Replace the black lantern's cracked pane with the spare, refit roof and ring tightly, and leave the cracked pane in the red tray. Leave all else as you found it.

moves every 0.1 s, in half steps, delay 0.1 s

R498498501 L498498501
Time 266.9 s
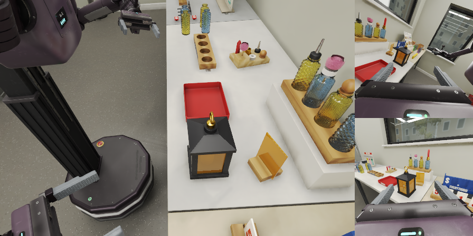C547 R466587283582507557557491419110e366528287 L464584429535507406412468465110e368598504

B501500496
B504499485
L499500503 B508497471
B511496457
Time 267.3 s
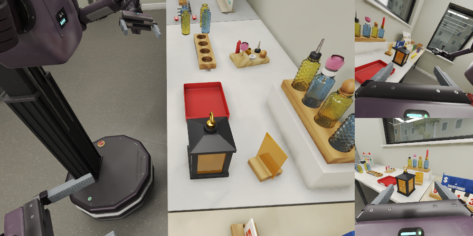C547 R463587280584507554555491417110e365528287 L465584426532507405411468468110e371598504

B514495446
B516494438
R499498503 B517493432
B518492429
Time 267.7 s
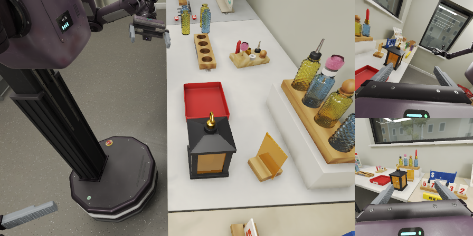C547 R447587265592507539540491409110e352528289 L474584409515507401407468484110e392598502

B518492429
B517493433
B515494440
B513495449
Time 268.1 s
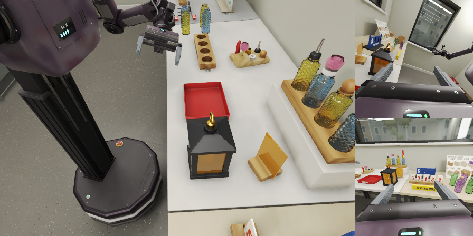C547 R424587251598507519519491402110e336528295 L481584386494507400405468504110e421598494

B510497461
B506498474
B503499488
hold
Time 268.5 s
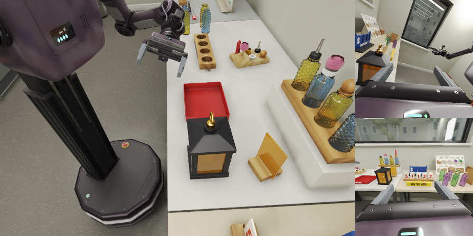C547 R411587247599507508509491401110e327528300 L482584374483507402406468514110e436598487

hold
hold
hold
R520508523501500502500 L507500492508500498460
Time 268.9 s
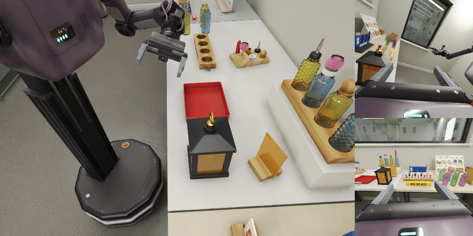C547 R411587247599507508509491401110e326528300 L482584374483507402406468514110e436598487

R543518547 L514498481518500495460
R559526565502502503500 L522498469528500493460
R568530577503502505500 L525498463535502492460
R569532578503502505500 L529496461536502491460
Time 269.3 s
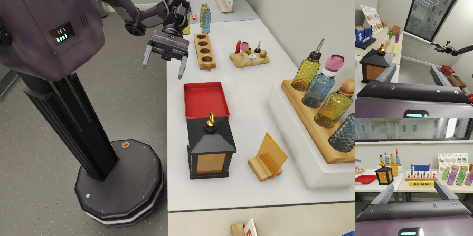C547 R421592258599509507508493401110e329524298 L485584369483524404405470509085e448598486

R567532579502502503500e519498476 L530494463536500491466
R566532580502500503500e518508474 L528490464537500488500
R565532583503500505500 L526488465537502488500
R564532581503502505500 L526488465535502489500e611434424
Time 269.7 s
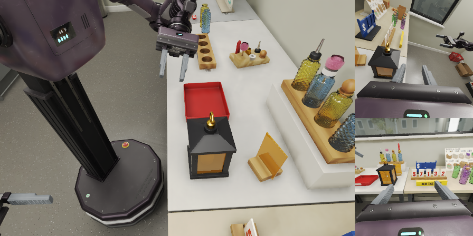C547 R436599275599512506507495400110e333523292 L492583360485551415403475502044e477591476

R564532577503502505500 L527488466534502490500e602414432
R563530575e559536437 L525488467534502490500e592394439
R561528576502500503500e577540429 L525488470534502490500e579378444
R563530575503502505500e579554440 L526490469535502492500e564368442
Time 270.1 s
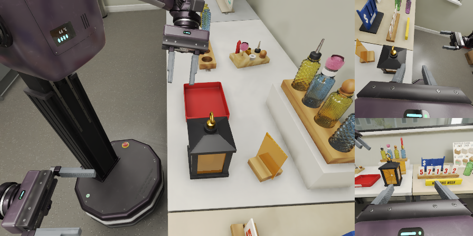C547 R450606292599515505506497400110e343529281 L498581352488572432402481498044e500573461

R564530574503502505500 L526490469535502492500e548362434
R564530577 L526488469535502489500e530364426
R567530579502502503500e588586469 L528488468535504489500e510362416
R569532578 L528490468536504491500e493370405
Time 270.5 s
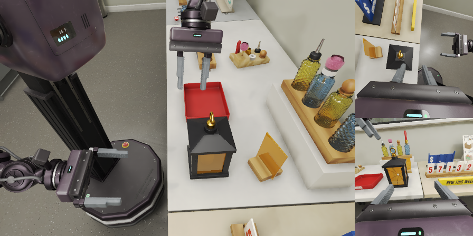C547 R465613309598518505505499400110e361543270 L504580344492589455401488495044e511544447

R571532577 L530494467536502491500e475380397
R574528575 L528498468536502491500e458396393
R575530573 L527502474535502492500e445416389
R566524557 L521506481528502493500e445444405
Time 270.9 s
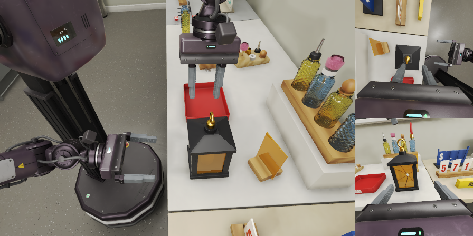C547 R481621325598519504504499400110e382564269 L511579336496598482400495495044e506517425

R549516539501500502500 L515508487519502494500e454470425
R533510523 L509510495513502495500e465484446
R520504512 L503512501510500497500e477496463
R510500506 L501510502506500499500e483500470
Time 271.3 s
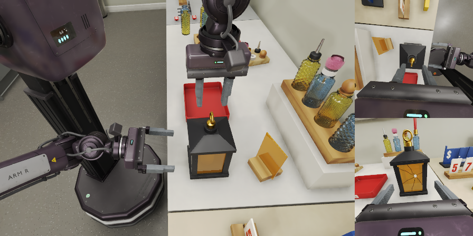C547 R492624332598519504504500400110e394574273 L515581333499600497400499496044e496508408

L499508503504500500500e487498480
L500502504503500498500
L497500504
L497500504
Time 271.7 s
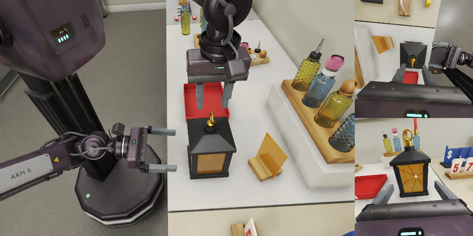C547 R492625332598519504504500400110e395574273 L515583333500600500400500496044e494507404

hold
R499500503
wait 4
R498498505 L498498508
hold
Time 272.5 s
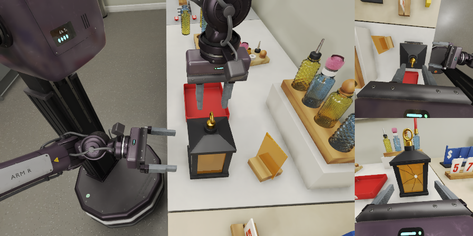C547 R492625332598519504504500400110e395574273 L515583333500600500400500496044e494507404

R497498504
hold
hold
R499498503
L497498504
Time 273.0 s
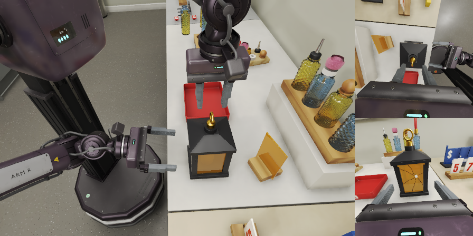C547 R492625333598519504504500400110e395574273 L515583334500600500400500496044e494507405

hold
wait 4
R530502508500498500500 L503528510e505506504
R561508511499496498500 L507556512e508508509
R569510509 L506566510498500501500e505508502
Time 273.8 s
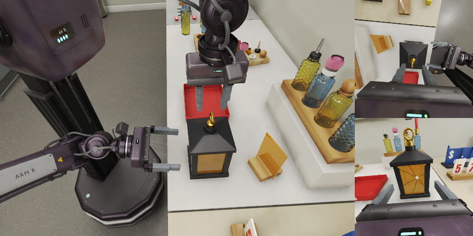C547 R497625334598519505505500400110e397575273 L515587335500600500400500496044e494507406

R558510506 L503558505498500501460e501506497
R544508505 L497534504499500498460e499504494
R531504503 L495508503499500498460
R518500504 L496498505500500500463
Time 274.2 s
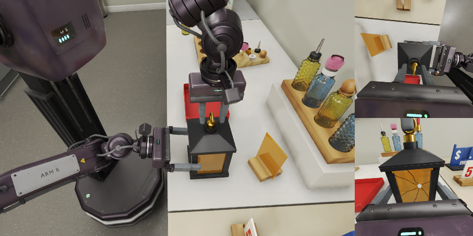C547 R509628335598519505506500400110e405577276 L516597335500600500400500496030e495508406

hold
hold
R498498501500500500460
R498498501500500500460
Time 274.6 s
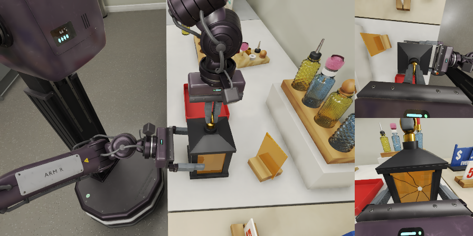C547 R511628335598519505506500400110e407578277 L516597335500600500400500496006e495508406

R499500503500500500460
hold
hold
R497498504500500500460
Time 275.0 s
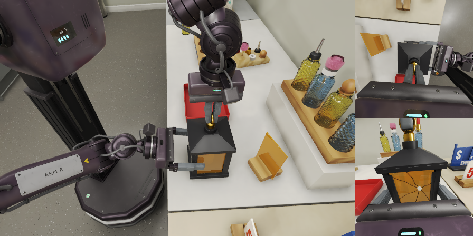C547 R511628335598519505505500400106e407578277 L516597335500600500400500496006e495508406

R497498504500500500490
R497498504500500500490
R497498504500500500490
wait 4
L499498503500456500500
L499498503500412500500e505516497
L499498503500398500500e501508497
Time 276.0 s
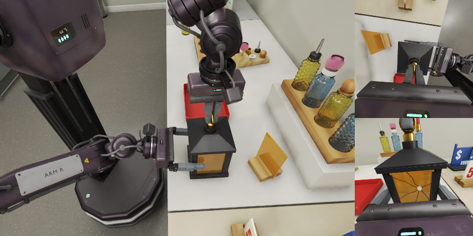C547 R511628335598519505505500400106e407578277 L516597335500600500402500482006e496509406

L499498503500398500500e499506494
L499498503500398500500e500506496
L499498503500398500500e498502497
L500500504500398500500e497500495
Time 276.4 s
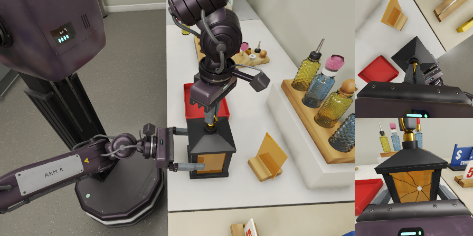C547 R511628335598519505505500400106e407578277 L515597335500600500442500418006e496510406

L500500504500398500500e497500495
L500500504500396500500e500506496
L500500504500396500500e500506496
L500500504500396500500e497500499
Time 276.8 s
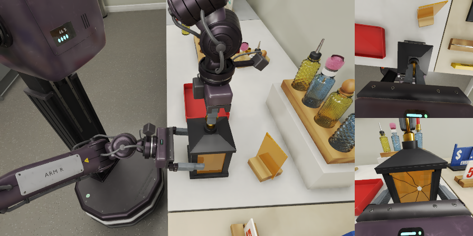C547 R511628335598519505505500400106e407578277 L515597335500600500517500401006e496510406

L500500504500398500500e498504497
L501500506500398500500e501506497
L501500506500396500500e499502498
L498500505500396500500e500506496
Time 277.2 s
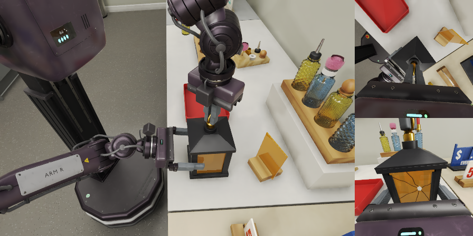C547 R511628335598519505505500400106e407578277 L515597335500600500582500442006e496510406

R498498501 L498500505500398500500e501506497
L498500505498398501500e498500497
L498500505498396501500e501504497
L497500504500398500500e501506497
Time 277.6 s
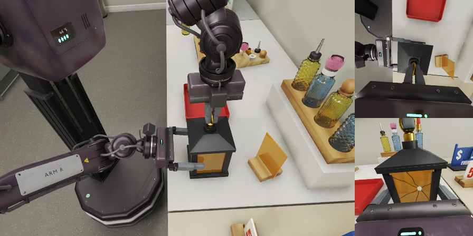C547 R511628335598519506506500400106e407578277 L516597335500600500599500517006e496509406

L497500504500398500538e503510498
L496500505500398500500e503510498
L496500505498404501500
L497500504498440501500
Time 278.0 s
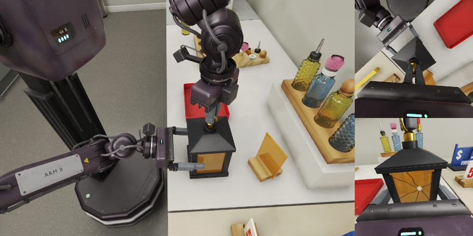C547 R511628335598519506506500400106e407578277 L516597335500600500558500582008e496511406

L499498503500486500500
L497498502500540500500e489488492
L497498502499582498500
L499498503499600498500
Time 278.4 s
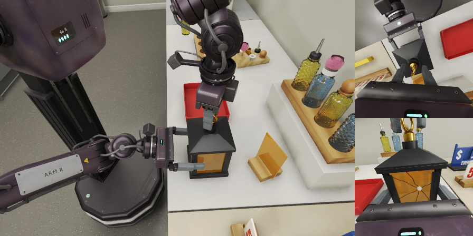C547 R511628335598519506506500400106e407578277 L516597335500600500547500588044e497511406

L499498503500602500500
L499500503500602500500
L497500504500602500500
L497498504500600500500
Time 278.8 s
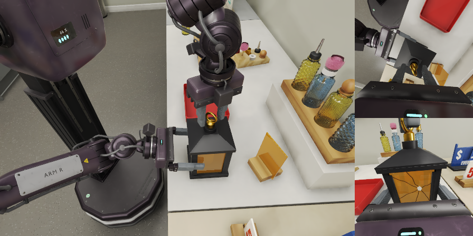C547 R511628335598519506506500400106e406578277 L516597335500600500595500531044e494507406

L499498503499600498500e479474491
L499498503499600498500
L497498504500600500460e487488493
L499498503500602500460e498502497
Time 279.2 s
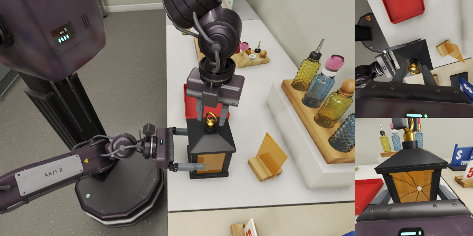C547 R511628335598519506506500400106e407578277 L515597335500600500590500456044e490501405

L499498503499602498460e503506496
L499500503500602500500
L497500504500594500500e497502495
L499498503499558498470
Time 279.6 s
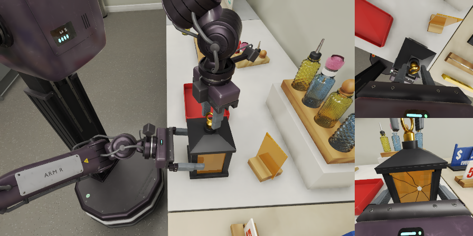C547 R511628335598519506506500400106e407578277 L516597335500600500532500405030e489500404

L500498504500512500500
L500498504500460500500
L500498504500416500500
L500498504498400501500
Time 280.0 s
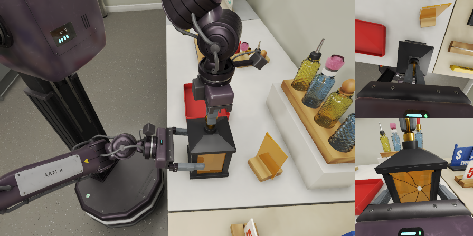C547 R511628335598519506506500400106e407578277 L515597335500600500520500402006e490501405

L498498505500398500500
L498498505500398500500
L498498505500398500500e509518500
L498498505500398500500
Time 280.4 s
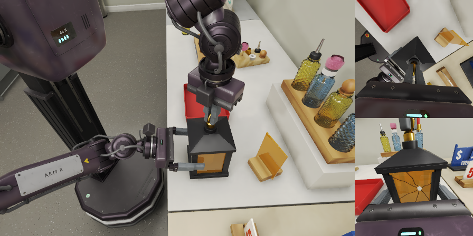C547 R511628335598519506506500400106e407578277 L515597335500600500583500444006e495507406

L498498505500398500500e508518498
L497498504500398500500e503510496
L497498504500400500500e498502497
L497498504500400500500e499504498
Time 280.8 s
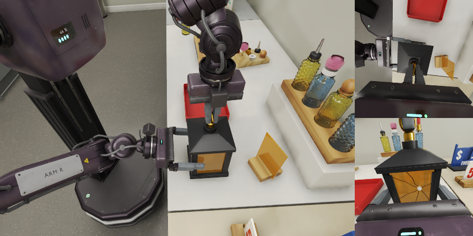C547 R511628335598519506506500400106e407578277 L516597335500600500598500519006e496510406

L496498505500398500538e503512498
L496498505498398501500
L496498505498406501500e503508498
L497498504500442500500
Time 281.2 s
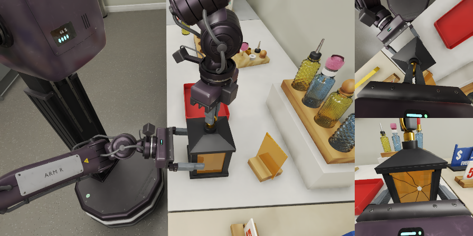C547 R511628335598519505506500400106e407578277 L516597335500600500557500582011e497512407

hold
hold
hold
hold
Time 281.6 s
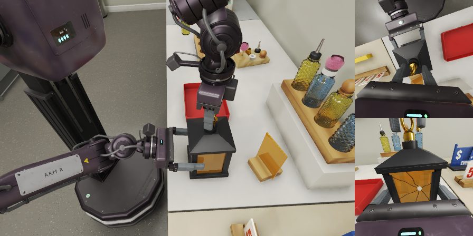C547 R511628335598519505506500400106e407578277 L516597335500600500534500594044e497511406

hold
L499498503500546500500
L499498503500592500500e484478493
L497498502500608500500
L497498504500610500500
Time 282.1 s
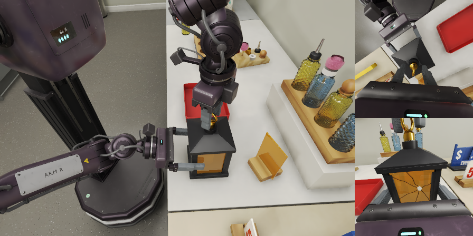C547 R511628335598519505506500400106e407578277 L516597335500600500564500577044e496509406

L497498504500610500500e481474495
L499498503498610501500
L499498503500608500500
L499498503499608498500
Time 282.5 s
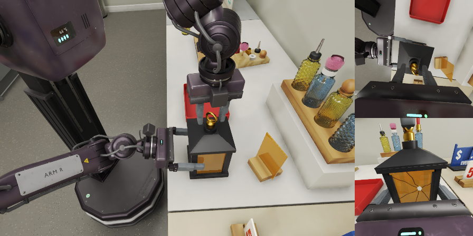C547 R511628335598519505506500400106e407578277 L515597335500600500600500503044e492503405

L497500504499610498500e491492496
L498498505500608500500e501504497
L499498503500608500500e500504496
L499498503500610500500e498504497
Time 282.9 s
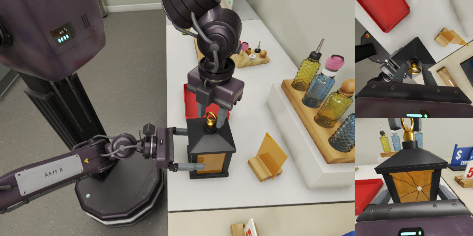C547 R511628335598519505506500400106e407578277 L515597335500600500570500428044e490500405

L499498503500610500500e501506497
L499498503499608498500e501504497
L499500503499608498500e501502497
L497500504500610500500e500504496
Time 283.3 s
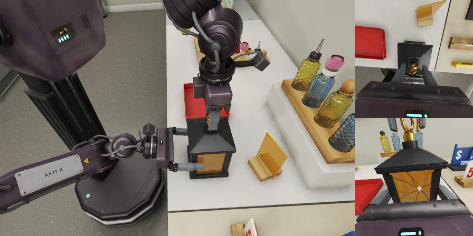C547 R511628335598519505506500400106e407578277 L516597335500600500493500400044e489500405

L497498504500610500500e498502497
L499498503500610500500e500506496
L499498503500610500500e503508496
L497498504500608500500e498502497
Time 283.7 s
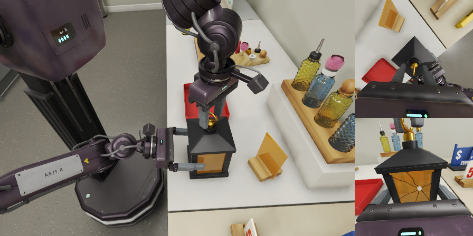C547 R511628335598519505506500400106e407578277 L516597335500600500421500438044e489500405

L499498503500608500500e498502497
L499498503500610500500e500504496
L497498504500610500500e500504496
L497500504500610500460e498502497
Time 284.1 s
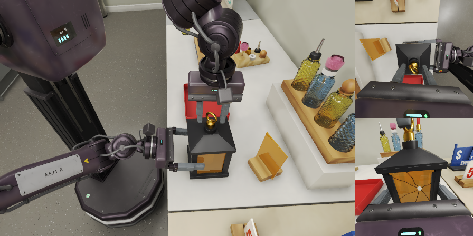C547 R511628335598519505506500400106e407578277 L516597335500600500401500517044e489500404

L499498503500608500460e501504497
L499498503500608500460e500504496
L499498503500610500460
L496500505500604500500
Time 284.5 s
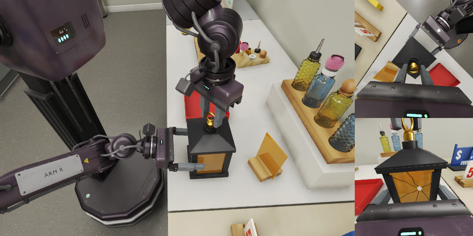C547 R511628335598519505506500400106e407578277 L516597335500600500446500584031e489500404

L496500505500562500500
L497500504500512500500
L497500504500456500500e517520502
L497500504498412501500
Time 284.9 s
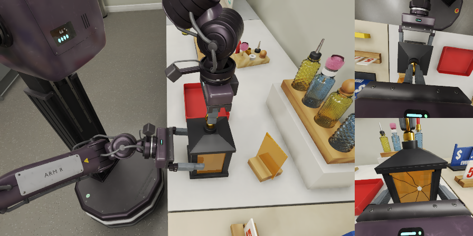C547 R511628335598519505505500400106e407578277 L516597335500600500491500600006e486497403

L497500504498392501500
L497500504498390501500
L497500504498390501500
L497500504498390501500
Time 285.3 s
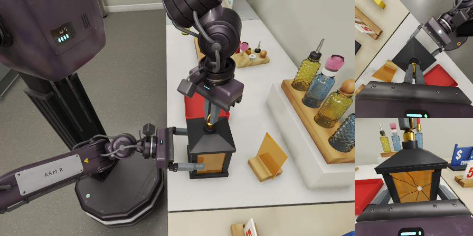C547 R511628335598519506506500400106e407578277 L516597335500600500426500567006e492503405

L497500504498390501500
L497500504498388501500e511524499
L497500504498390501500
L497500504498390501500e506514499
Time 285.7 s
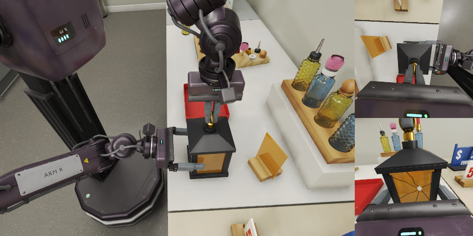C547 R511628335598519506506500400106e406578277 L516597335500600500401500490006e495508406

L497500504498390501500e501502497
L497500504500392500500e500504496
L497500504500392500500e499502498
L497500504500390500500e498502497
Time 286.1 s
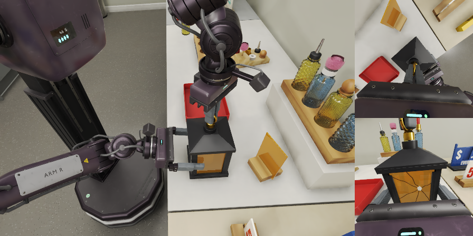C547 R511628335598519506506500400106e407578277 L515597335500600500441500419006e496509406

L497500504500390500500e498504497
L497500504500390500500e500504500
L497500504500392500500e501506497
L497500504500390500500e501506497
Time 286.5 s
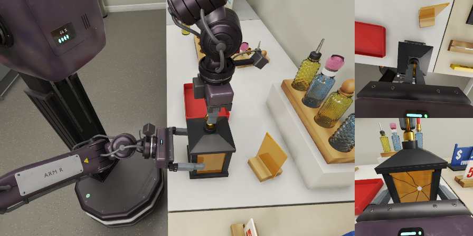C547 R511628335598519506506500400106e406578277 L515597335500600500521500402006e496509406

L497500504498390501500e501504497
L497500504498390501500e498500497
L497498504500390500500e498502497
L497498504498392501500e500502496
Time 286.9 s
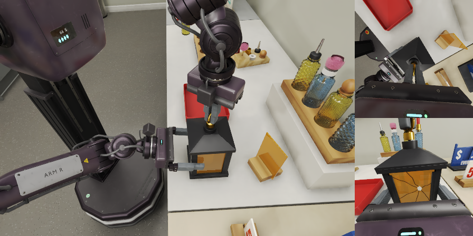C547 R511628335598519506506500400106e407578277 L516597335500600500587500450006e496509406

L497500504498390501500e501504497
L497498504500390500500e498502497
L497498504498390501500e500502496
L497498504498392501539e502506499
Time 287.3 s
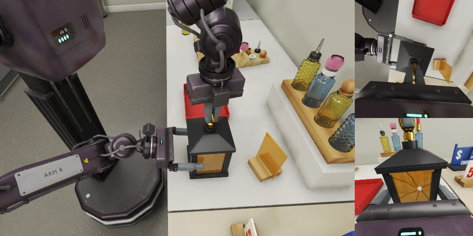C547 R511628335598519506506500400106e406578277 L515597335500600500595500531006e496509406

L497498504498390501500
L497498504500398500500
L497498504500438500500
L497498504498478501500
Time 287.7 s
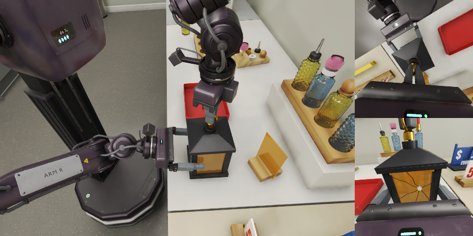C547 R511628335598519506506500400106e406578277 L516597335500600500543500590006e497512406

hold
hold
L499500503
hold
hold
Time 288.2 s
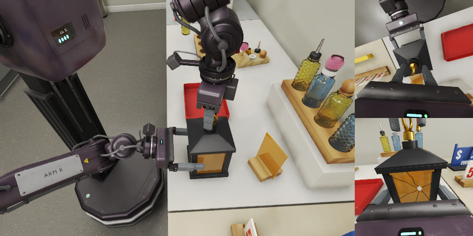C547 R511628335598519506506500400106e406578277 L515597335500600500534501594045e498513407

hold
L499498503500546500500e489484492
L499498503499594498500
L497498504499608498500
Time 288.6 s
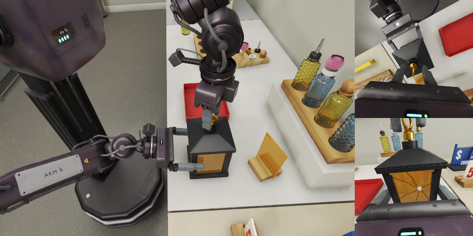C547 R511628335598519506506500400106e406578277 L516597335500600500556500583045e497512407

L497498504500608500500
L499498503500610500500e481476490
L499498503499610498500
L497498504499610498500
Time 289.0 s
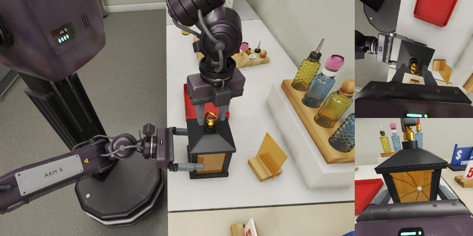C547 R511628335598519506506500400106e407578277 L516597335500600500599500514045e494506406

L497498504500608500500e477476488
L499498503500608500500
L499498503499608498500e492496493
L500500504499610498500e501504497
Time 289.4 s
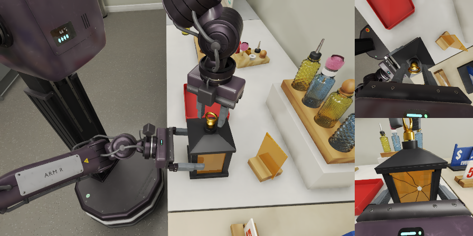C547 R511628335598519506506500400106e407578277 L515597335500600500577500436045e489500405

L500500504500610500500e500504496
L497498504500608500500e502506495
L497498504499608498500e503506496
L499498503499610498500e500504496
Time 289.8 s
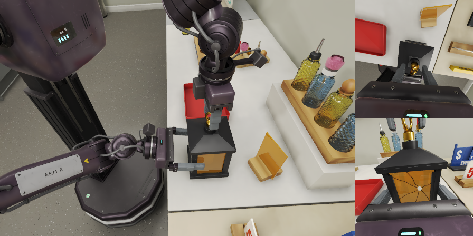C547 R511628335598519505506500400106e407578277 L515597335500600500504500400045e489500405

L499498503500610500500e499504494
L499498503500608500500e497502495
L497498504500608500500e500504496
L497498504500610500500e503508496
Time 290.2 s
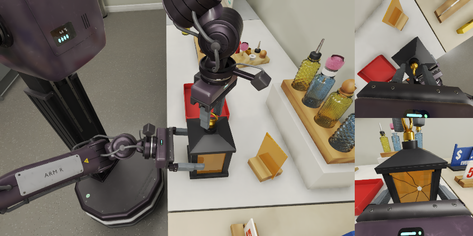C547 R511628335598519505506500400106e407578277 L516597335500600500428500430045e489500405

L499498503500610500500e498502497
L499500503499610498500e498502497
L497498502500610500500e501504497
L497498504500608500500e500504496
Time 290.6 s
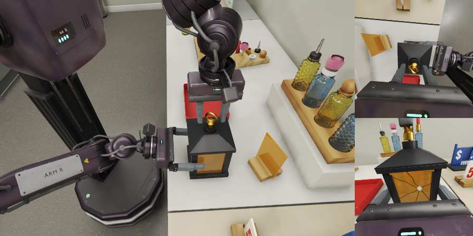C547 R511628335598519505506500400106e407578277 L515597335500600500400500507045e489500405

L499498503500608500460e498502497
L499498503500610500460e501506497
L499498503500610500460e503506496
L497500504500610500500
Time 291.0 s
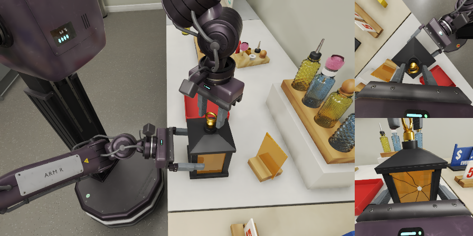C547 R511628335598519505506500400106e407578277 L515597335500600500438500579044e489500405

L497500504500602500464
L497498504500562500500
L497498504500512500500
L497498504500456500500
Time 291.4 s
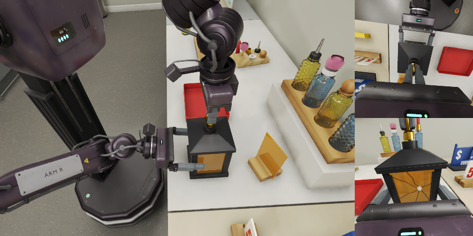C547 R511628335598519505506500400106e407578277 L515597335500600500492500600006e487497404

L497498504500412500500
L498498505498394501500
L498498505498390501500
L497498504500390500500
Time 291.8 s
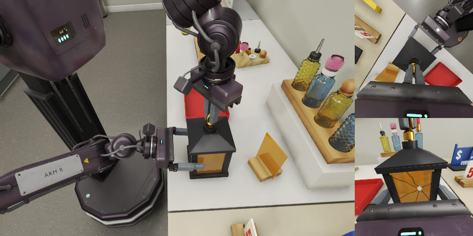C547 R511628335598519506506500400106e407578277 L515597335500600500433500574006e490501405

L497498504500390500500
L497498504498392501500
L497498504498392501500
L497498504498390501500e510522497
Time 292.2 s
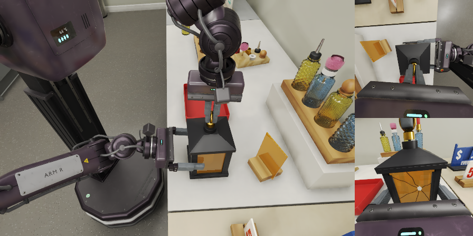C547 R511628335598519506506500400106e407578277 L516597335500600500400500500006e495507406

L497498504498390501500e503510496
L497498504500390500500e500506496
L497498504500392500500e500506496
L497498504498392501500e498500497
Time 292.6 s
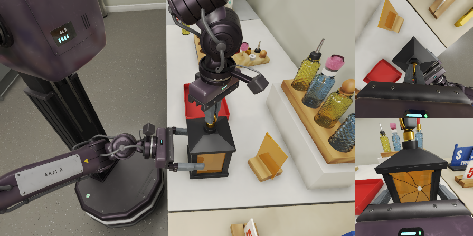C547 R511628335598519506506500400106e406578277 L516597335500600500433500425006e496509406

L497498504498392501500e497498495
L497498504500390500500e497502495
L497498504500390500500e500504496
L497498504500392500500e500504496
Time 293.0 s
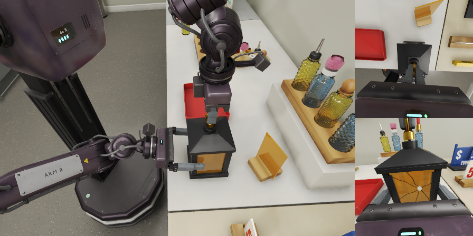C547 R511628335598519506506500400106e406578277 L516597335500600500511500401006e496509406

L497498504500390500500e500506496
L497498504500390500500e498504497
L497498504498392501500e497500495
L497498504500392500500e497500495
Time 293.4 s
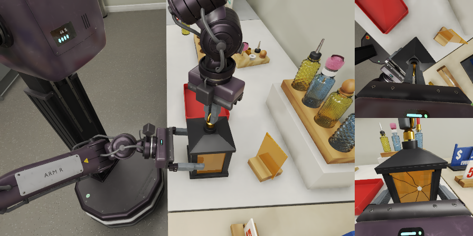C547 R511628335598519506506500400106e406578277 L516597335500600500581500441006e496509406

L497498504500390500500e500504496
L497498504498390501500e501504497
L497498504498390501500e497500495
L497498504498390501500e497500495
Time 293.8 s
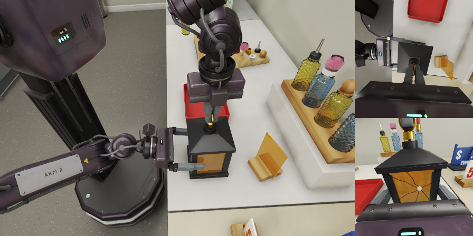C547 R511628335598519506506500400106e406578277 L515597335500600500598500520006e496509406

L499496503498390501538e503508496
L499496503498390501500
L499496503498398501500
L497498504500436500500
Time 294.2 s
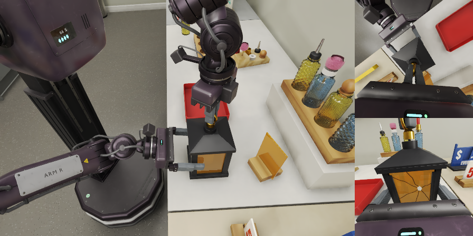C547 R511628335598519506506500400106e406578277 L515597335500600500551500586006e497511406

hold
L497498504
L499498503
hold
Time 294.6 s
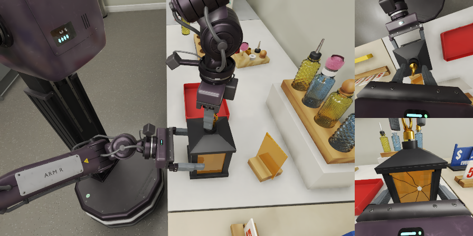C547 R511628335598519506506500400106e407578277 L515596335500600500534500594044e498513406

hold
L497498504498546501500e491484496
L497498504500592500500
L497498504499608498500
L499500503499610498500
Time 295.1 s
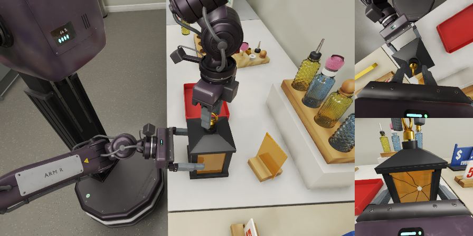C547 R511628335598519505506500400106e406578277 L515596335500600500564500577044e496510406

L500498504500610500500e482476492
L497498504500608500500
L497498504500608500500
L499498503500608500500e478476489
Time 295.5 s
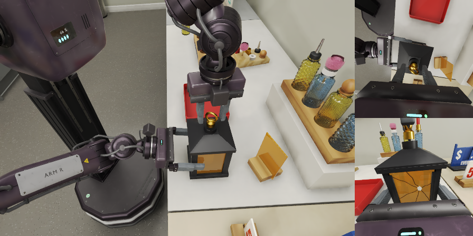C547 R511628335598519505506500400106e407578277 L515596335500600500600500504044e493504406

L499498503499608498500
L497498504499610498500e493496495
L500498504500610500500e500506496
L500500504500608500500e500504496
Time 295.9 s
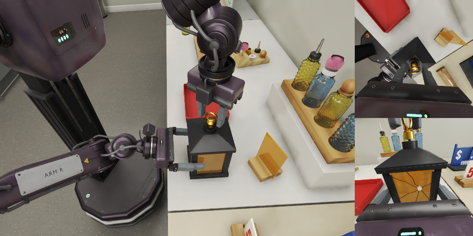C547 R511628335598519505506500400106e407578277 L515596335500600500570500428044e489500405

L499498503499608498500e500504496
L497498502500610500500e500504496
L497498504500610500500e500504496
L499498503500610500500e501506497
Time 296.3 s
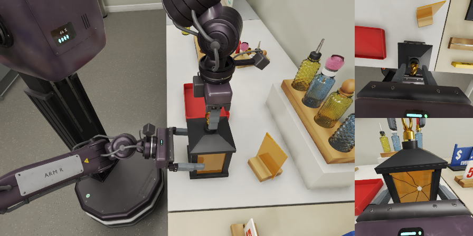C547 R511628335598519505506500400106e407578277 L515596335500600500493500400044e489500405

L499498503500608500500e501506497
L497498504500608500500e500502496
L497500504499610498500e501504497
L499500503499610498500e498502497
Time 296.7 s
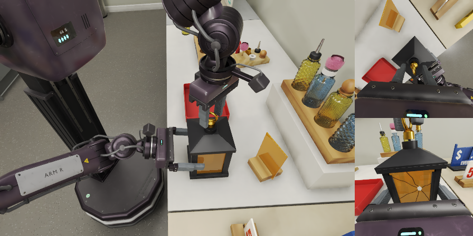C547 R511628335598519505506500400106e407578277 L515596335500600500422500438044e489500405

L499498503500610500500e497502495
L499496503500610500500e500504496
L497498504500608500500e500504496
L497500504500608500460e500504496
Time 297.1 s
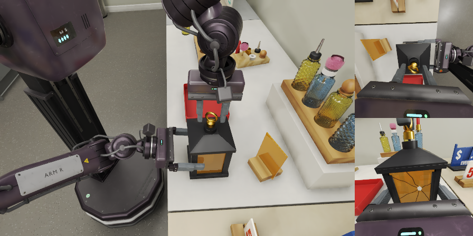C547 R511628335598519505505500400106e407578277 L516596335500600500402500518044e489499405

L497500504500610500460e502506495
L499500503500608500460e503506496
L499498503500608500500
L499498503500602500500
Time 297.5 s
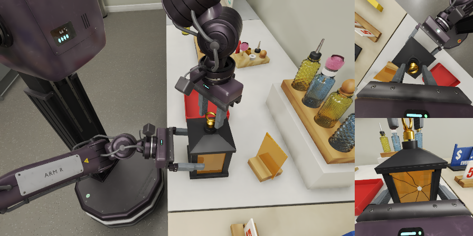C547 R511628335598519505505500400106e407578277 L515596335500600500446500584044e489500405

L497498504500564500469
L497498504500514500500
L498498505500456500500
L500498504500412500500
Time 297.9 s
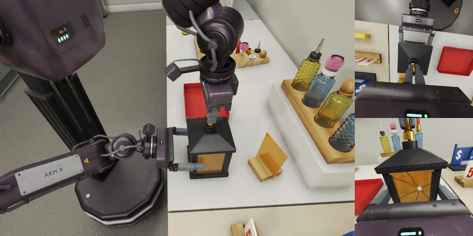C547 R511628335598519505506500400106e407578277 L515596335500600500491500600006e486497404

L500498504500396500500
L498498505500394500500
L498498505500392500500
L497498504500392500500
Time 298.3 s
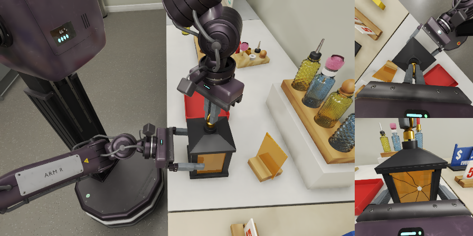C547 R511628335598519506506500400106e407578277 L515596335500600500427500568006e491502405

L497498504500392500500
L498498505500392500500
L498498505500392500500e511524499
L497498504500392500500e503512498
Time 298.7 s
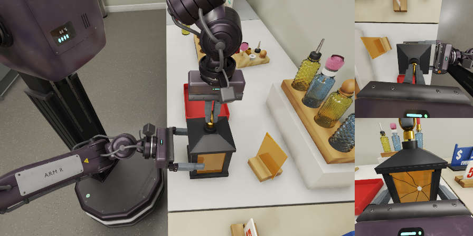C547 R511628335598519506506500400106e407578277 L516596335500600500400500492006e495508406

L497498504500392500500e501508497
L497498504500394500500e498504497
L497498504500394500500e496502493
L497498504500394500500e498502497
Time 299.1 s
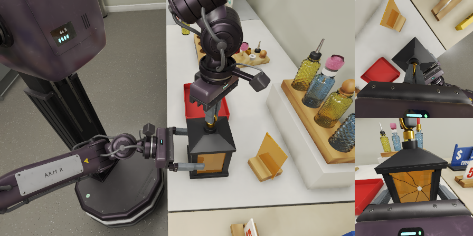C547 R511628335598519506506500400106e407578277 L516596335500600500438500421006e496509406

L496498505498392501500e498498497
L497498504498392501500e498498497
L497498504500392500500e497502495
L497498504500392500500e500508496
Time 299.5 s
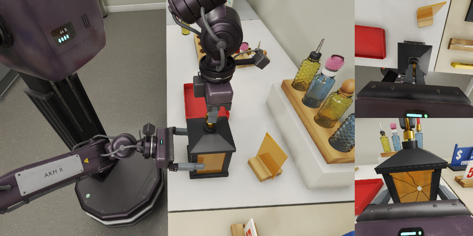C547 R511628335598519506506500400106e407578277 L516596335500600500516500401006e496508406

L497498504498392501500e501504497
L497498504498392501500e500502496
L497498502500392500500e499504494
L497498502498392501500e499504494
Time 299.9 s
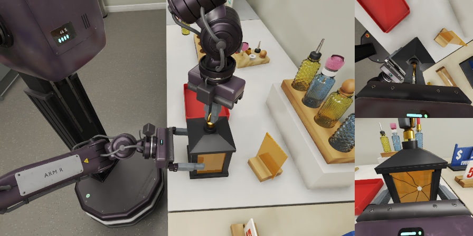C547 R511628335598519506506500400106e407578277 L516596335500600500583500444006e496509406

L497498504498392501500e498500497
L497496504498402501500e498500497
L497492504498438501500
L499488503e493492495
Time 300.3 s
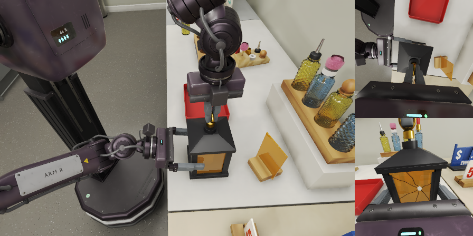C547 R511628335598519505506500400106e406578277 L515596335500600500598500521006e495508406

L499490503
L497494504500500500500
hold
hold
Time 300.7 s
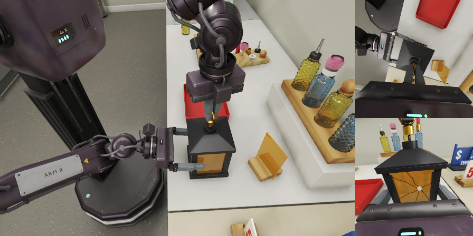C547 R511628335598519505506500400106e407578277 L515594335500600500595500530006e495507407

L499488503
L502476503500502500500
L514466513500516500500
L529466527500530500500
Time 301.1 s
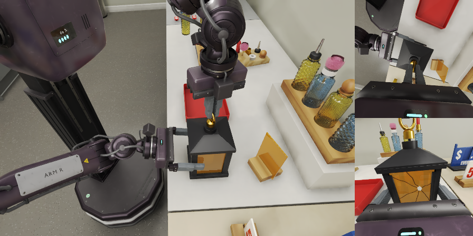C547 R511628335598519505506500400106e406578277 L516591335500600500596501528008e494506407

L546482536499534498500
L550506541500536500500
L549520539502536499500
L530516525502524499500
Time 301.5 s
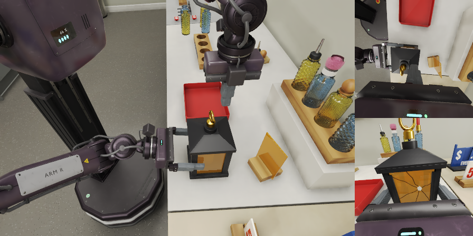C547 R511628335598518505505500400106e407578277 L526590343500600500600500502000e495503411

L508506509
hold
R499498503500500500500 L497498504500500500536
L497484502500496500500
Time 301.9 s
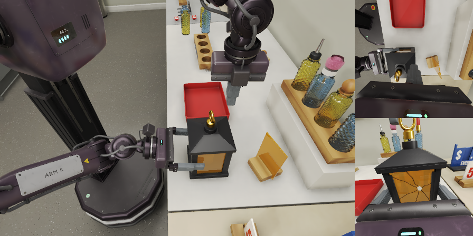C547 R511628335598518505505500400106e407578277 L528591344500600500600500494000e495503412

L493462499500488500500
L477452488500482500500
L452458472500478500500
L443486463499476498500
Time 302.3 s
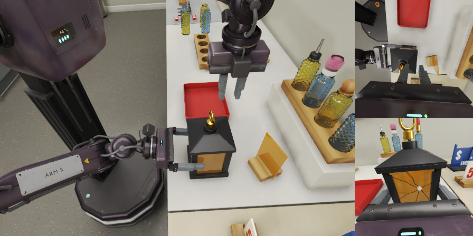C547 R511628335598518505505500400106e406578277 L525584342500600500600500504033e494501411

L446520466499474498500
L460544479500482500500
L483550494498492501500
L497544502498498501500
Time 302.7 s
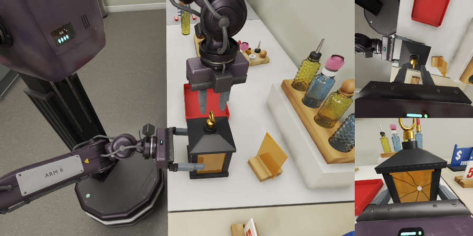C547 R511628335598518505505500400106e407578277 L515589335500600500598500519036e493504406

L500532504500500500464
L497520504
L497512504
L499506503
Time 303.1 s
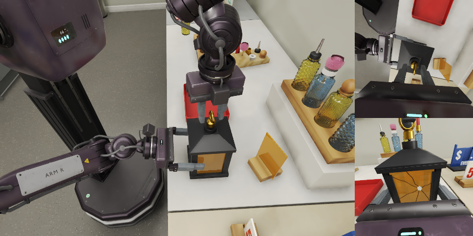C547 R511628335598518505505500400106e407578277 L515596335500600500598500520036e495508406

hold
hold
hold
L495498503500494500500e495498496
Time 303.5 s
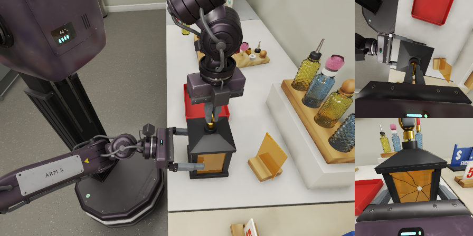C547 R511628335598518505505500400106e407578277 L516596335500600500598500520006e495508406

L495498503500458500500e501506497
L496498505498426501500e503506496
R499498503 L497492504498444501500
L497488504500476500500
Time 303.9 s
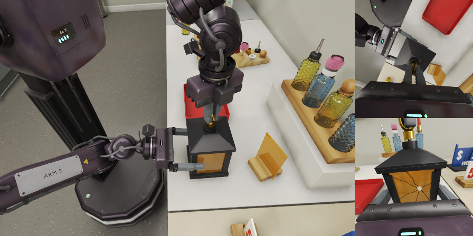C547 R511628335598518507507500400106e406578277 L515596335500600500587500550009e495508406

hold
L497488502
hold
hold
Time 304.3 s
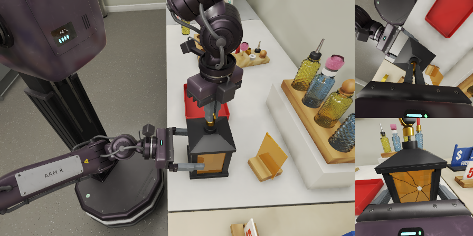C547 R511628335598518506506500400106e406578277 L515595335500600500584500554005e495508406

L500484504
L503468505500502500500
L511460512500516500500
L522464522500528500500
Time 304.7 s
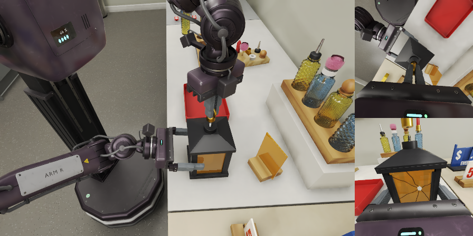C547 R511628335598518505505500400106e407578277 L516590335500600500585500553006e494506406

L534480529500534500500
L541500532500536500500e500490512
L542512534500536500500
L539518533500536500500
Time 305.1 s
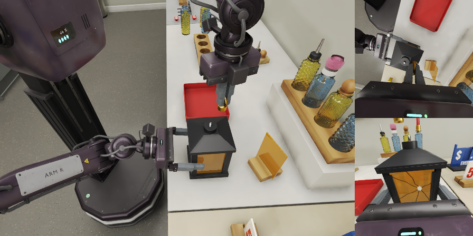C547 R511628335598518505505500400106e407578277 L524588341500600500596500529006e494502410

L538524531500536500500
L537526530500536500500
L535530531499536498500
L534532529499536498500e518524508
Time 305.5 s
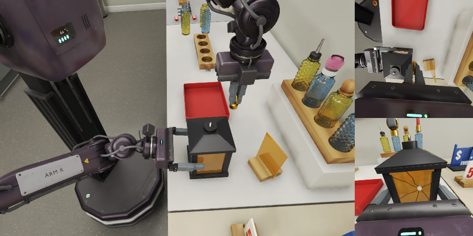C547 R511628335598518505505500400106e406578277 L533593347500600500600500501006e496503412

L532534528500536500500e521534504
L531536526500536500500e517534502
L530540525500536500500e516536500
L526540522500536500500e515536503
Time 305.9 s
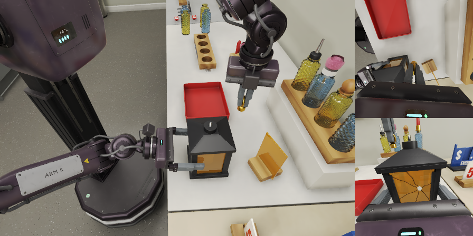C547 R511628335598518505505500400106e406578277 L540602353500600500596500473006e500508415

L523542521499536498500e514534501
L522544520499536498500e512536498
L520546519500536500500e511542491
L518548515500536500500e509544492
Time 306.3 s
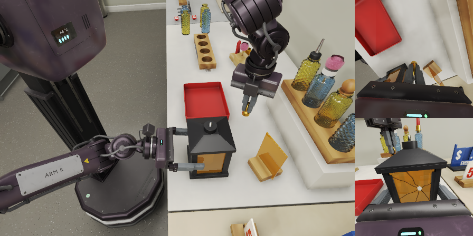C547 R511628335598518505505500400106e406578277 L546612357500600500585500448006e503515416

L515548515500534500500e508542493
L512548514499536498500e508542493
L509550511499536498500e505544488
L508552509500536500500e503544489
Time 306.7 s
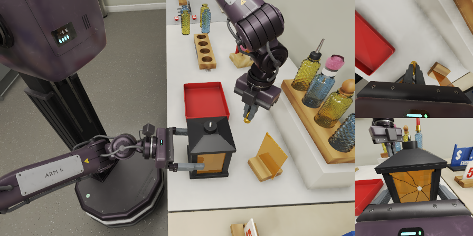C547 R511628335598518505505500400106e406578277 L549623359500600500568500426006e505524416

L504554507500536500500e501546486
L500552504500534500500e500544484
L499546503499520498500e498544488
L497540502500506500529e496546484
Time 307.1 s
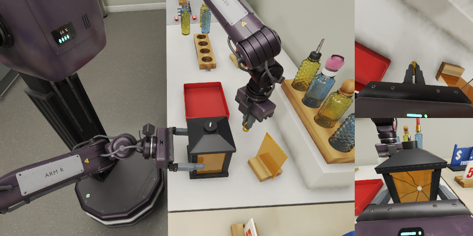C547 R511628335598518505505500400106e406578277 L550635360500600500547501412006e506533414

L497528504e494540485
L498516501
L497506504
hold
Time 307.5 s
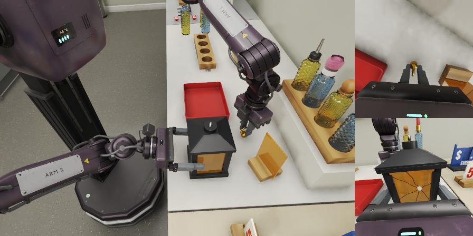C547 R511628335598518505505500400106e406578277 L550641360499600501546501411025e505540412

L497498504
hold
hold
hold
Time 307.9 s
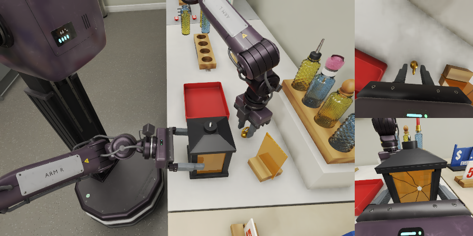C547 R511628335598518505505500400106e406578277 L550641360500600500546501411035e505540412

L497464504
L497430504497502499500
L496422500495516496500
L490432499493530495500
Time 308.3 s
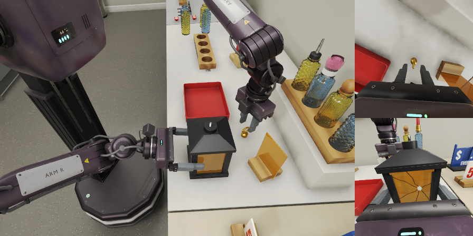C547 R511628335598518505505500400106e407578277 L550632360500600499544499410035e507535415

L484438495492536493500
L480440493491536491500
L474442490492536491500
L470444487492536491518
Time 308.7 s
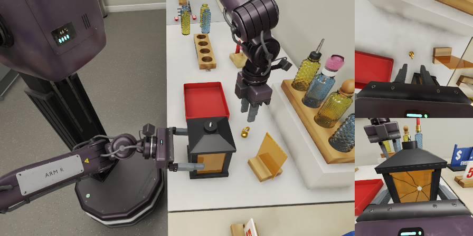C547 R511628335598518505505500400106e406578277 L547618358505600492518491402035e508524424

L466446485492536491500
L464448486493536488500
L462452485495536487500
L460452481495536487500e488464511
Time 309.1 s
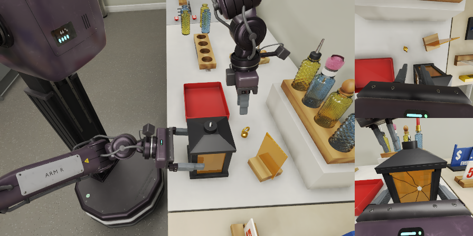C547 R511628335598518505505500400106e407578277 L540606354511598485489486402037e507515431

L457454481495536487500
L454458480495536487500
L453462478495534487500
L453464478497534486500
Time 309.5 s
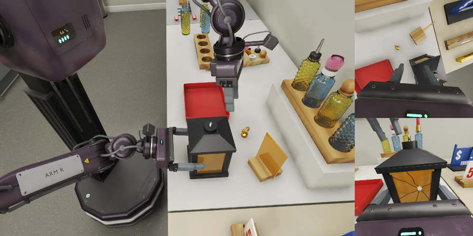C547 R511628335598518505505500400106e407578277 L530597349516596478461485409053e504508435

L451470475498534485500
L449476471497534483500
L450490468497534483500
L455506468497534483500
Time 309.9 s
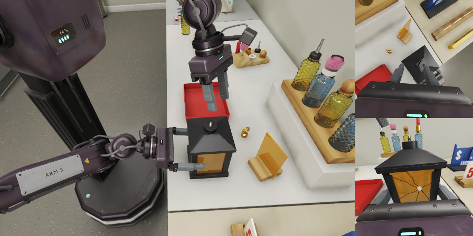C547 R511628335598518505505500400106e407578277 L520591343522593471437491423053e502503434

L470528471499534482500e497502470
L485546477499530482500e501512469
L497546483499518489500e507520476
L506536490498506497460
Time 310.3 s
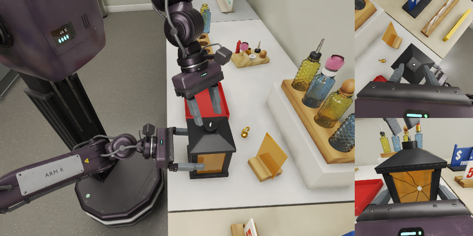C547 R511628335598518505505500400106e407578277 L514599336526590465420500440053e501503429

L508520493499502498460
L503512498500500500460
L500504500500498500460
L498502501500500500466
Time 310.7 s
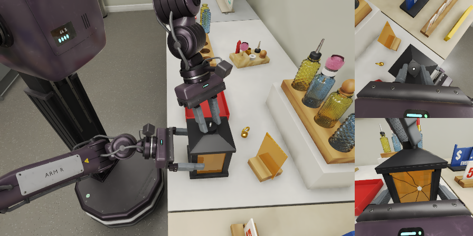C547 R511628335598518505505500400106e407578277 L516603334526590465419500441034e502506426

hold
hold
L497484504
L497464504
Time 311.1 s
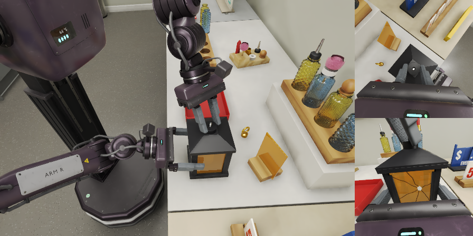C547 R511628335598518505505500400106e407578277 L516603334526590465419500441033e502506425

L499430503
L500406504
L508398514e478456531
L519406526e480460541
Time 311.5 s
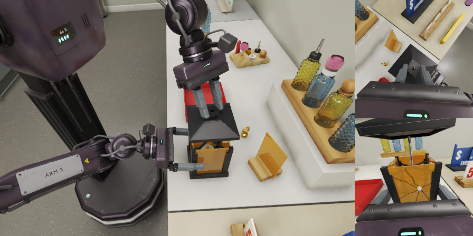C547 R511628335598518505505500400106e407578277 L516587335526590465419500441033e500500429

L539436549e493480557
L558472571e504498569
L565508578e511514569
L562534578500502500500e516528562
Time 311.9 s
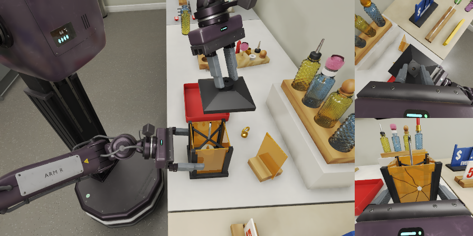C547 R511628335598518505506500400106e407578277 L526576346526590465419500441033e497495442

L560550574e517534555
L557556569e513534548
L553560566
L551564563e519554542
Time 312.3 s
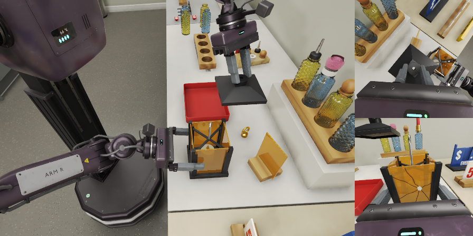C547 R511628335598518505505500400106e406578277 L539588362525590464419500442033e500501455

L548568560e522568543
L548572560500502500500e516566537
L546576557e511558528
L543580552e510560522
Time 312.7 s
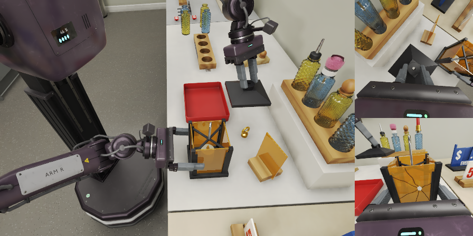C547 R511628335598518505505500400106e406578277 L551604376525590464418500443033e503514464

L538584547
L532586541
L524584530e511558499
L514582522
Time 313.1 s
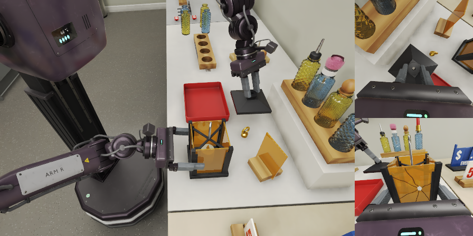C547 R511628335598518505505500400106e406578277 L559623386525590464418500443033e505526468

L505562513
L499538503499502498519
L497520499
L497512499
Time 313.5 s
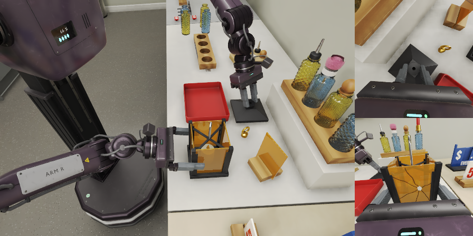C547 R511628335598518505505500400106e407578277 L560636388525590464418500443033e507535468

hold
hold
hold
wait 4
L496498497
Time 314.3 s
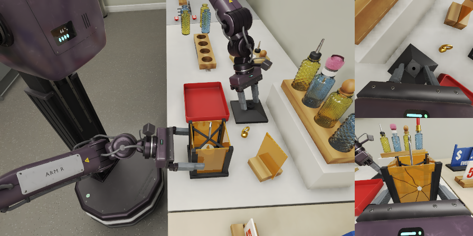C547 R511628335598518505505500400106e407578277 L560637388525590464418500443052e507536467

L498496497
hold
hold
hold
L496478500
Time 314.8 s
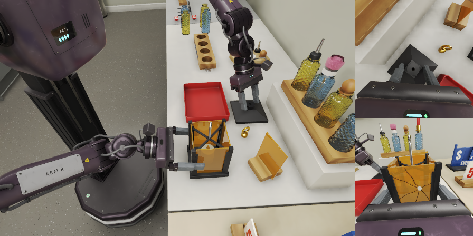C547 R511628335598518505505500400106e407578277 L560637387525590464418500443052e507536467

L493454499500500500492
L478434489500506500500
L455424477501514502500
L432434465503518501500
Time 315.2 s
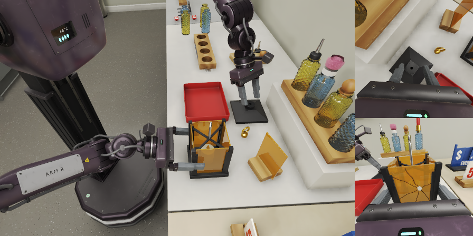C547 R511628335598518505505500400106e407578277 L558628386524590463417500445052e506532469

L416450460503518501500e497470495
L408460458501518502492
L407464456501518502500
L407466453500518500492
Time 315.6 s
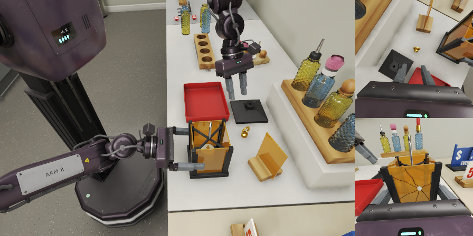C547 R511628335598518505505500400106e407578277 L541617377519590461410500457036e504526470

L406466452500518500500
L411466447500518500496
L414466440501518502500e510476448
L420468435501518502500e510474437
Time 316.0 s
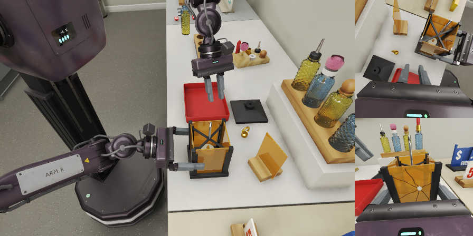C547 R511628335598518505505500400106e407578277 L522609366513590459405500470024e506522465

L427470426498518501500e509478431
L440474417498518501500
L455482411498518501500
L474508413497518499500
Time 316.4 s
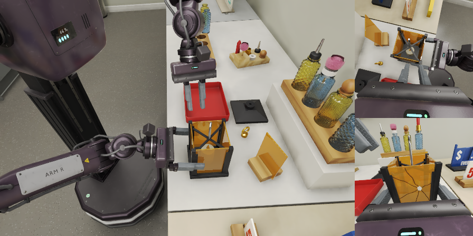C547 R511628335598518505505500400106e407578277 L506603349507590458401500483024e508517449

L490536425497516499500
L499554457497510499500
L500558488497504499492
L501542506
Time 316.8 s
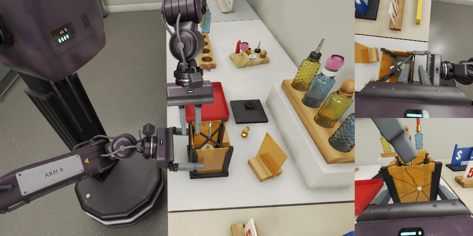C547 R511628335598518506506500400106e407578277 L503609333502590456400500494024e509521434

L501522506500500500500
L499508503
L499504503500500500493
L499500503
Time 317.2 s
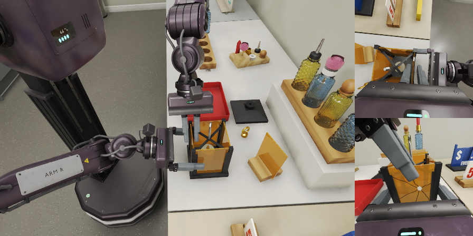C547 R511628335598518506506500400106e407578277 L503616333502590456400500495016e509525433

L499498503500500500497
hold
L497498502500500500497
L497496502
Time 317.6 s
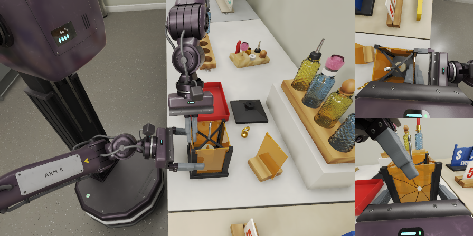C547 R511628335598518505506500400106e406578277 L504616333502590456400500495003e510525433

L497488502
L497474504
L497454504e494472506
L498438501
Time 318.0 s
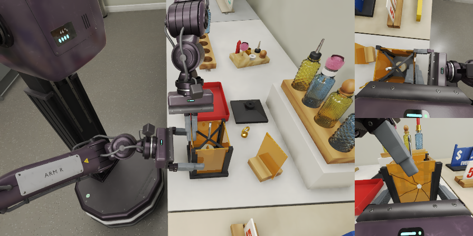C547 R511628335598518506506500400106e406578277 L504613334502590456400500495002e509523434

L498428501
L498424501
L497424504
L497426504
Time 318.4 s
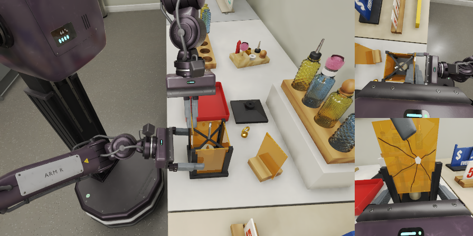C547 R511628335598518506506500400106e406578277 L504598333502590456400500495002e507515436

L498424501
L501426506
L515434535498500508500
L528446567498500517500e497494573
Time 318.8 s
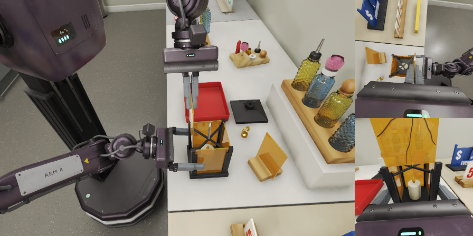C547 R511628335598518506506500400106e406578277 L504582334502590456400500495002e505508439

L536468590497500520500e496506587
L541490598498500522500
L542504603498500522500
L541514601498500522500
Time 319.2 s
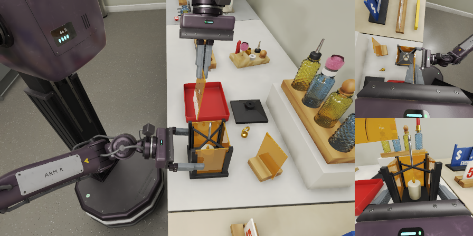C547 R511628335598518505505500400106e406578277 L511575351489588454401485495002e503509458

L539522598498502522500
L537530599500502521500
L533538596500500521500
L531546593500500521500e490518531
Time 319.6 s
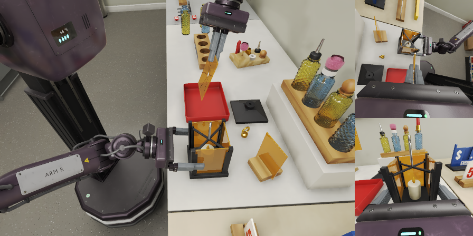C547 R511628335598518505505500400106e406578277 L520579374475585453405469496002e500517474

L526558587502502520500
L520568581502502520500
L509582566502500520500
L501588550502500520500
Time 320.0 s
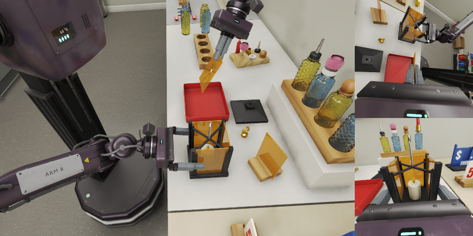C547 R511628335598518505505500400106e407578277 L526592393461579453411454497002e499522480

L493576529502502515500
L488558511501502511500
L486536503501500506500
L487518501
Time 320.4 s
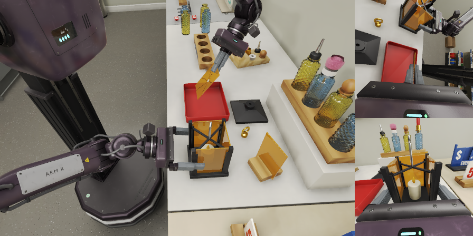C547 R511628335598518505505500400106e407578277 L525609400451574454418443497002e501528477

L490506499
hold
L497498499
hold
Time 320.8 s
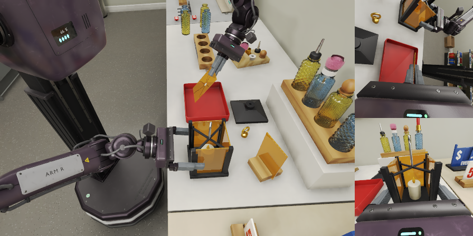C547 R511628335598518505505500400106e407578277 L524612400450574454418443496002e501529478

hold
L485518497
L471536493500502500500
L466542496
L469538499
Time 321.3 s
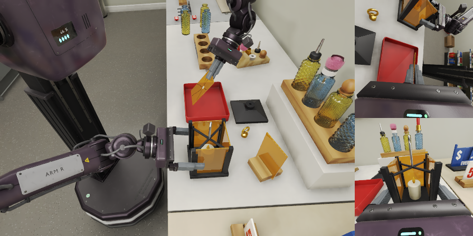C547 R511628335598518505505500400106e407578277 L521616400450574455418443497002e501531478

L477528499
L487516501500500500540
L493506499500500500540
L496500500500500500540
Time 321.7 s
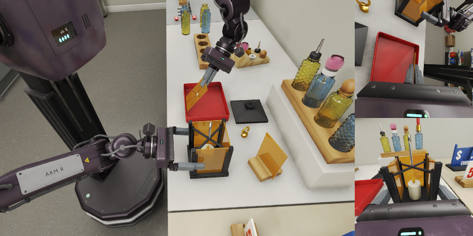C547 R511628335598518505505500400106e407578277 L516623399450574455418443497002e501534479

L498498501499500498540
L498498501499500498540
L497498499500500500534
hold
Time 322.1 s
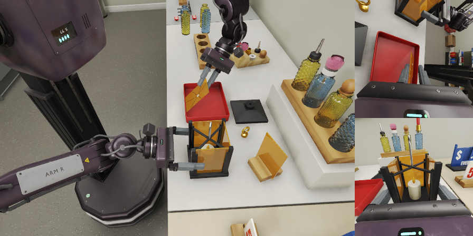C547 R511628335598518505505500400106e407578277 L516623400450574454418443498030e501534479

hold
hold
hold
L500500500
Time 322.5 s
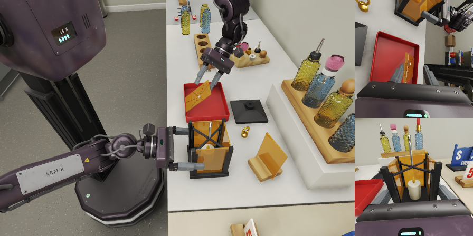C547 R511628335598518505505500400106e407578277 L516623399450574455418443497050e501534479

L510510501500500496500
L522522502501500493500
L526530501500500491500
L526532501500500491500
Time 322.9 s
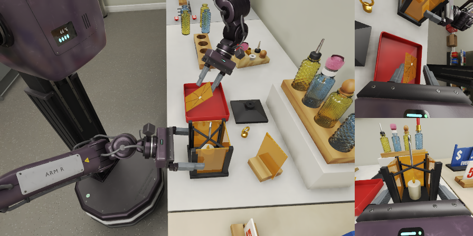C547 R511628335598518505505500400106e407578277 L519626400452575455417445497050e502535478

L521534500501500490500
L516534500501500490500
L513534502499500489500
L512532500500500491500
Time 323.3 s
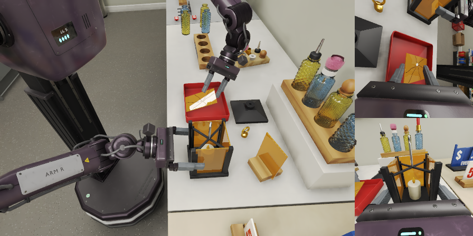C547 R511628335598518505505500400106e407578277 L524634400457578455413451497050e503537475

L504520500
L499504498501500497500
hold
hold
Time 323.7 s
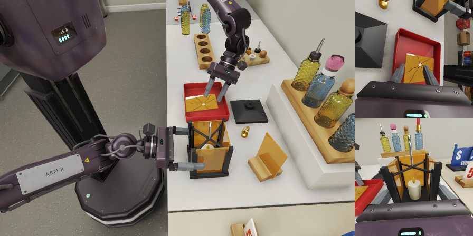C547 R511628335598518505505500400106e407578277 L526639400460580455411454497050e504539474

L506482510e502488499
L515464519e499478503
L517456522
L520456519499500498492
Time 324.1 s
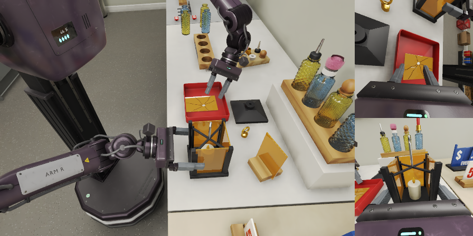C547 R511628335598518505505500400106e407578277 L528635402461580455411455497050e503537475

L527446494499496494500
L535438464500492488500
L537440436503490485500
L535446416503490485500
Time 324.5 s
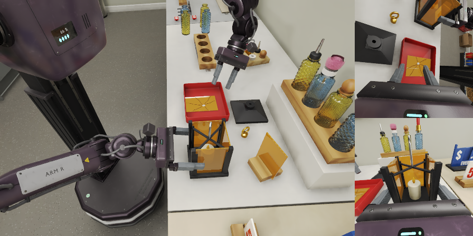C547 R511628335598518505505500400106e407578277 L534623401466582454409459495048e502532476

L531454405503490485492
L530458403500488484500
L529460401499488482496
L529464401502488483500
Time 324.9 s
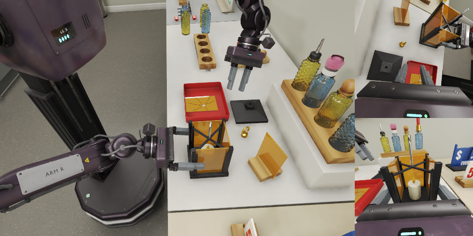C547 R511628335598518505505500400106e407578277 L543613381480586453406470486034e506529467

L527466398502488483500
L527470398499490482500
L528472399499490482500
L527474398500488484500
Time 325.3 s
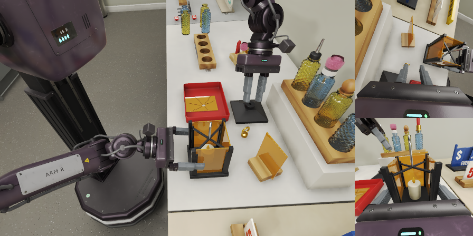C547 R511628335598518505506500400106e407578277 L551605355497588453404484477030e510526447

L525482397500488484500
L524492399499490482500
L521508419500490484500
L514522444500492488500
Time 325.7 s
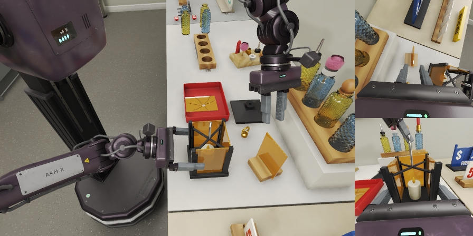C547 R511628335598518506506500400106e407578277 L557602335509588453405494470030e509526431

L508524473501496493500
L502520495
L500514504
L498508505
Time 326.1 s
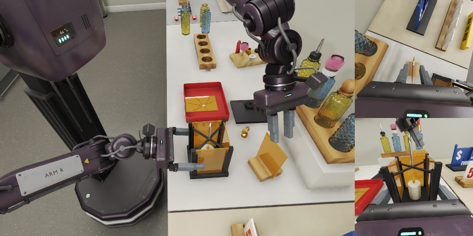C547 R511628335598518506506500400106e407578277 L559607327516588455406500467030e508529421

hold
L497500504
hold
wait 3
L498498505
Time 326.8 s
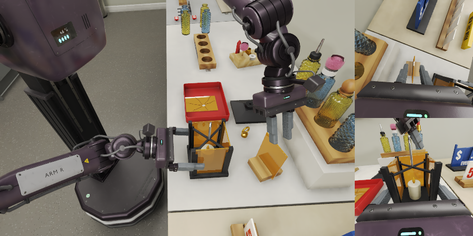C547 R511628335598518506506500400106e406578277 L559609327516588454406500467030e508530422

hold
hold
hold
L497514502
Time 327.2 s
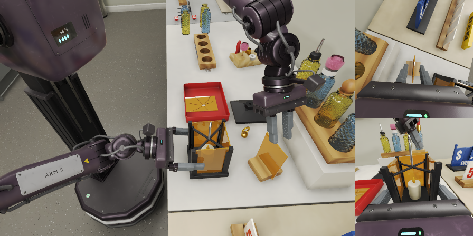C547 R511628335598518506506500400106e406578277 L559609327516588454406500466030e508530422

L497528502499500498492
L498536501
L499536503
L497528502
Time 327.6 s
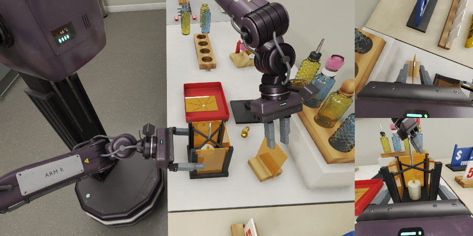C547 R511628335598518505506500400106e407578277 L559615327517587454406500467029e508533421

L497514504500500500492
L497504504
L497502504500500500494
hold
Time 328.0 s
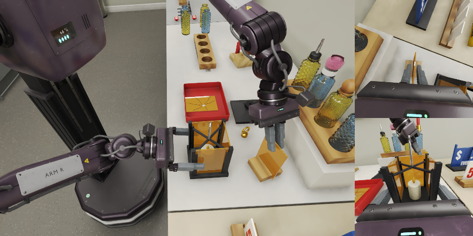C547 R511628335598518505506500400106e407578277 L559618327516587454406500467008e508535421

L498498501500500500497
hold
hold
L497490504
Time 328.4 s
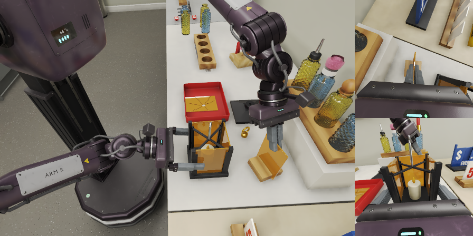C547 R511628335598518505506500400106e407578277 L559619327516588454406500467003e508536420

L497480504500500500497
L499464503
L495450503
L487426505500504500500
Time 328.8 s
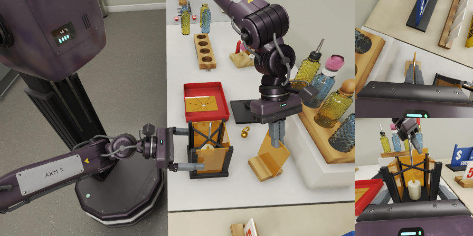C547 R511628335598518505506500400106e406578277 L559613327516588455406500467002e508533421

L476408506503508501500
L460402506503510501500
L447406507503510501500
L439414509503510501500
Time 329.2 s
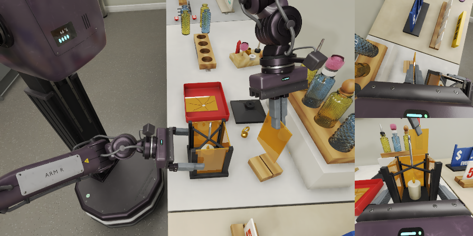C547 R511628335598518505506500400106e407578277 L553594328514588455404501472002e508523425

L431418509504510503500
L425424510505510502500e485450513
L421428510504510500500
L415434511503510501500
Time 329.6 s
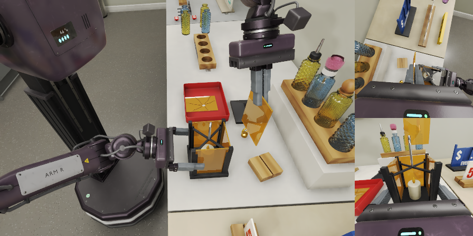C547 R511628335598518505506500400106e407578277 L537576329510589457402501479002e505512430

L409442510502510503500
L403458511504510503500
L401480512503510501500
L412518510503510501500
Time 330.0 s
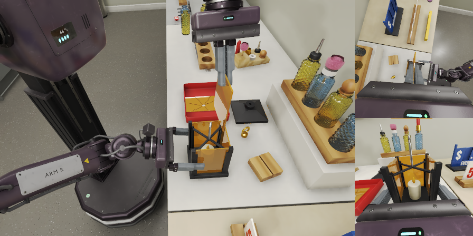C547 R511628335598518505506500400106e407578277 L517565331506590458401501487002e503504434

L429554508503510501500
L457566506501510502500
L481560504501508502500
L493542504
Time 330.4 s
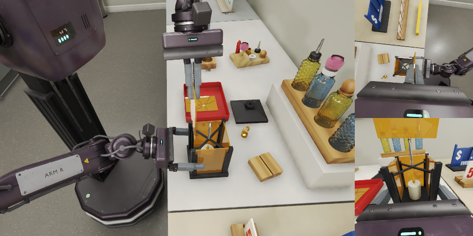C547 R511628335598518505506500400106e407578277 L504578332502591459400500495002e505509435

L497526504e503508496
L497510504
hold
L499498503
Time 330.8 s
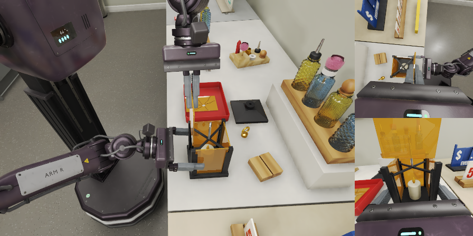C547 R511628335598518505506500400106e407578277 L504582332502591459400500495002e505510434

hold
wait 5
L499508503
L501518502500498500500
L500516500
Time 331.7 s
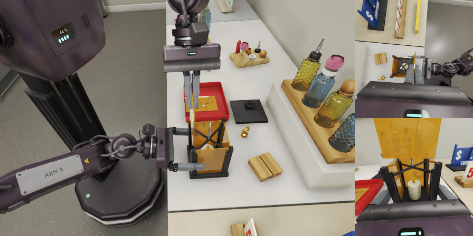C547 R511628335598518505506500400106e407578277 L504582332502591459400500495002e505510434

L499508498
L497506502496500500500
L496508509493500499500
L500510512490500499500
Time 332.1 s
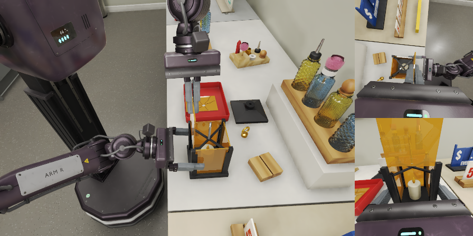C547 R511628335598518505506500400106e407578277 L504586331502591459400500494002e506512434

L500514512490500499500
L499514510493500499500
L497510506496500500500
L496506505
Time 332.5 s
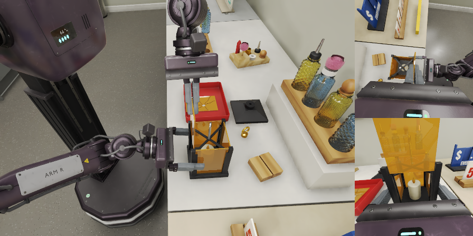C547 R511628335598518505505500400106e406578277 L504589333503588453400500494002e508515440

hold
hold
L499522503
L499548503
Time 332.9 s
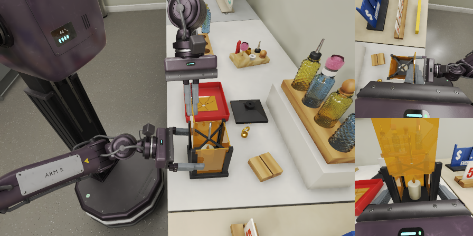C547 R511628335598518505505500400106e407578277 L504590334503588452400500494002e508516440

L499562503
L499568503
L499570503
L498564501
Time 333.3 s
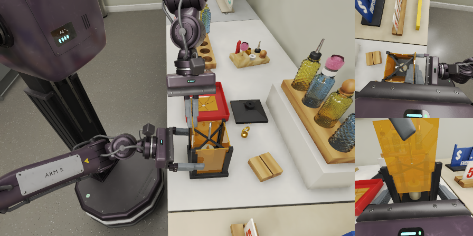C547 R511628335598518505505500400106e407578277 L504603334503588452400500494002e510523439

L498550501e504526491
L497536504497500499522e502514495
L499522503e501512493
L499512503500500500500
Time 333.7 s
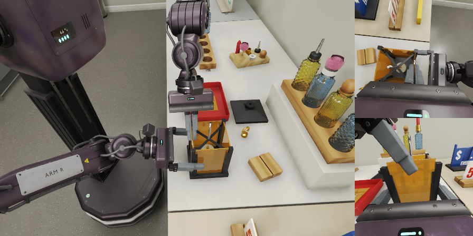C547 R511628335598518505505500400106e407578277 L504615333503587451400500494002e510528437

L498504501
hold
hold
hold
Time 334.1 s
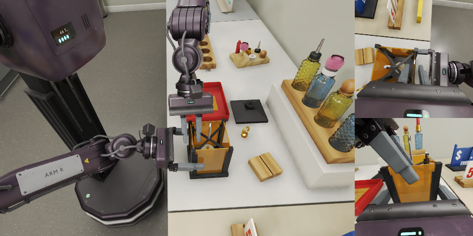C547 R511628335598518505505500400106e407578277 L504617333503587452400500494024e511529437

hold
hold
L499462503
L500424504
L502406508503494501500
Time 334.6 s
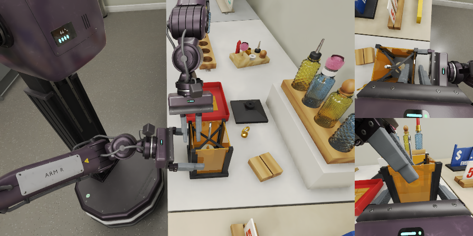C547 R511628335598518505505500400106e407578277 L504614333503587451400500494024e510528438

L505404513503488501500
L519406526503486501500
L532416541503486501500
L547442559503484501500e489472550
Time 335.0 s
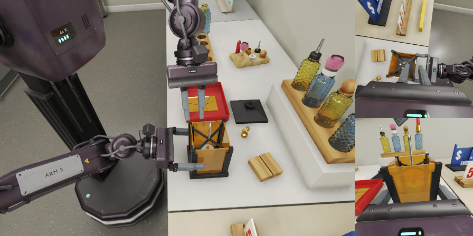C547 R511628335598518505505500400106e407578277 L506593336506588453401500487024e508518442

L559470572503484501528e490488560
L565496578501486502500e492506564
L565516578503486501500
L563530575503486501500
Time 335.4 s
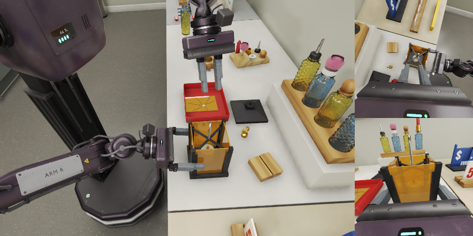C547 R511628335598518505505500400106e407578277 L518585351511589456403499475024e506515456

L559540572503486501500
L560546570502484499500
L559552568502484499500
L555554565502486499500
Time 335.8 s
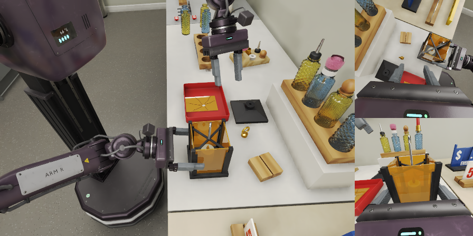C547 R511628335598518505505500400106e407578277 L532594367515590458407499464052e504521468

L556558563500486500500e492520527
L554562559500484500500e495520519
L552566556502484499500
L552570551502486499500
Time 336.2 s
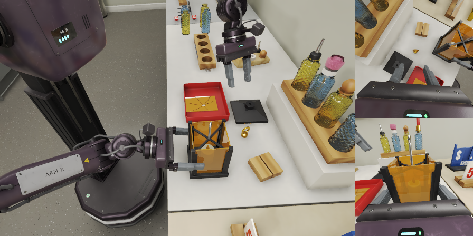C547 R511628335598518505505500400106e407578277 L545607381519590461411499454052e502526475

L549570543499486498500
L540566530499486498500
L529556516502490499500
L514538501502494499500
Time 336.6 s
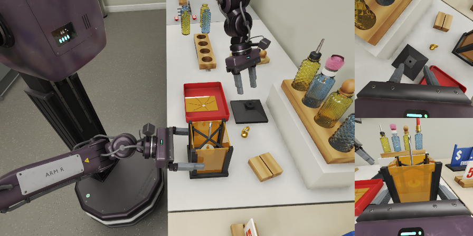C547 R511628335598518505505500400106e406578277 L556623391524590463417500445052e502533476

L504522495
L500510496
L501504497
hold
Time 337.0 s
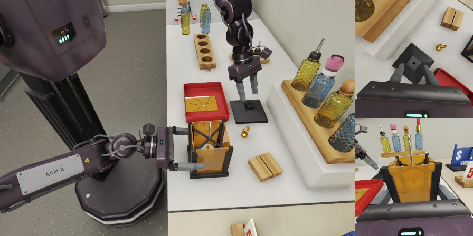C547 R511628335598518505505500400106e407578277 L558629391525590465418500442052e504535473

L497500499
hold
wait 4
L496496497
hold
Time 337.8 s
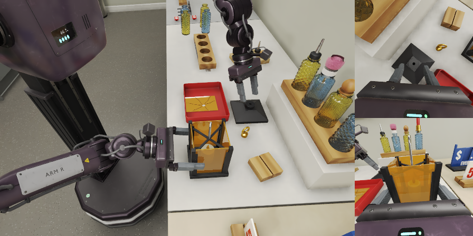C547 R511628335598518505505500400106e407578277 L559630390525590465418500442052e504536473

L499498498
hold
hold
L503512496
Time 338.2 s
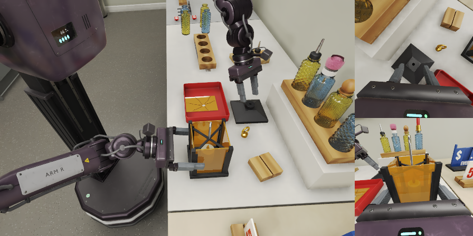C547 R511628335598518505505500400106e407578277 L559630390525590465418500442052e504536473

L507524492498502501500
L507528492
L506524490499500498460
L502518492499500498460
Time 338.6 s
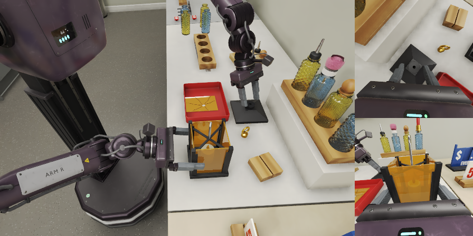C547 R511628335598518505505500400106e407578277 L560635388524590464418499443052e506538470

L502508495500500500460
L497504499
L498500501500500500460
hold
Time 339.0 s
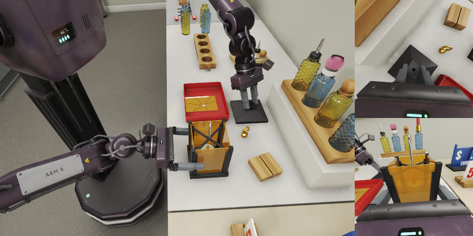C547 R511628335598518505505500400106e407578277 L561637387524590464418499443034e506539468

hold
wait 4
L498484501
L496466500
L491436491
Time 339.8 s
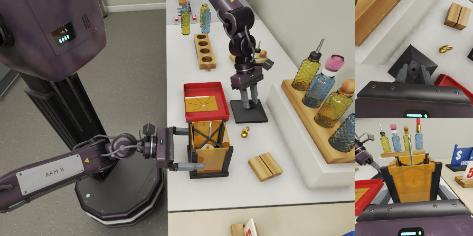C547 R511628335598518505505500400106e406578277 L561636388524590464418499443033e506539468

L483414482e498464501
L473404469e498454497
L464406460500498500500
L457410455
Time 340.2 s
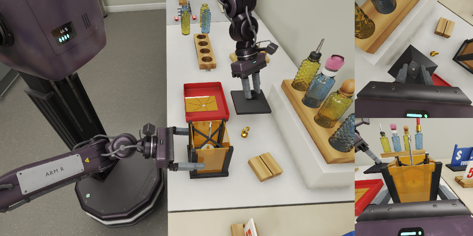C547 R511628335598518505505500400106e407578277 L558619384525590464418499443033e505531470

L454410450
L449416446
L448420444
L446424441
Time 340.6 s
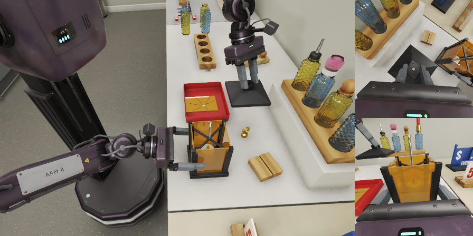C547 R511628335598518505505500400106e407578277 L548600373525590464418499442033e505524466

L444428437500498500500
L441432435e502460442
L440436433e499460436
L436446430e497466433
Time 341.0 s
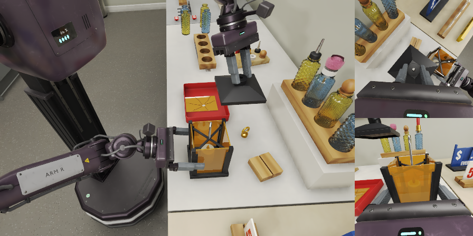C547 R511628335598518505505500400106e407578277 L536585359525590464419500442033e506515456

L432458428e495472425
L433482425e494482421
L436512430500498500500
L454548450
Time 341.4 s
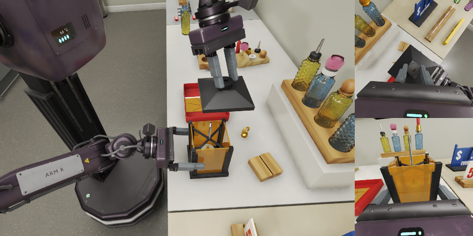C547 R511628335598518505506500400106e407578277 L522576342525590465419500441033e505509440

L474574473
L489570492
L497554502
L497546504
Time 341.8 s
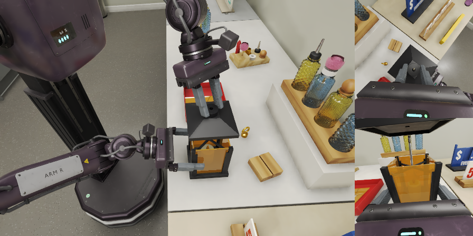C547 R511628335598518506506500400106e407578277 L516590334526590465420500441033e506514431

L497546504
L497540504
L497532504500500500519
L497520504
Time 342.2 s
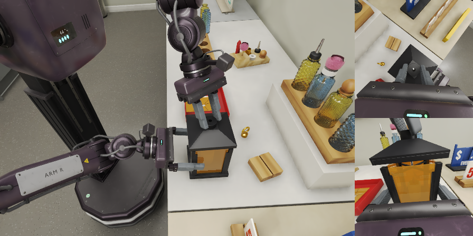C547 R511628335598518505506500400106e406578277 L516600334526590465419500441033e508519430

L497512504
L497504504
hold
hold
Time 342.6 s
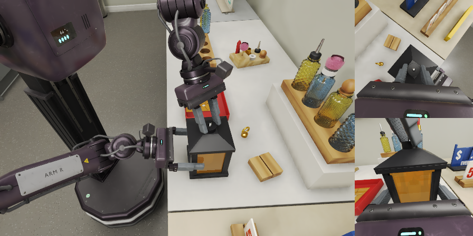C547 R511628335598518506506500400106e406578277 L516603334526590465420500441041e508521429

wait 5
L499498503
hold
hold
L492474514
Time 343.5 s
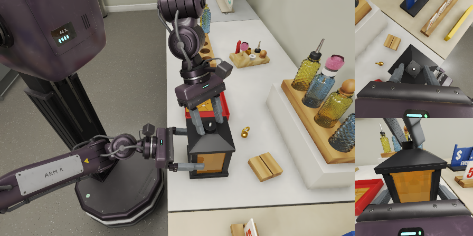C547 R511628335598518505506500400106e406578277 L516603334526590465420500441053e508521430

L488450523499498503482e496470521
L492442527500486509500
L501446527502474515500
L521460529501468518500
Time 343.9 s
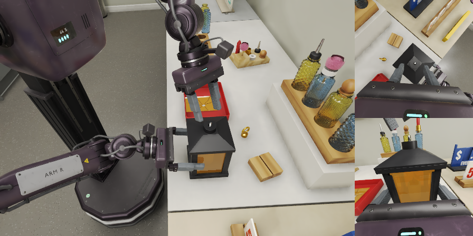C547 R511628335598518505506500400106e407578277 L514593339524591467424496435053e507516433

L539476533501466518500
L546498536503466517500
L549512534503466517500
L549522530503464517500e503510501
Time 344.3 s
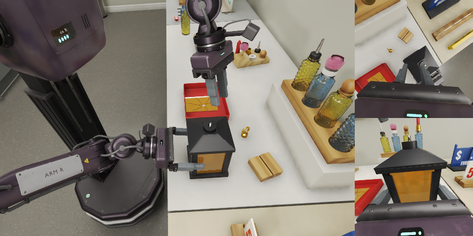C547 R511628335598518505506500400106e407578277 L523590346519594473445488418035e508516437

L546528529504464516500e499500494
L544532526503466514500e500504488
L543534524505466513500
L540538523505464513500
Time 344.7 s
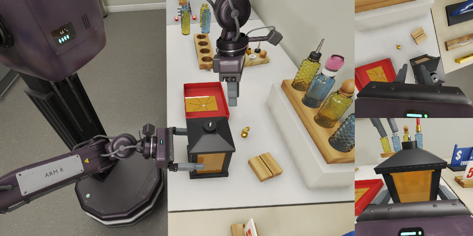C547 R511628335598518505505500400106e407578277 L534597351514597480471485406035e508517437

L540542521504464511500
L537544521506464510500
L534546520506464510500
L530548517506464510500
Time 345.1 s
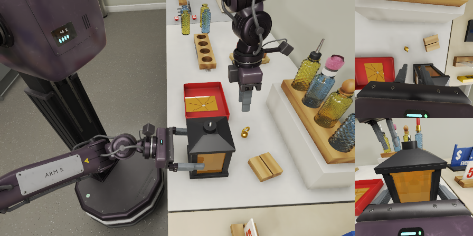C547 R511628335598518505505500400106e406578277 L543607356508599488499488401035e509523433

L528552517508464509500
L524554514508464509500
L518554513507464508500
L513554511508466507500
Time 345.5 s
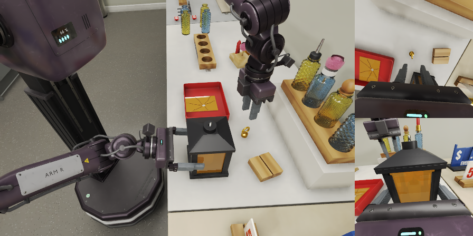C547 R511628335598518505505500400106e406578277 L549619359503600495528494404035e509530425

L505552509508470507500
L500538504504482503500
L499524503502494499500
L497512504
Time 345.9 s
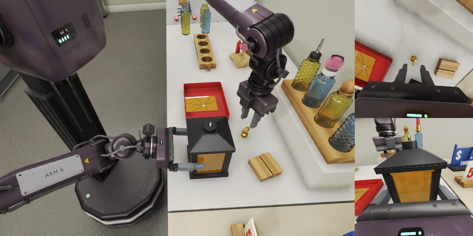C547 R511628335598518505505500400106e406578277 L551629360500600499545500411035e507538417

L497506504500500500500
L497502504
hold
hold
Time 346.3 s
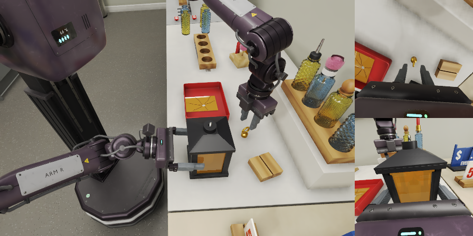C547 R511628335598518505505500400106e406578277 L551630360499600500545500411035e507539416

hold
hold
L496500505
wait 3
L500514504
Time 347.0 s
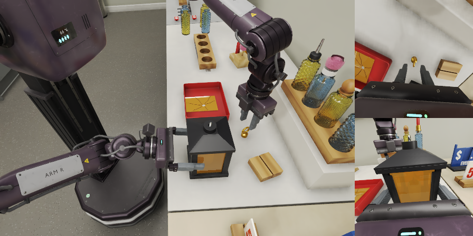C547 R511628335598518505505500400106e406578277 L550631360500600500545500411035e507539417

L501532506499500498500
L500542504
L500542504500498500466
L497532502500500500500
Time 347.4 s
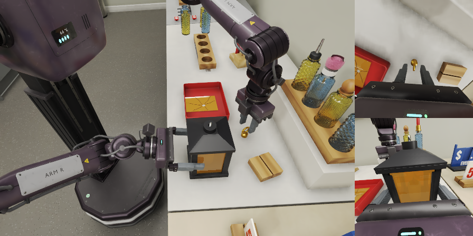C547 R511628335598518505505500400106e406578277 L551637361500600500545500411035e507543416

L497516502
L497506504
hold
hold
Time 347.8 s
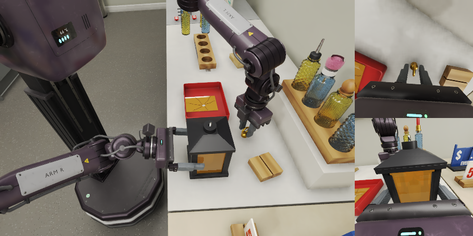C547 R511628335598518505505500400106e406578277 L551642361500600500545500411021e506546414

hold
hold
hold
L497478504
L497454504
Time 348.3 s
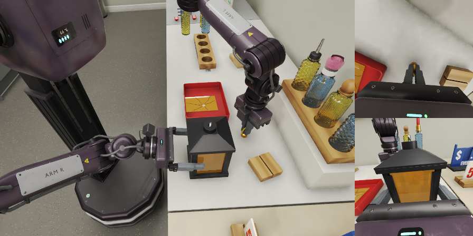C547 R511628335598518505505500400106e406578277 L551642361500600500545500411006e506546414

L494426501500496500500
L486404496500492500500e505442509
L479394491500490500500e498424501
L469392485500490500500e490416490
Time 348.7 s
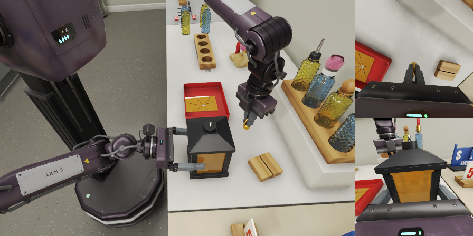C547 R511628335598518505505500400106e406578277 L550627360501600499548499412006e508537418

L460396479500490500500e482416487
L453404474501492502500e473422481
L447406468501492502500e468428476
L441412464500490500500e466436473
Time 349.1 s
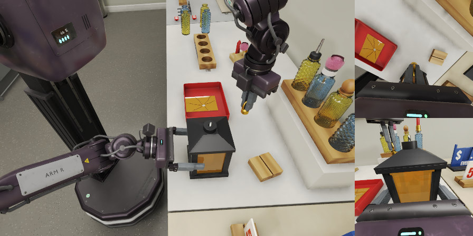C547 R511628335598518505505500400106e407578277 L542604354501600500554499416006e504517418

L436418460500490500500e461442471
L433424457500492500500e456448467
L426436454500492500500e454454464
L425450452499492503500e459468463
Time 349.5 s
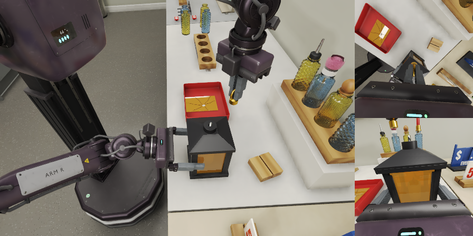C547 R511628335598518505505500400106e407578277 L529586345501600500560500420006e496503413

L440476463499492503500e471484468
L459500475500494500500e480494477
L478512489e492502486
L492512498
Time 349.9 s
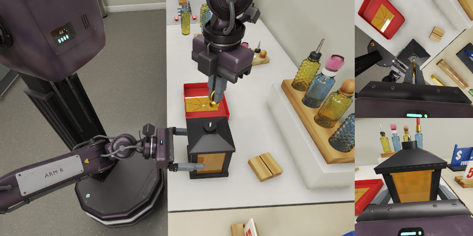C547 R511628335598518506506500400106e407578277 L516580336500600500564500423006e489498407

L497506504498500501500
hold
hold
hold
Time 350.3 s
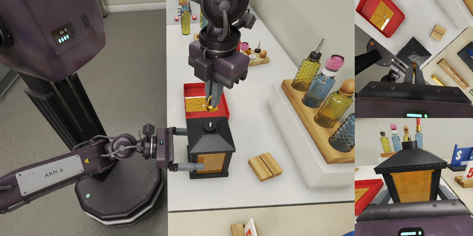C547 R511628335598518506506500400106e407578277 L515582335500600500565500424006e489498407

hold
L499500503
hold
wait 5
L500528504
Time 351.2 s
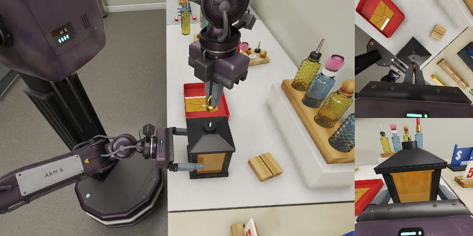C547 R511628335598518505506500400106e407578277 L515582335500600500565500424006e489498407

L502556503
L502558503
L500544504
L497530504
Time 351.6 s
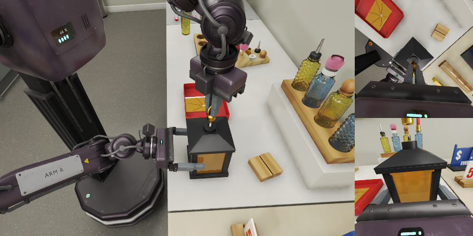C547 R511628335598518505505500400106e407578277 L516592335500600500565500424006e492503406

L497516504
L499506503
hold
hold
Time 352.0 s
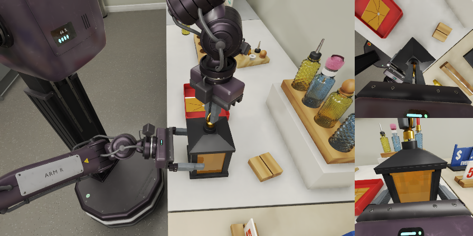C547 R511628335598518505506500400106e407578277 L516596335500600500565500424006e494506406

L497500504500542500500
L498500501500584500500
L498500501502598499500e474476487
L497500502499598498500
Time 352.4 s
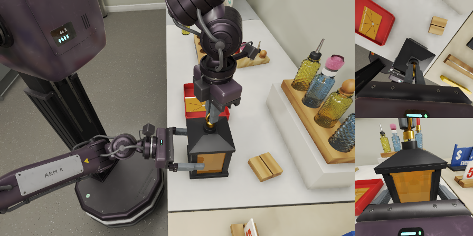C547 R511628335598518505505500400106e407578277 L516596335500600500538500407006e492504405

L497500502500600500500e487490493
L497500504502600499500e496502493
L497500504500600500500e500504496
L497500504500598500500e502506495
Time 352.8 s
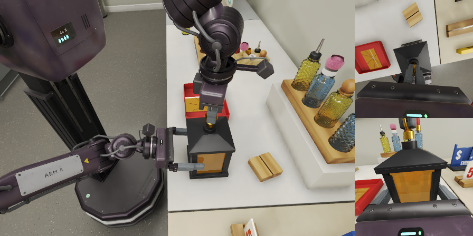C547 R511628335598518505505500400106e407578277 L516596335500600500463500407006e489500404

L497500504500598500500e500506496
L497500504500598500500e498504497
L497500504500600500500e500504496
L497500504500600500500e500504496
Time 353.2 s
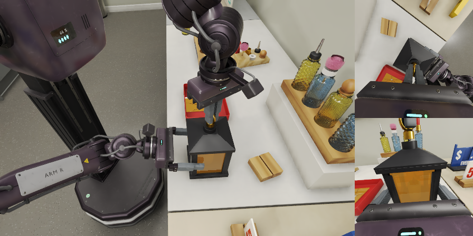C547 R511628335598518505505500400106e407578277 L516596335500600500409500457006e489500404

L497498504500598500500e501506497
L497498504500598500500e500504496
L498498505500600500500e500502496
L498498505500598500500e500502496
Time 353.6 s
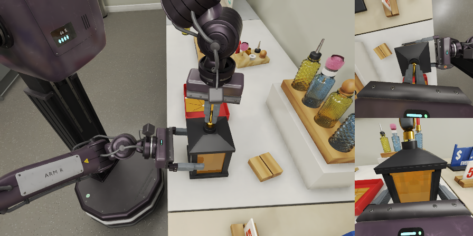C547 R511628335598518505506500400106e407578277 L515596335500600500405500532006e489500404

L498498505500598500500e500504496
L498500505500600500538
L498500505500600500500
L498500505502592499500
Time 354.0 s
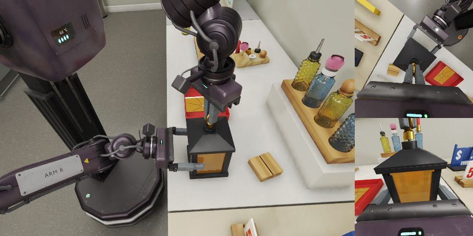C547 R511628335598518505506500400106e407578277 L515596335500600500453500588006e488499404

L500498504502556499500
L500498504500512500500
L499498503500460500500e517518502
L497500504500418500500
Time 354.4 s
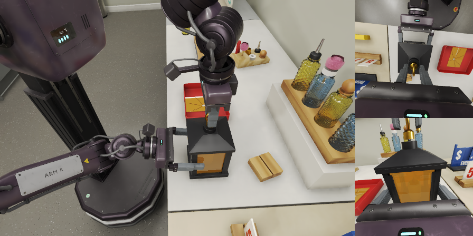C547 R511628335598518505506500400106e407578277 L515596335500600500494500600037e485496403

L499500503499400498500
L499498503499398498500
L499498503498398501500
L499498503498400501500
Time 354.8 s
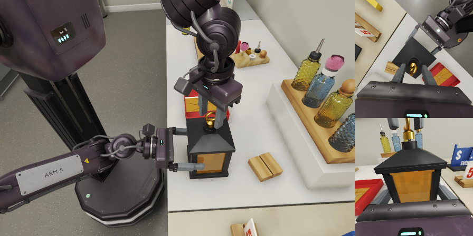C547 R511628335598518505506500400106e407578277 L515596335501600500431500573044e490501405

L497500504500400500500
L499498503500398500500
L499498503500398500500
L499500503500400500460e504516495
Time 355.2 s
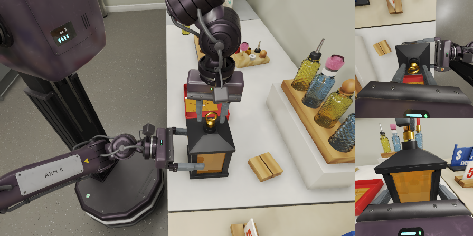C547 R511628335598518505506500400106e407578277 L515596335500600500400500503044e495507406

L497500504500400500460e499506494
L497498504499400498460e497500495
L499498503499398498500e497500495
L500498504500404500463
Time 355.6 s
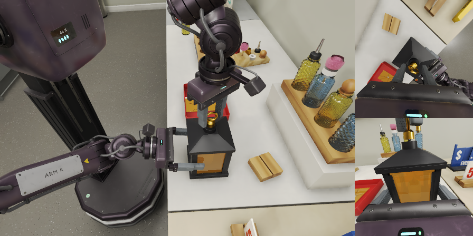C547 R511628335598518505506500400106e407578277 L515597335500600500426500433037e495509406

L497498504500442500500
L499500503500488500500
L499500503500540500500
L499500503500582500500
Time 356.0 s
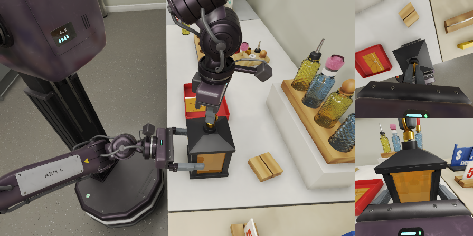C547 R511628335598518505505500400106e407578277 L515596335500600500462500408006e496510406

L499500503500600500500
L499500503500602500500
L497500504500602500500
L497500504500602500500
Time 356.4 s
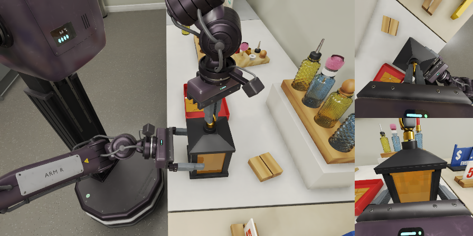C547 R511628335598518505505500400106e407578277 L515596335500600500412500453006e493506406

L499500503500602500500
L497500504500602500500
L497500504502602499500e486490492
L497500504502600499500e493498492
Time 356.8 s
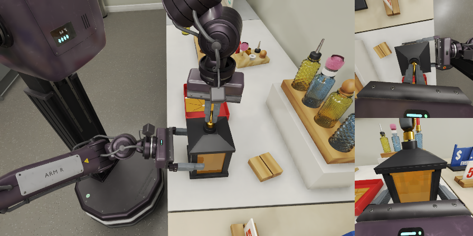C547 R511628335598518505505500400106e407578277 L516596335500600500404500529006e490500405

L497500504500600500500e496502493
L497500504500602500539e497504495
L497500504502602499500
L497500504502594499500
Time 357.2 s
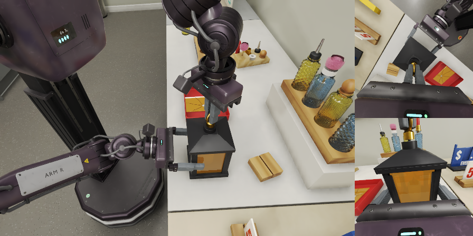C547 R511628335598518505505500400106e407578277 L516597335500600500452500588006e489500404

L497500504500558500500
L497500504500520500500
hold
hold
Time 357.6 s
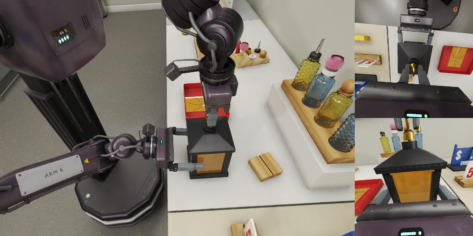C547 R511628335598518505505500400106e407578277 L515597335500600500496500600028e486497403

hold
hold
hold
L499498503499454498500
L499498503499406498500
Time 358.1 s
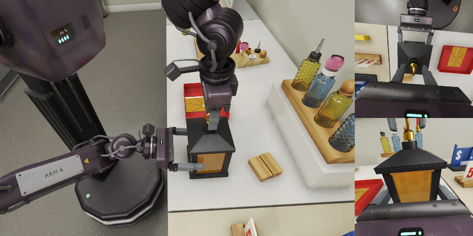C547 R511628335598518505505500400106e407578277 L515597335500600500496500600045e486497403

L499498503498390501500
L499498503498392501500
L497500504500392500500
L497500504500392500500
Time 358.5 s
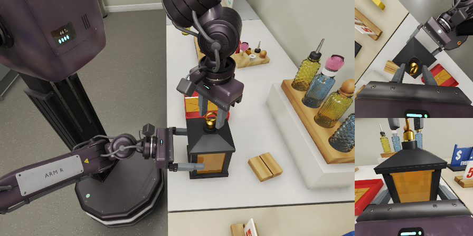C547 R511628335598518505505500400106e407578277 L516597335500600500427500569045e491502405

L497498504500392500500
L498498505500390500500
L499500503500390500500e511522499
L499500503499392498500e503510496
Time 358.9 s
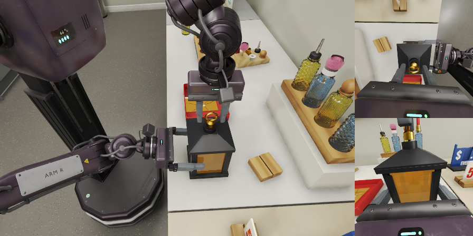C547 R511628335598518505505500400106e407578277 L515597335500600500400500492045e495508406

L497498504499392498500e500504496
L497498504500390500500e498502497
L499498503498390501500e497500495
L499498503500390500500e497502495
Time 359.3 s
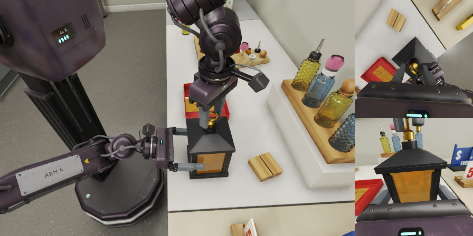C547 R511628335598518505505500400106e407578277 L515597335500600500439501421045e496509406

L497498504500392500500e499504494
L497500504499392498500e500504496
L499500503499390498500e500506496
L499498503498390501500e500506496
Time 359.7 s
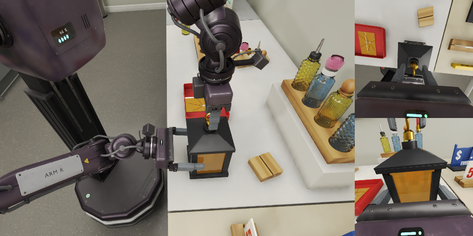C547 R511628335598518505505500400106e407578277 L515597335501600500518500402045e496509406

L499498503498390501500e500504496
L497498504500390500500e497500495
L497498504500390500500e496500493
L497498504500390500500e497504495
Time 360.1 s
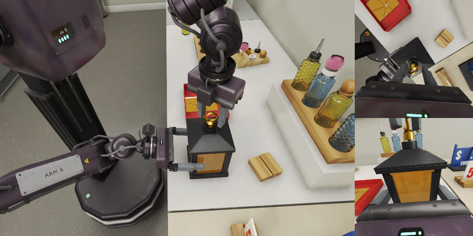C547 R511628335598518505505500400106e407578277 L516597335500600500585500448045e496509406

L499498503500392500500e498504497
L499500503500390500460e497502495
L499500503500390500460e498502497
L497498504500392500460e501508497
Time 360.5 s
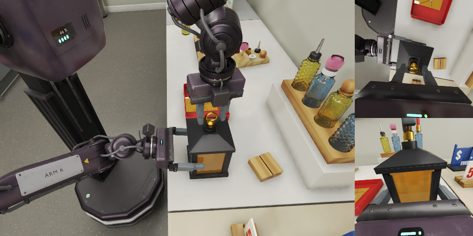C547 R511628335598518505505500400106e407578277 L516597335500600500596500529045e495509406

L497498504499392498500
L499498503499398498462
L500500504498436501500
L497500504498486501500e499500498
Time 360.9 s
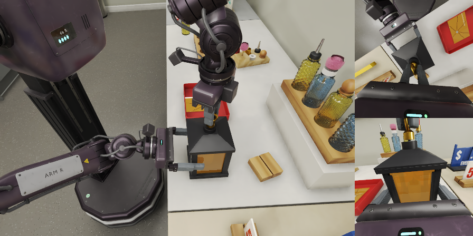C547 R511628335598518505505500400106e407578277 L516597335501600500545499589010e497512406

L497500504500544500500
L497500504500590500500
L497500504500608500500
L498500505502608499500
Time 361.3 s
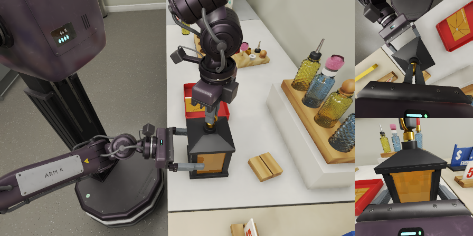C547 R511628335598518505505500400106e407578277 L516597335500600500566500575006e496510406

L498500505502608499500
L498500505502610499500
L498500505502610499500e478476489
L498500505502608499500
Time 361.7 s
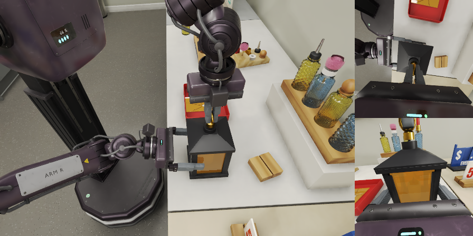C547 R511628335598518505505500400106e407578277 L515597335500600500600500501006e493506406

L498500505502608499500
L500500504502610499500e485488490
L500500504502610499500e493498492
L500500504501608497500e496502493
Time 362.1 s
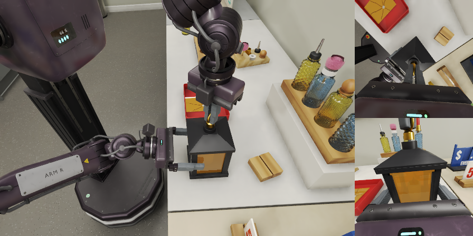C547 R511628335598518505505500400106e407578277 L515597335500600500568500426006e490501405

L500500504501608497500e496502493
L500500504502610499500e499504494
L500500504501610497500e499504494
L500500504499610498500e499504494
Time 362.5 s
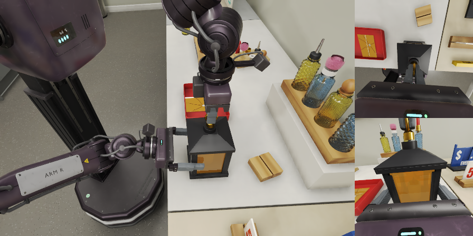C547 R511628335598518505505500400106e407578277 L515597335500600500491500400006e489500404

L499500503500610500500e500504496
L499500503500610500500e499504494
L499500503500610500500e500504496
L499500503500610500500e501506497
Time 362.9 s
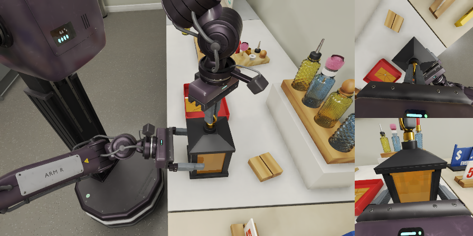C547 R511628335598518505505500400106e407578277 L515597335500600500420500440006e489500404

L499500503500610500500e500504496
L499500503500608500500e499504494
L499500503500608500500e500506496
L499500503500610500500e500504496
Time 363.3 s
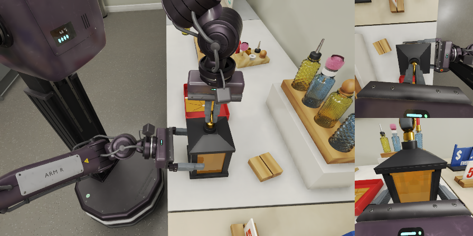C547 R511628335598518505505500400106e407578277 L516597335500600500402500520006e489500404

L499500503500610500500e499504494
L497500504500610500539e499504494
L497500504500610500500
L497500504500602500500
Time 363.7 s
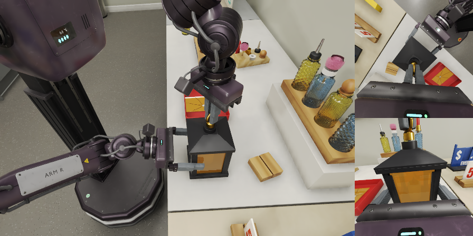C547 R511628335598518505505500400106e407578277 L516597335500600500449500586006e489500404

L497500504500562500500
L499498503500522500500
hold
hold
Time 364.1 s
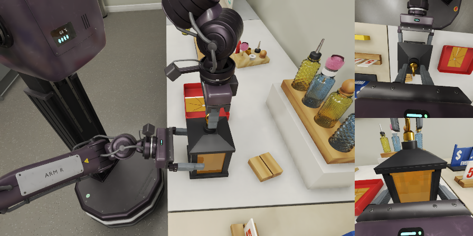C547 R511628335598518505505500400106e407578277 L515597335500600500496500600041e486497403

hold
hold
L499500503499452498500
L499500503499406498500
L497498504500392500500
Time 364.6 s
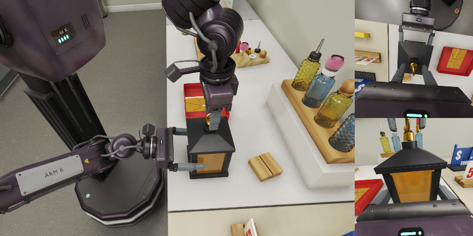C547 R511628335598518505505500400106e407578277 L516597335501600500482500598045e487498404

L497498504498392501500
L499498503498390501500
L499500503500390500500
L497500504500392500500
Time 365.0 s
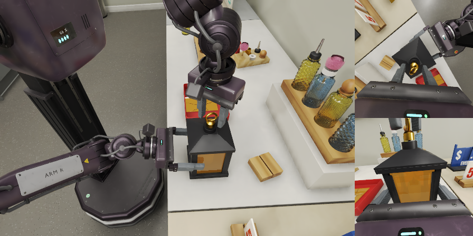C547 R511628335598518505505500400106e407578277 L516597335500600500415500552045e492504405

L497498504500392500500
L497498504500390500500e510522497
L497500504500392500500e502510495
L499498503499392498500e499504494
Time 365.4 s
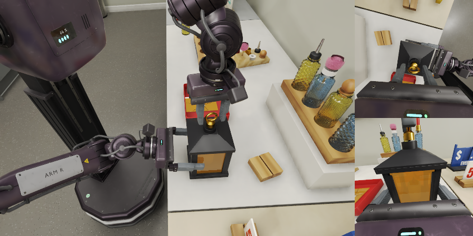C547 R511628335598518505505500400106e407578277 L516597335500600500404500472045e496509406

L499498503499392498500e499504494
L497498504500390500500e497502495
L497498504500390500500e496502493
L499498503500390500500e497502495
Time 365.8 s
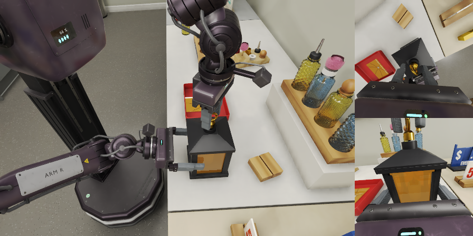C547 R511628335598518505505500400106e407578277 L515597335500600500457500410045e496509406

L499500503497390499500e500502496
L499500503499390498500e498502497
L497498504500392500500e497502495
L497498504500392500500e500506496
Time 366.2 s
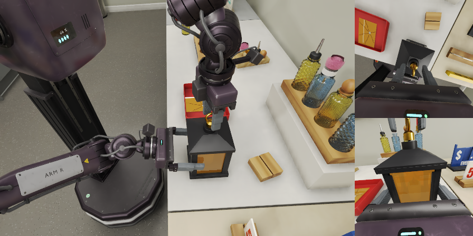C547 R511628335598518505505500400106e407578277 L516597335501600500538500408045e496509406

L497498504500390500500e500506496
L499498503498390501500e498502497
L499498503498392501500e498502497
L498498505500390500500e500504496
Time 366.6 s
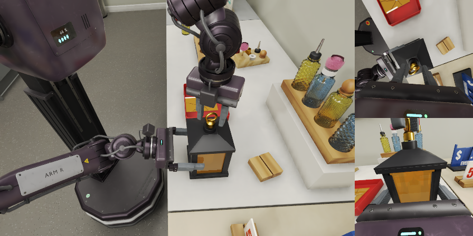C547 R511628335598518505505500400106e407578277 L516597335500600500594500466045e496509406

L497500504500390500460e499504494
L499500503500390500460e497502495
L499498503500390500460e500506496
L499498503499392498460
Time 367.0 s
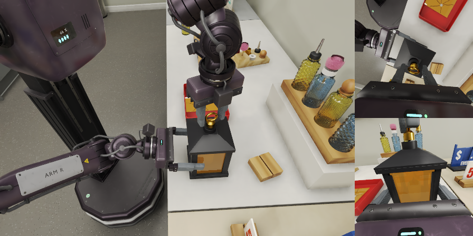C547 R511628335598518505505500400106e407578277 L516597335500600500588500548043e496509406

L500500504499400498471
L496500505498438501500
L497498504500486500500
L497498504500542500500e489486492
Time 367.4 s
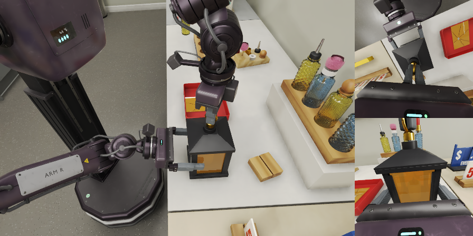C547 R511628335598518505505500400106e407578277 L516597335501600500538500592006e498513406

L497500504500588500500
L497500504500608500500
L498500505502610499500
L498500505502610499500
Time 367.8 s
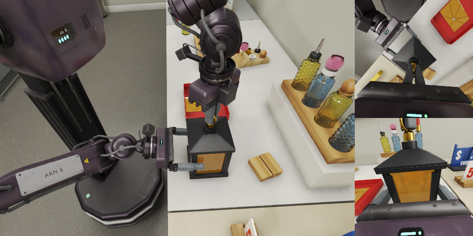C547 R511628335598518505505500400106e407578277 L516597335500600499586500551006e495508406

L498500505502610499500
L498500505502610499500
L498500505502608499500e477476488
L498500505502608499500
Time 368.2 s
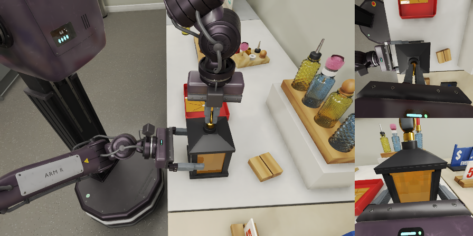C547 R511628335598518505505500400106e407578277 L515597335500600499598500480006e493504406

L500500504502610499500e485490490
L500500504502610499500e495502491
L500500504501608497500e496502493
L500500504501608497500e497502495
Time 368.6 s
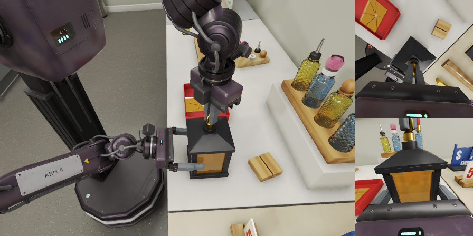C547 R511628335598518505505500400106e407578277 L515597335500600500550500414006e490501405

L502500503501610497500e496502493
L502500503499610498500e497502495
L502500503499608498500e500504496
L501500502499608498500e502506495
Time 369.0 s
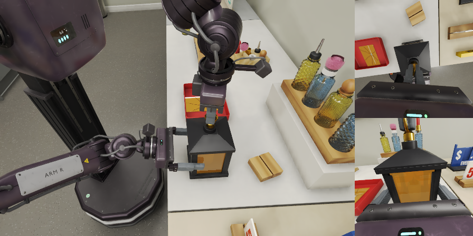C547 R511628335598518505505500400106e407578277 L515597335500600500470500405006e489501404

L501500502499610498500e500504496
L501500502499610498500e500504496
L499500503499610498500e500502496
L499500503499608498500e500502496
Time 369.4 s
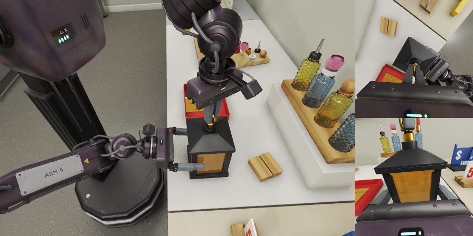C547 R511628335598518505505500400106e407578277 L515597335500600500409500459006e489501404

L498500501500610500500e500506496
L498500501500610500500e500506496
L498500501500610500500e500504496
L498500501500610500500e500504496
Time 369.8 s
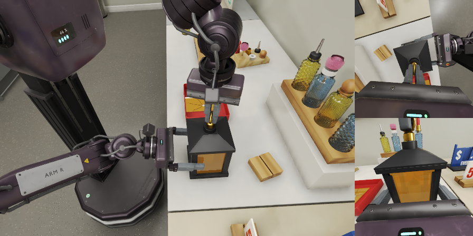C547 R511628335598518505505500400106e407578277 L516597335500600500408500540006e489500404

L497500502500610500538
L497500502500608500500
L497500502500602500500
L497500504500564500500
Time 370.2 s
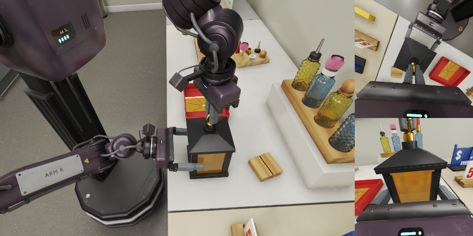C547 R511628335598518505505500400106e407578277 L516597335500600500468500595006e487498404

hold
L499498503500502500500
hold
L497498504
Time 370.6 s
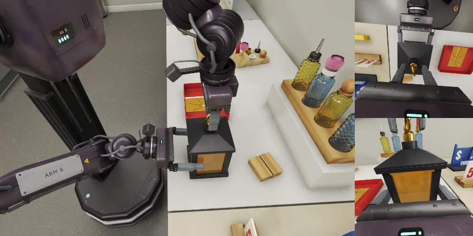C547 R511628335598518505505500400106e407578277 L516597335500600500496500600044e485496403

hold
hold
hold
L499498503500454500500
L499498503500408500500
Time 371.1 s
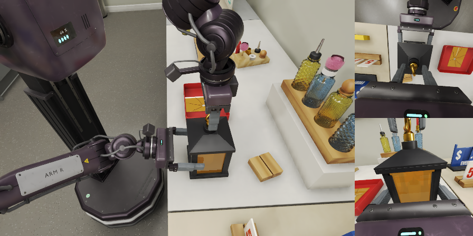C547 R511628335598518505505500400106e407578277 L516597335500600500491500600044e485496403

L499500503499392498500
L499500503499390498500
L497498504498392501500
L497498504498392501500
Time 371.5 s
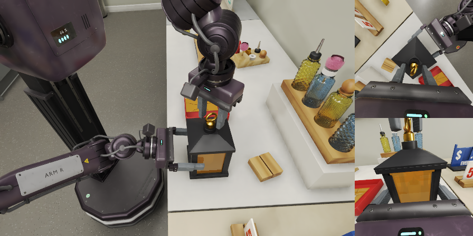C547 R511628335598518505505500400106e407578277 L516597335501600500421500561044e490501404

L497500504500390500500
L499498503500390500500
L499498503500392500500
L497500504500392500500e508520498
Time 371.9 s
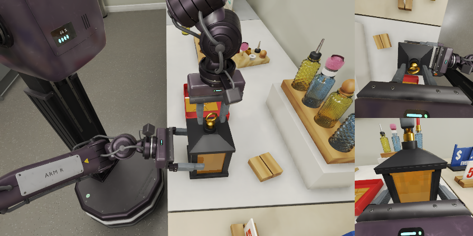C547 R511628335598518505505500400106e407578277 L516597335500600500402500482044e495507406

L497500504499390498500e502508495
L499498503499392498500e500504496
L497498504500392500500e499504494
L498498505500390500500e497502495
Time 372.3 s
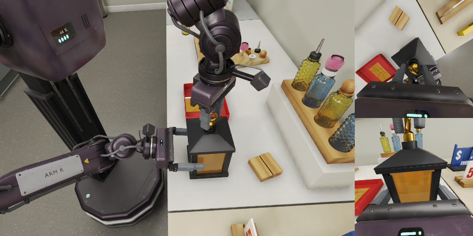C547 R511628335598518505505500400106e407578277 L516597335501600500447500415044e496510406

L499498503500390500500e495500496
L499498503500392500500e497502495
L499498503500390500500e499504498
L497500504499390498500e498502497
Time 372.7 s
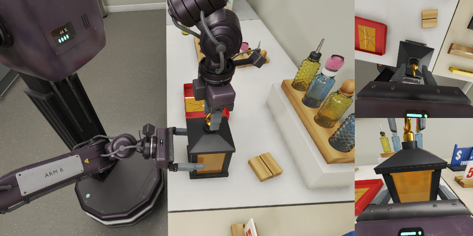C547 R511628335598518505505500400106e407578277 L516597335500600500528500404044e496509406

L497500504499390498500e501506497
L499498503498392501500e500506496
L499498503498390501500e499504494
L499498503500390500500e497502495
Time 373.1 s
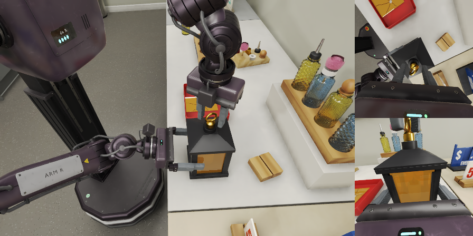C547 R511628335598518505505500400106e407578277 L516597335500600500590500457044e496510406

L497498504500390500500e498504492
L497498504500390500460e499506494
L497500504500392500460e497502495
L499500503498392501460
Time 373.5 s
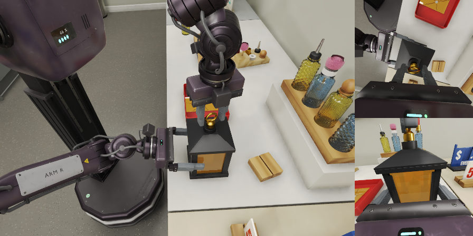C547 R511628335598518505505500400106e407578277 L515597335500600500592500538044e496510406

L499498503497390499500e507514501
L498498505500398500462e501506497
L498498505500438500500
L497498504500486500500
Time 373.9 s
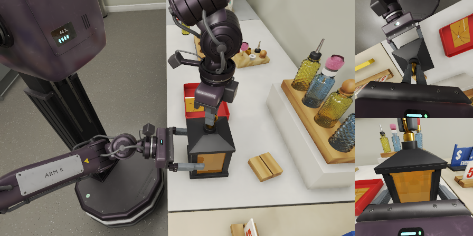C547 R511628335598518505505500400106e407578277 L516597335500600500540500591006e497511406

L499498503500542500500
L499498503500586500500e486482492
L499500503500604500500
L497500504500608500500
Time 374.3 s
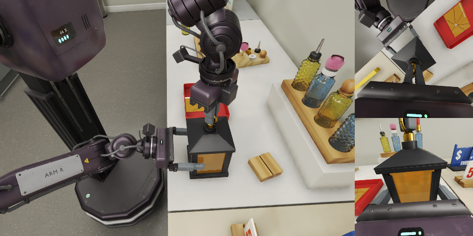C547 R511628335598518505505500400106e407578277 L516597335500600500573500569006e496509406

L499500503500608500500
L499500503500608500500
L499500503499608498500
L499500503501608497500
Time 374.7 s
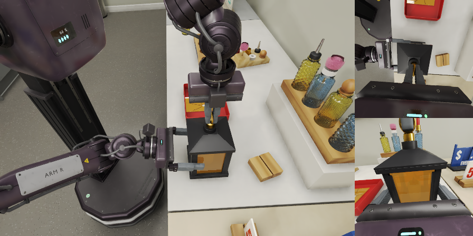C547 R511628335598518505505500400106e407578277 L516597335500600500600500493006e493505405

L499500503502608499500
L497500504500606500500e493496492
L497500504500606500500e500504496
L499500503500608500500e500506496
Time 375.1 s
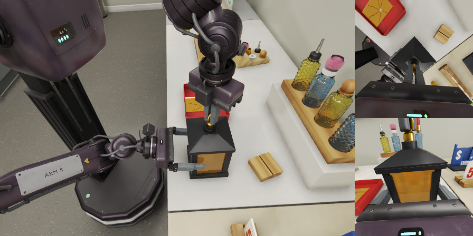C547 R511628335598518505505500400106e407578277 L516597335500600500563500422006e490501404

L499500503500608500500e500506496
L499500503500606500500e500504496
L499500503500606500500e500504496
L499500503500608500500e500504496
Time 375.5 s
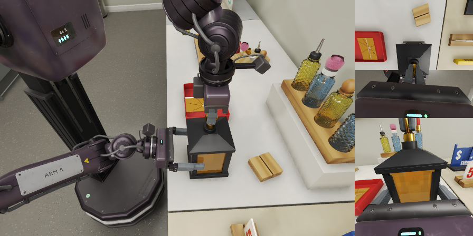C547 R511628335598518505505500400106e407578277 L516597335500600500486500401006e490501404

L499500503500608500500e501506497
L499500503500608500500e498502497
L499500503500608500500e498502497
L499500503500608500500e500504496
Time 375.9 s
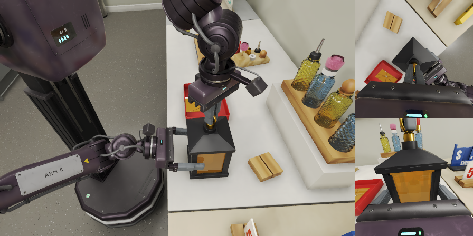C547 R511628335598518505505500400106e407578277 L516597335500600500417500444006e489501404

L499500503500608500500e500504496
L499500503500608500500e501506497
L499500503500608500500e503508496
L499500503500606500500e500504496
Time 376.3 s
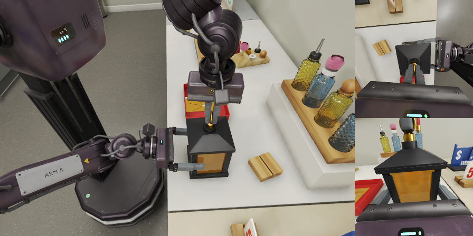C547 R511628335598518505505500400106e407578277 L516597335500600500403500523006e489501404

L499500503500606500500e500504496
L499500503500608500500e495500496
L499500503500608500500
L499500503500600500500
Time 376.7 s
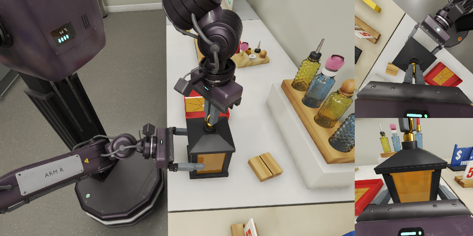C547 R511628335598518505505500400106e407578277 L516598335500600500450500587006e489500404

L497500504500562500500
L497500504500524500500
hold
hold
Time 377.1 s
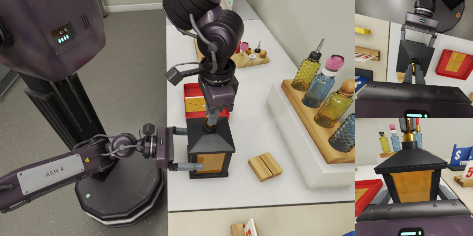C547 R511628335598518504504500400106e407579277 L516598335500600500484500599007e486498403

R498498501500498500510 L497500504499504498537
hold
hold
hold
L499498503500502500500
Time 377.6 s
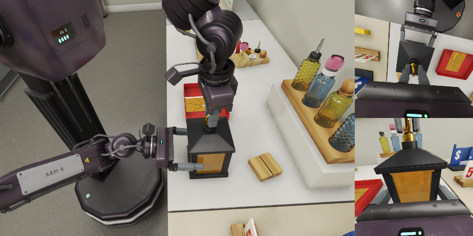C547 R511628335598518504505500400110e407578277 L515598335500600500485500599035e486497403

hold
R493498504 L499494503
R468492504 L499470503
R439488502 L499444503
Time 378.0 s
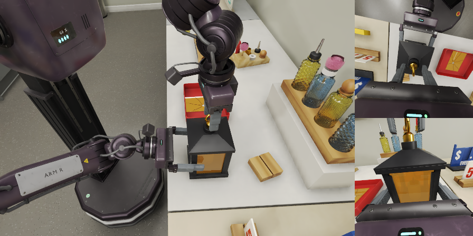C547 R510628335598518505505500400110e406578277 L515597335500600500486500599044e486497403

R419484499 L497424504
R414482498 L497418504
R424484499 L500428504
R440488499 L500444504
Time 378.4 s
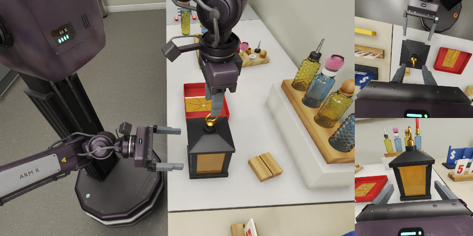C547 R494625334598518505505500400110e396575274 L515583335500600500486500599044e481490406

R468492500 L502470503
R490498503
L499500503
hold
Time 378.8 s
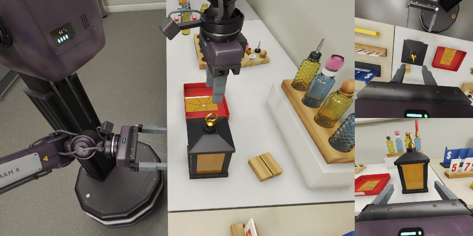C547 R486623333598518505505500400110e391574272 L516575335500600500486500599044e479488406

hold
hold
hold
hold
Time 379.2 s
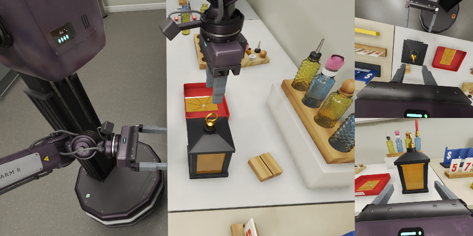C547 R486623333598518505505500400110e391574272 L515575335500600500486500599044e479487406

hold
hold
hold
hold
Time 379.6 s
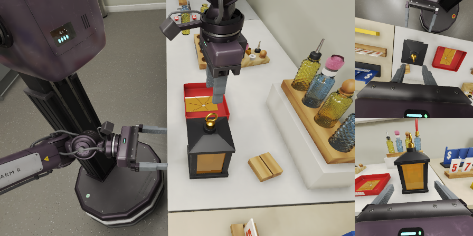C547 R486623333598518505505500400110e391574272 L515575335500600500486500599044e479488406

hold
hold
hold
hold
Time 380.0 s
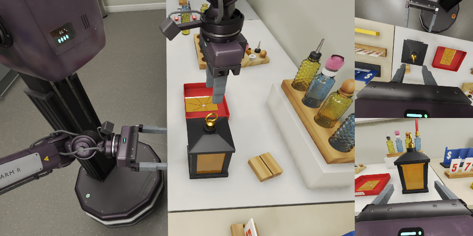C547 R486623333598518505505500400110e391574272 L515575335500600500486500599044e479488406

done
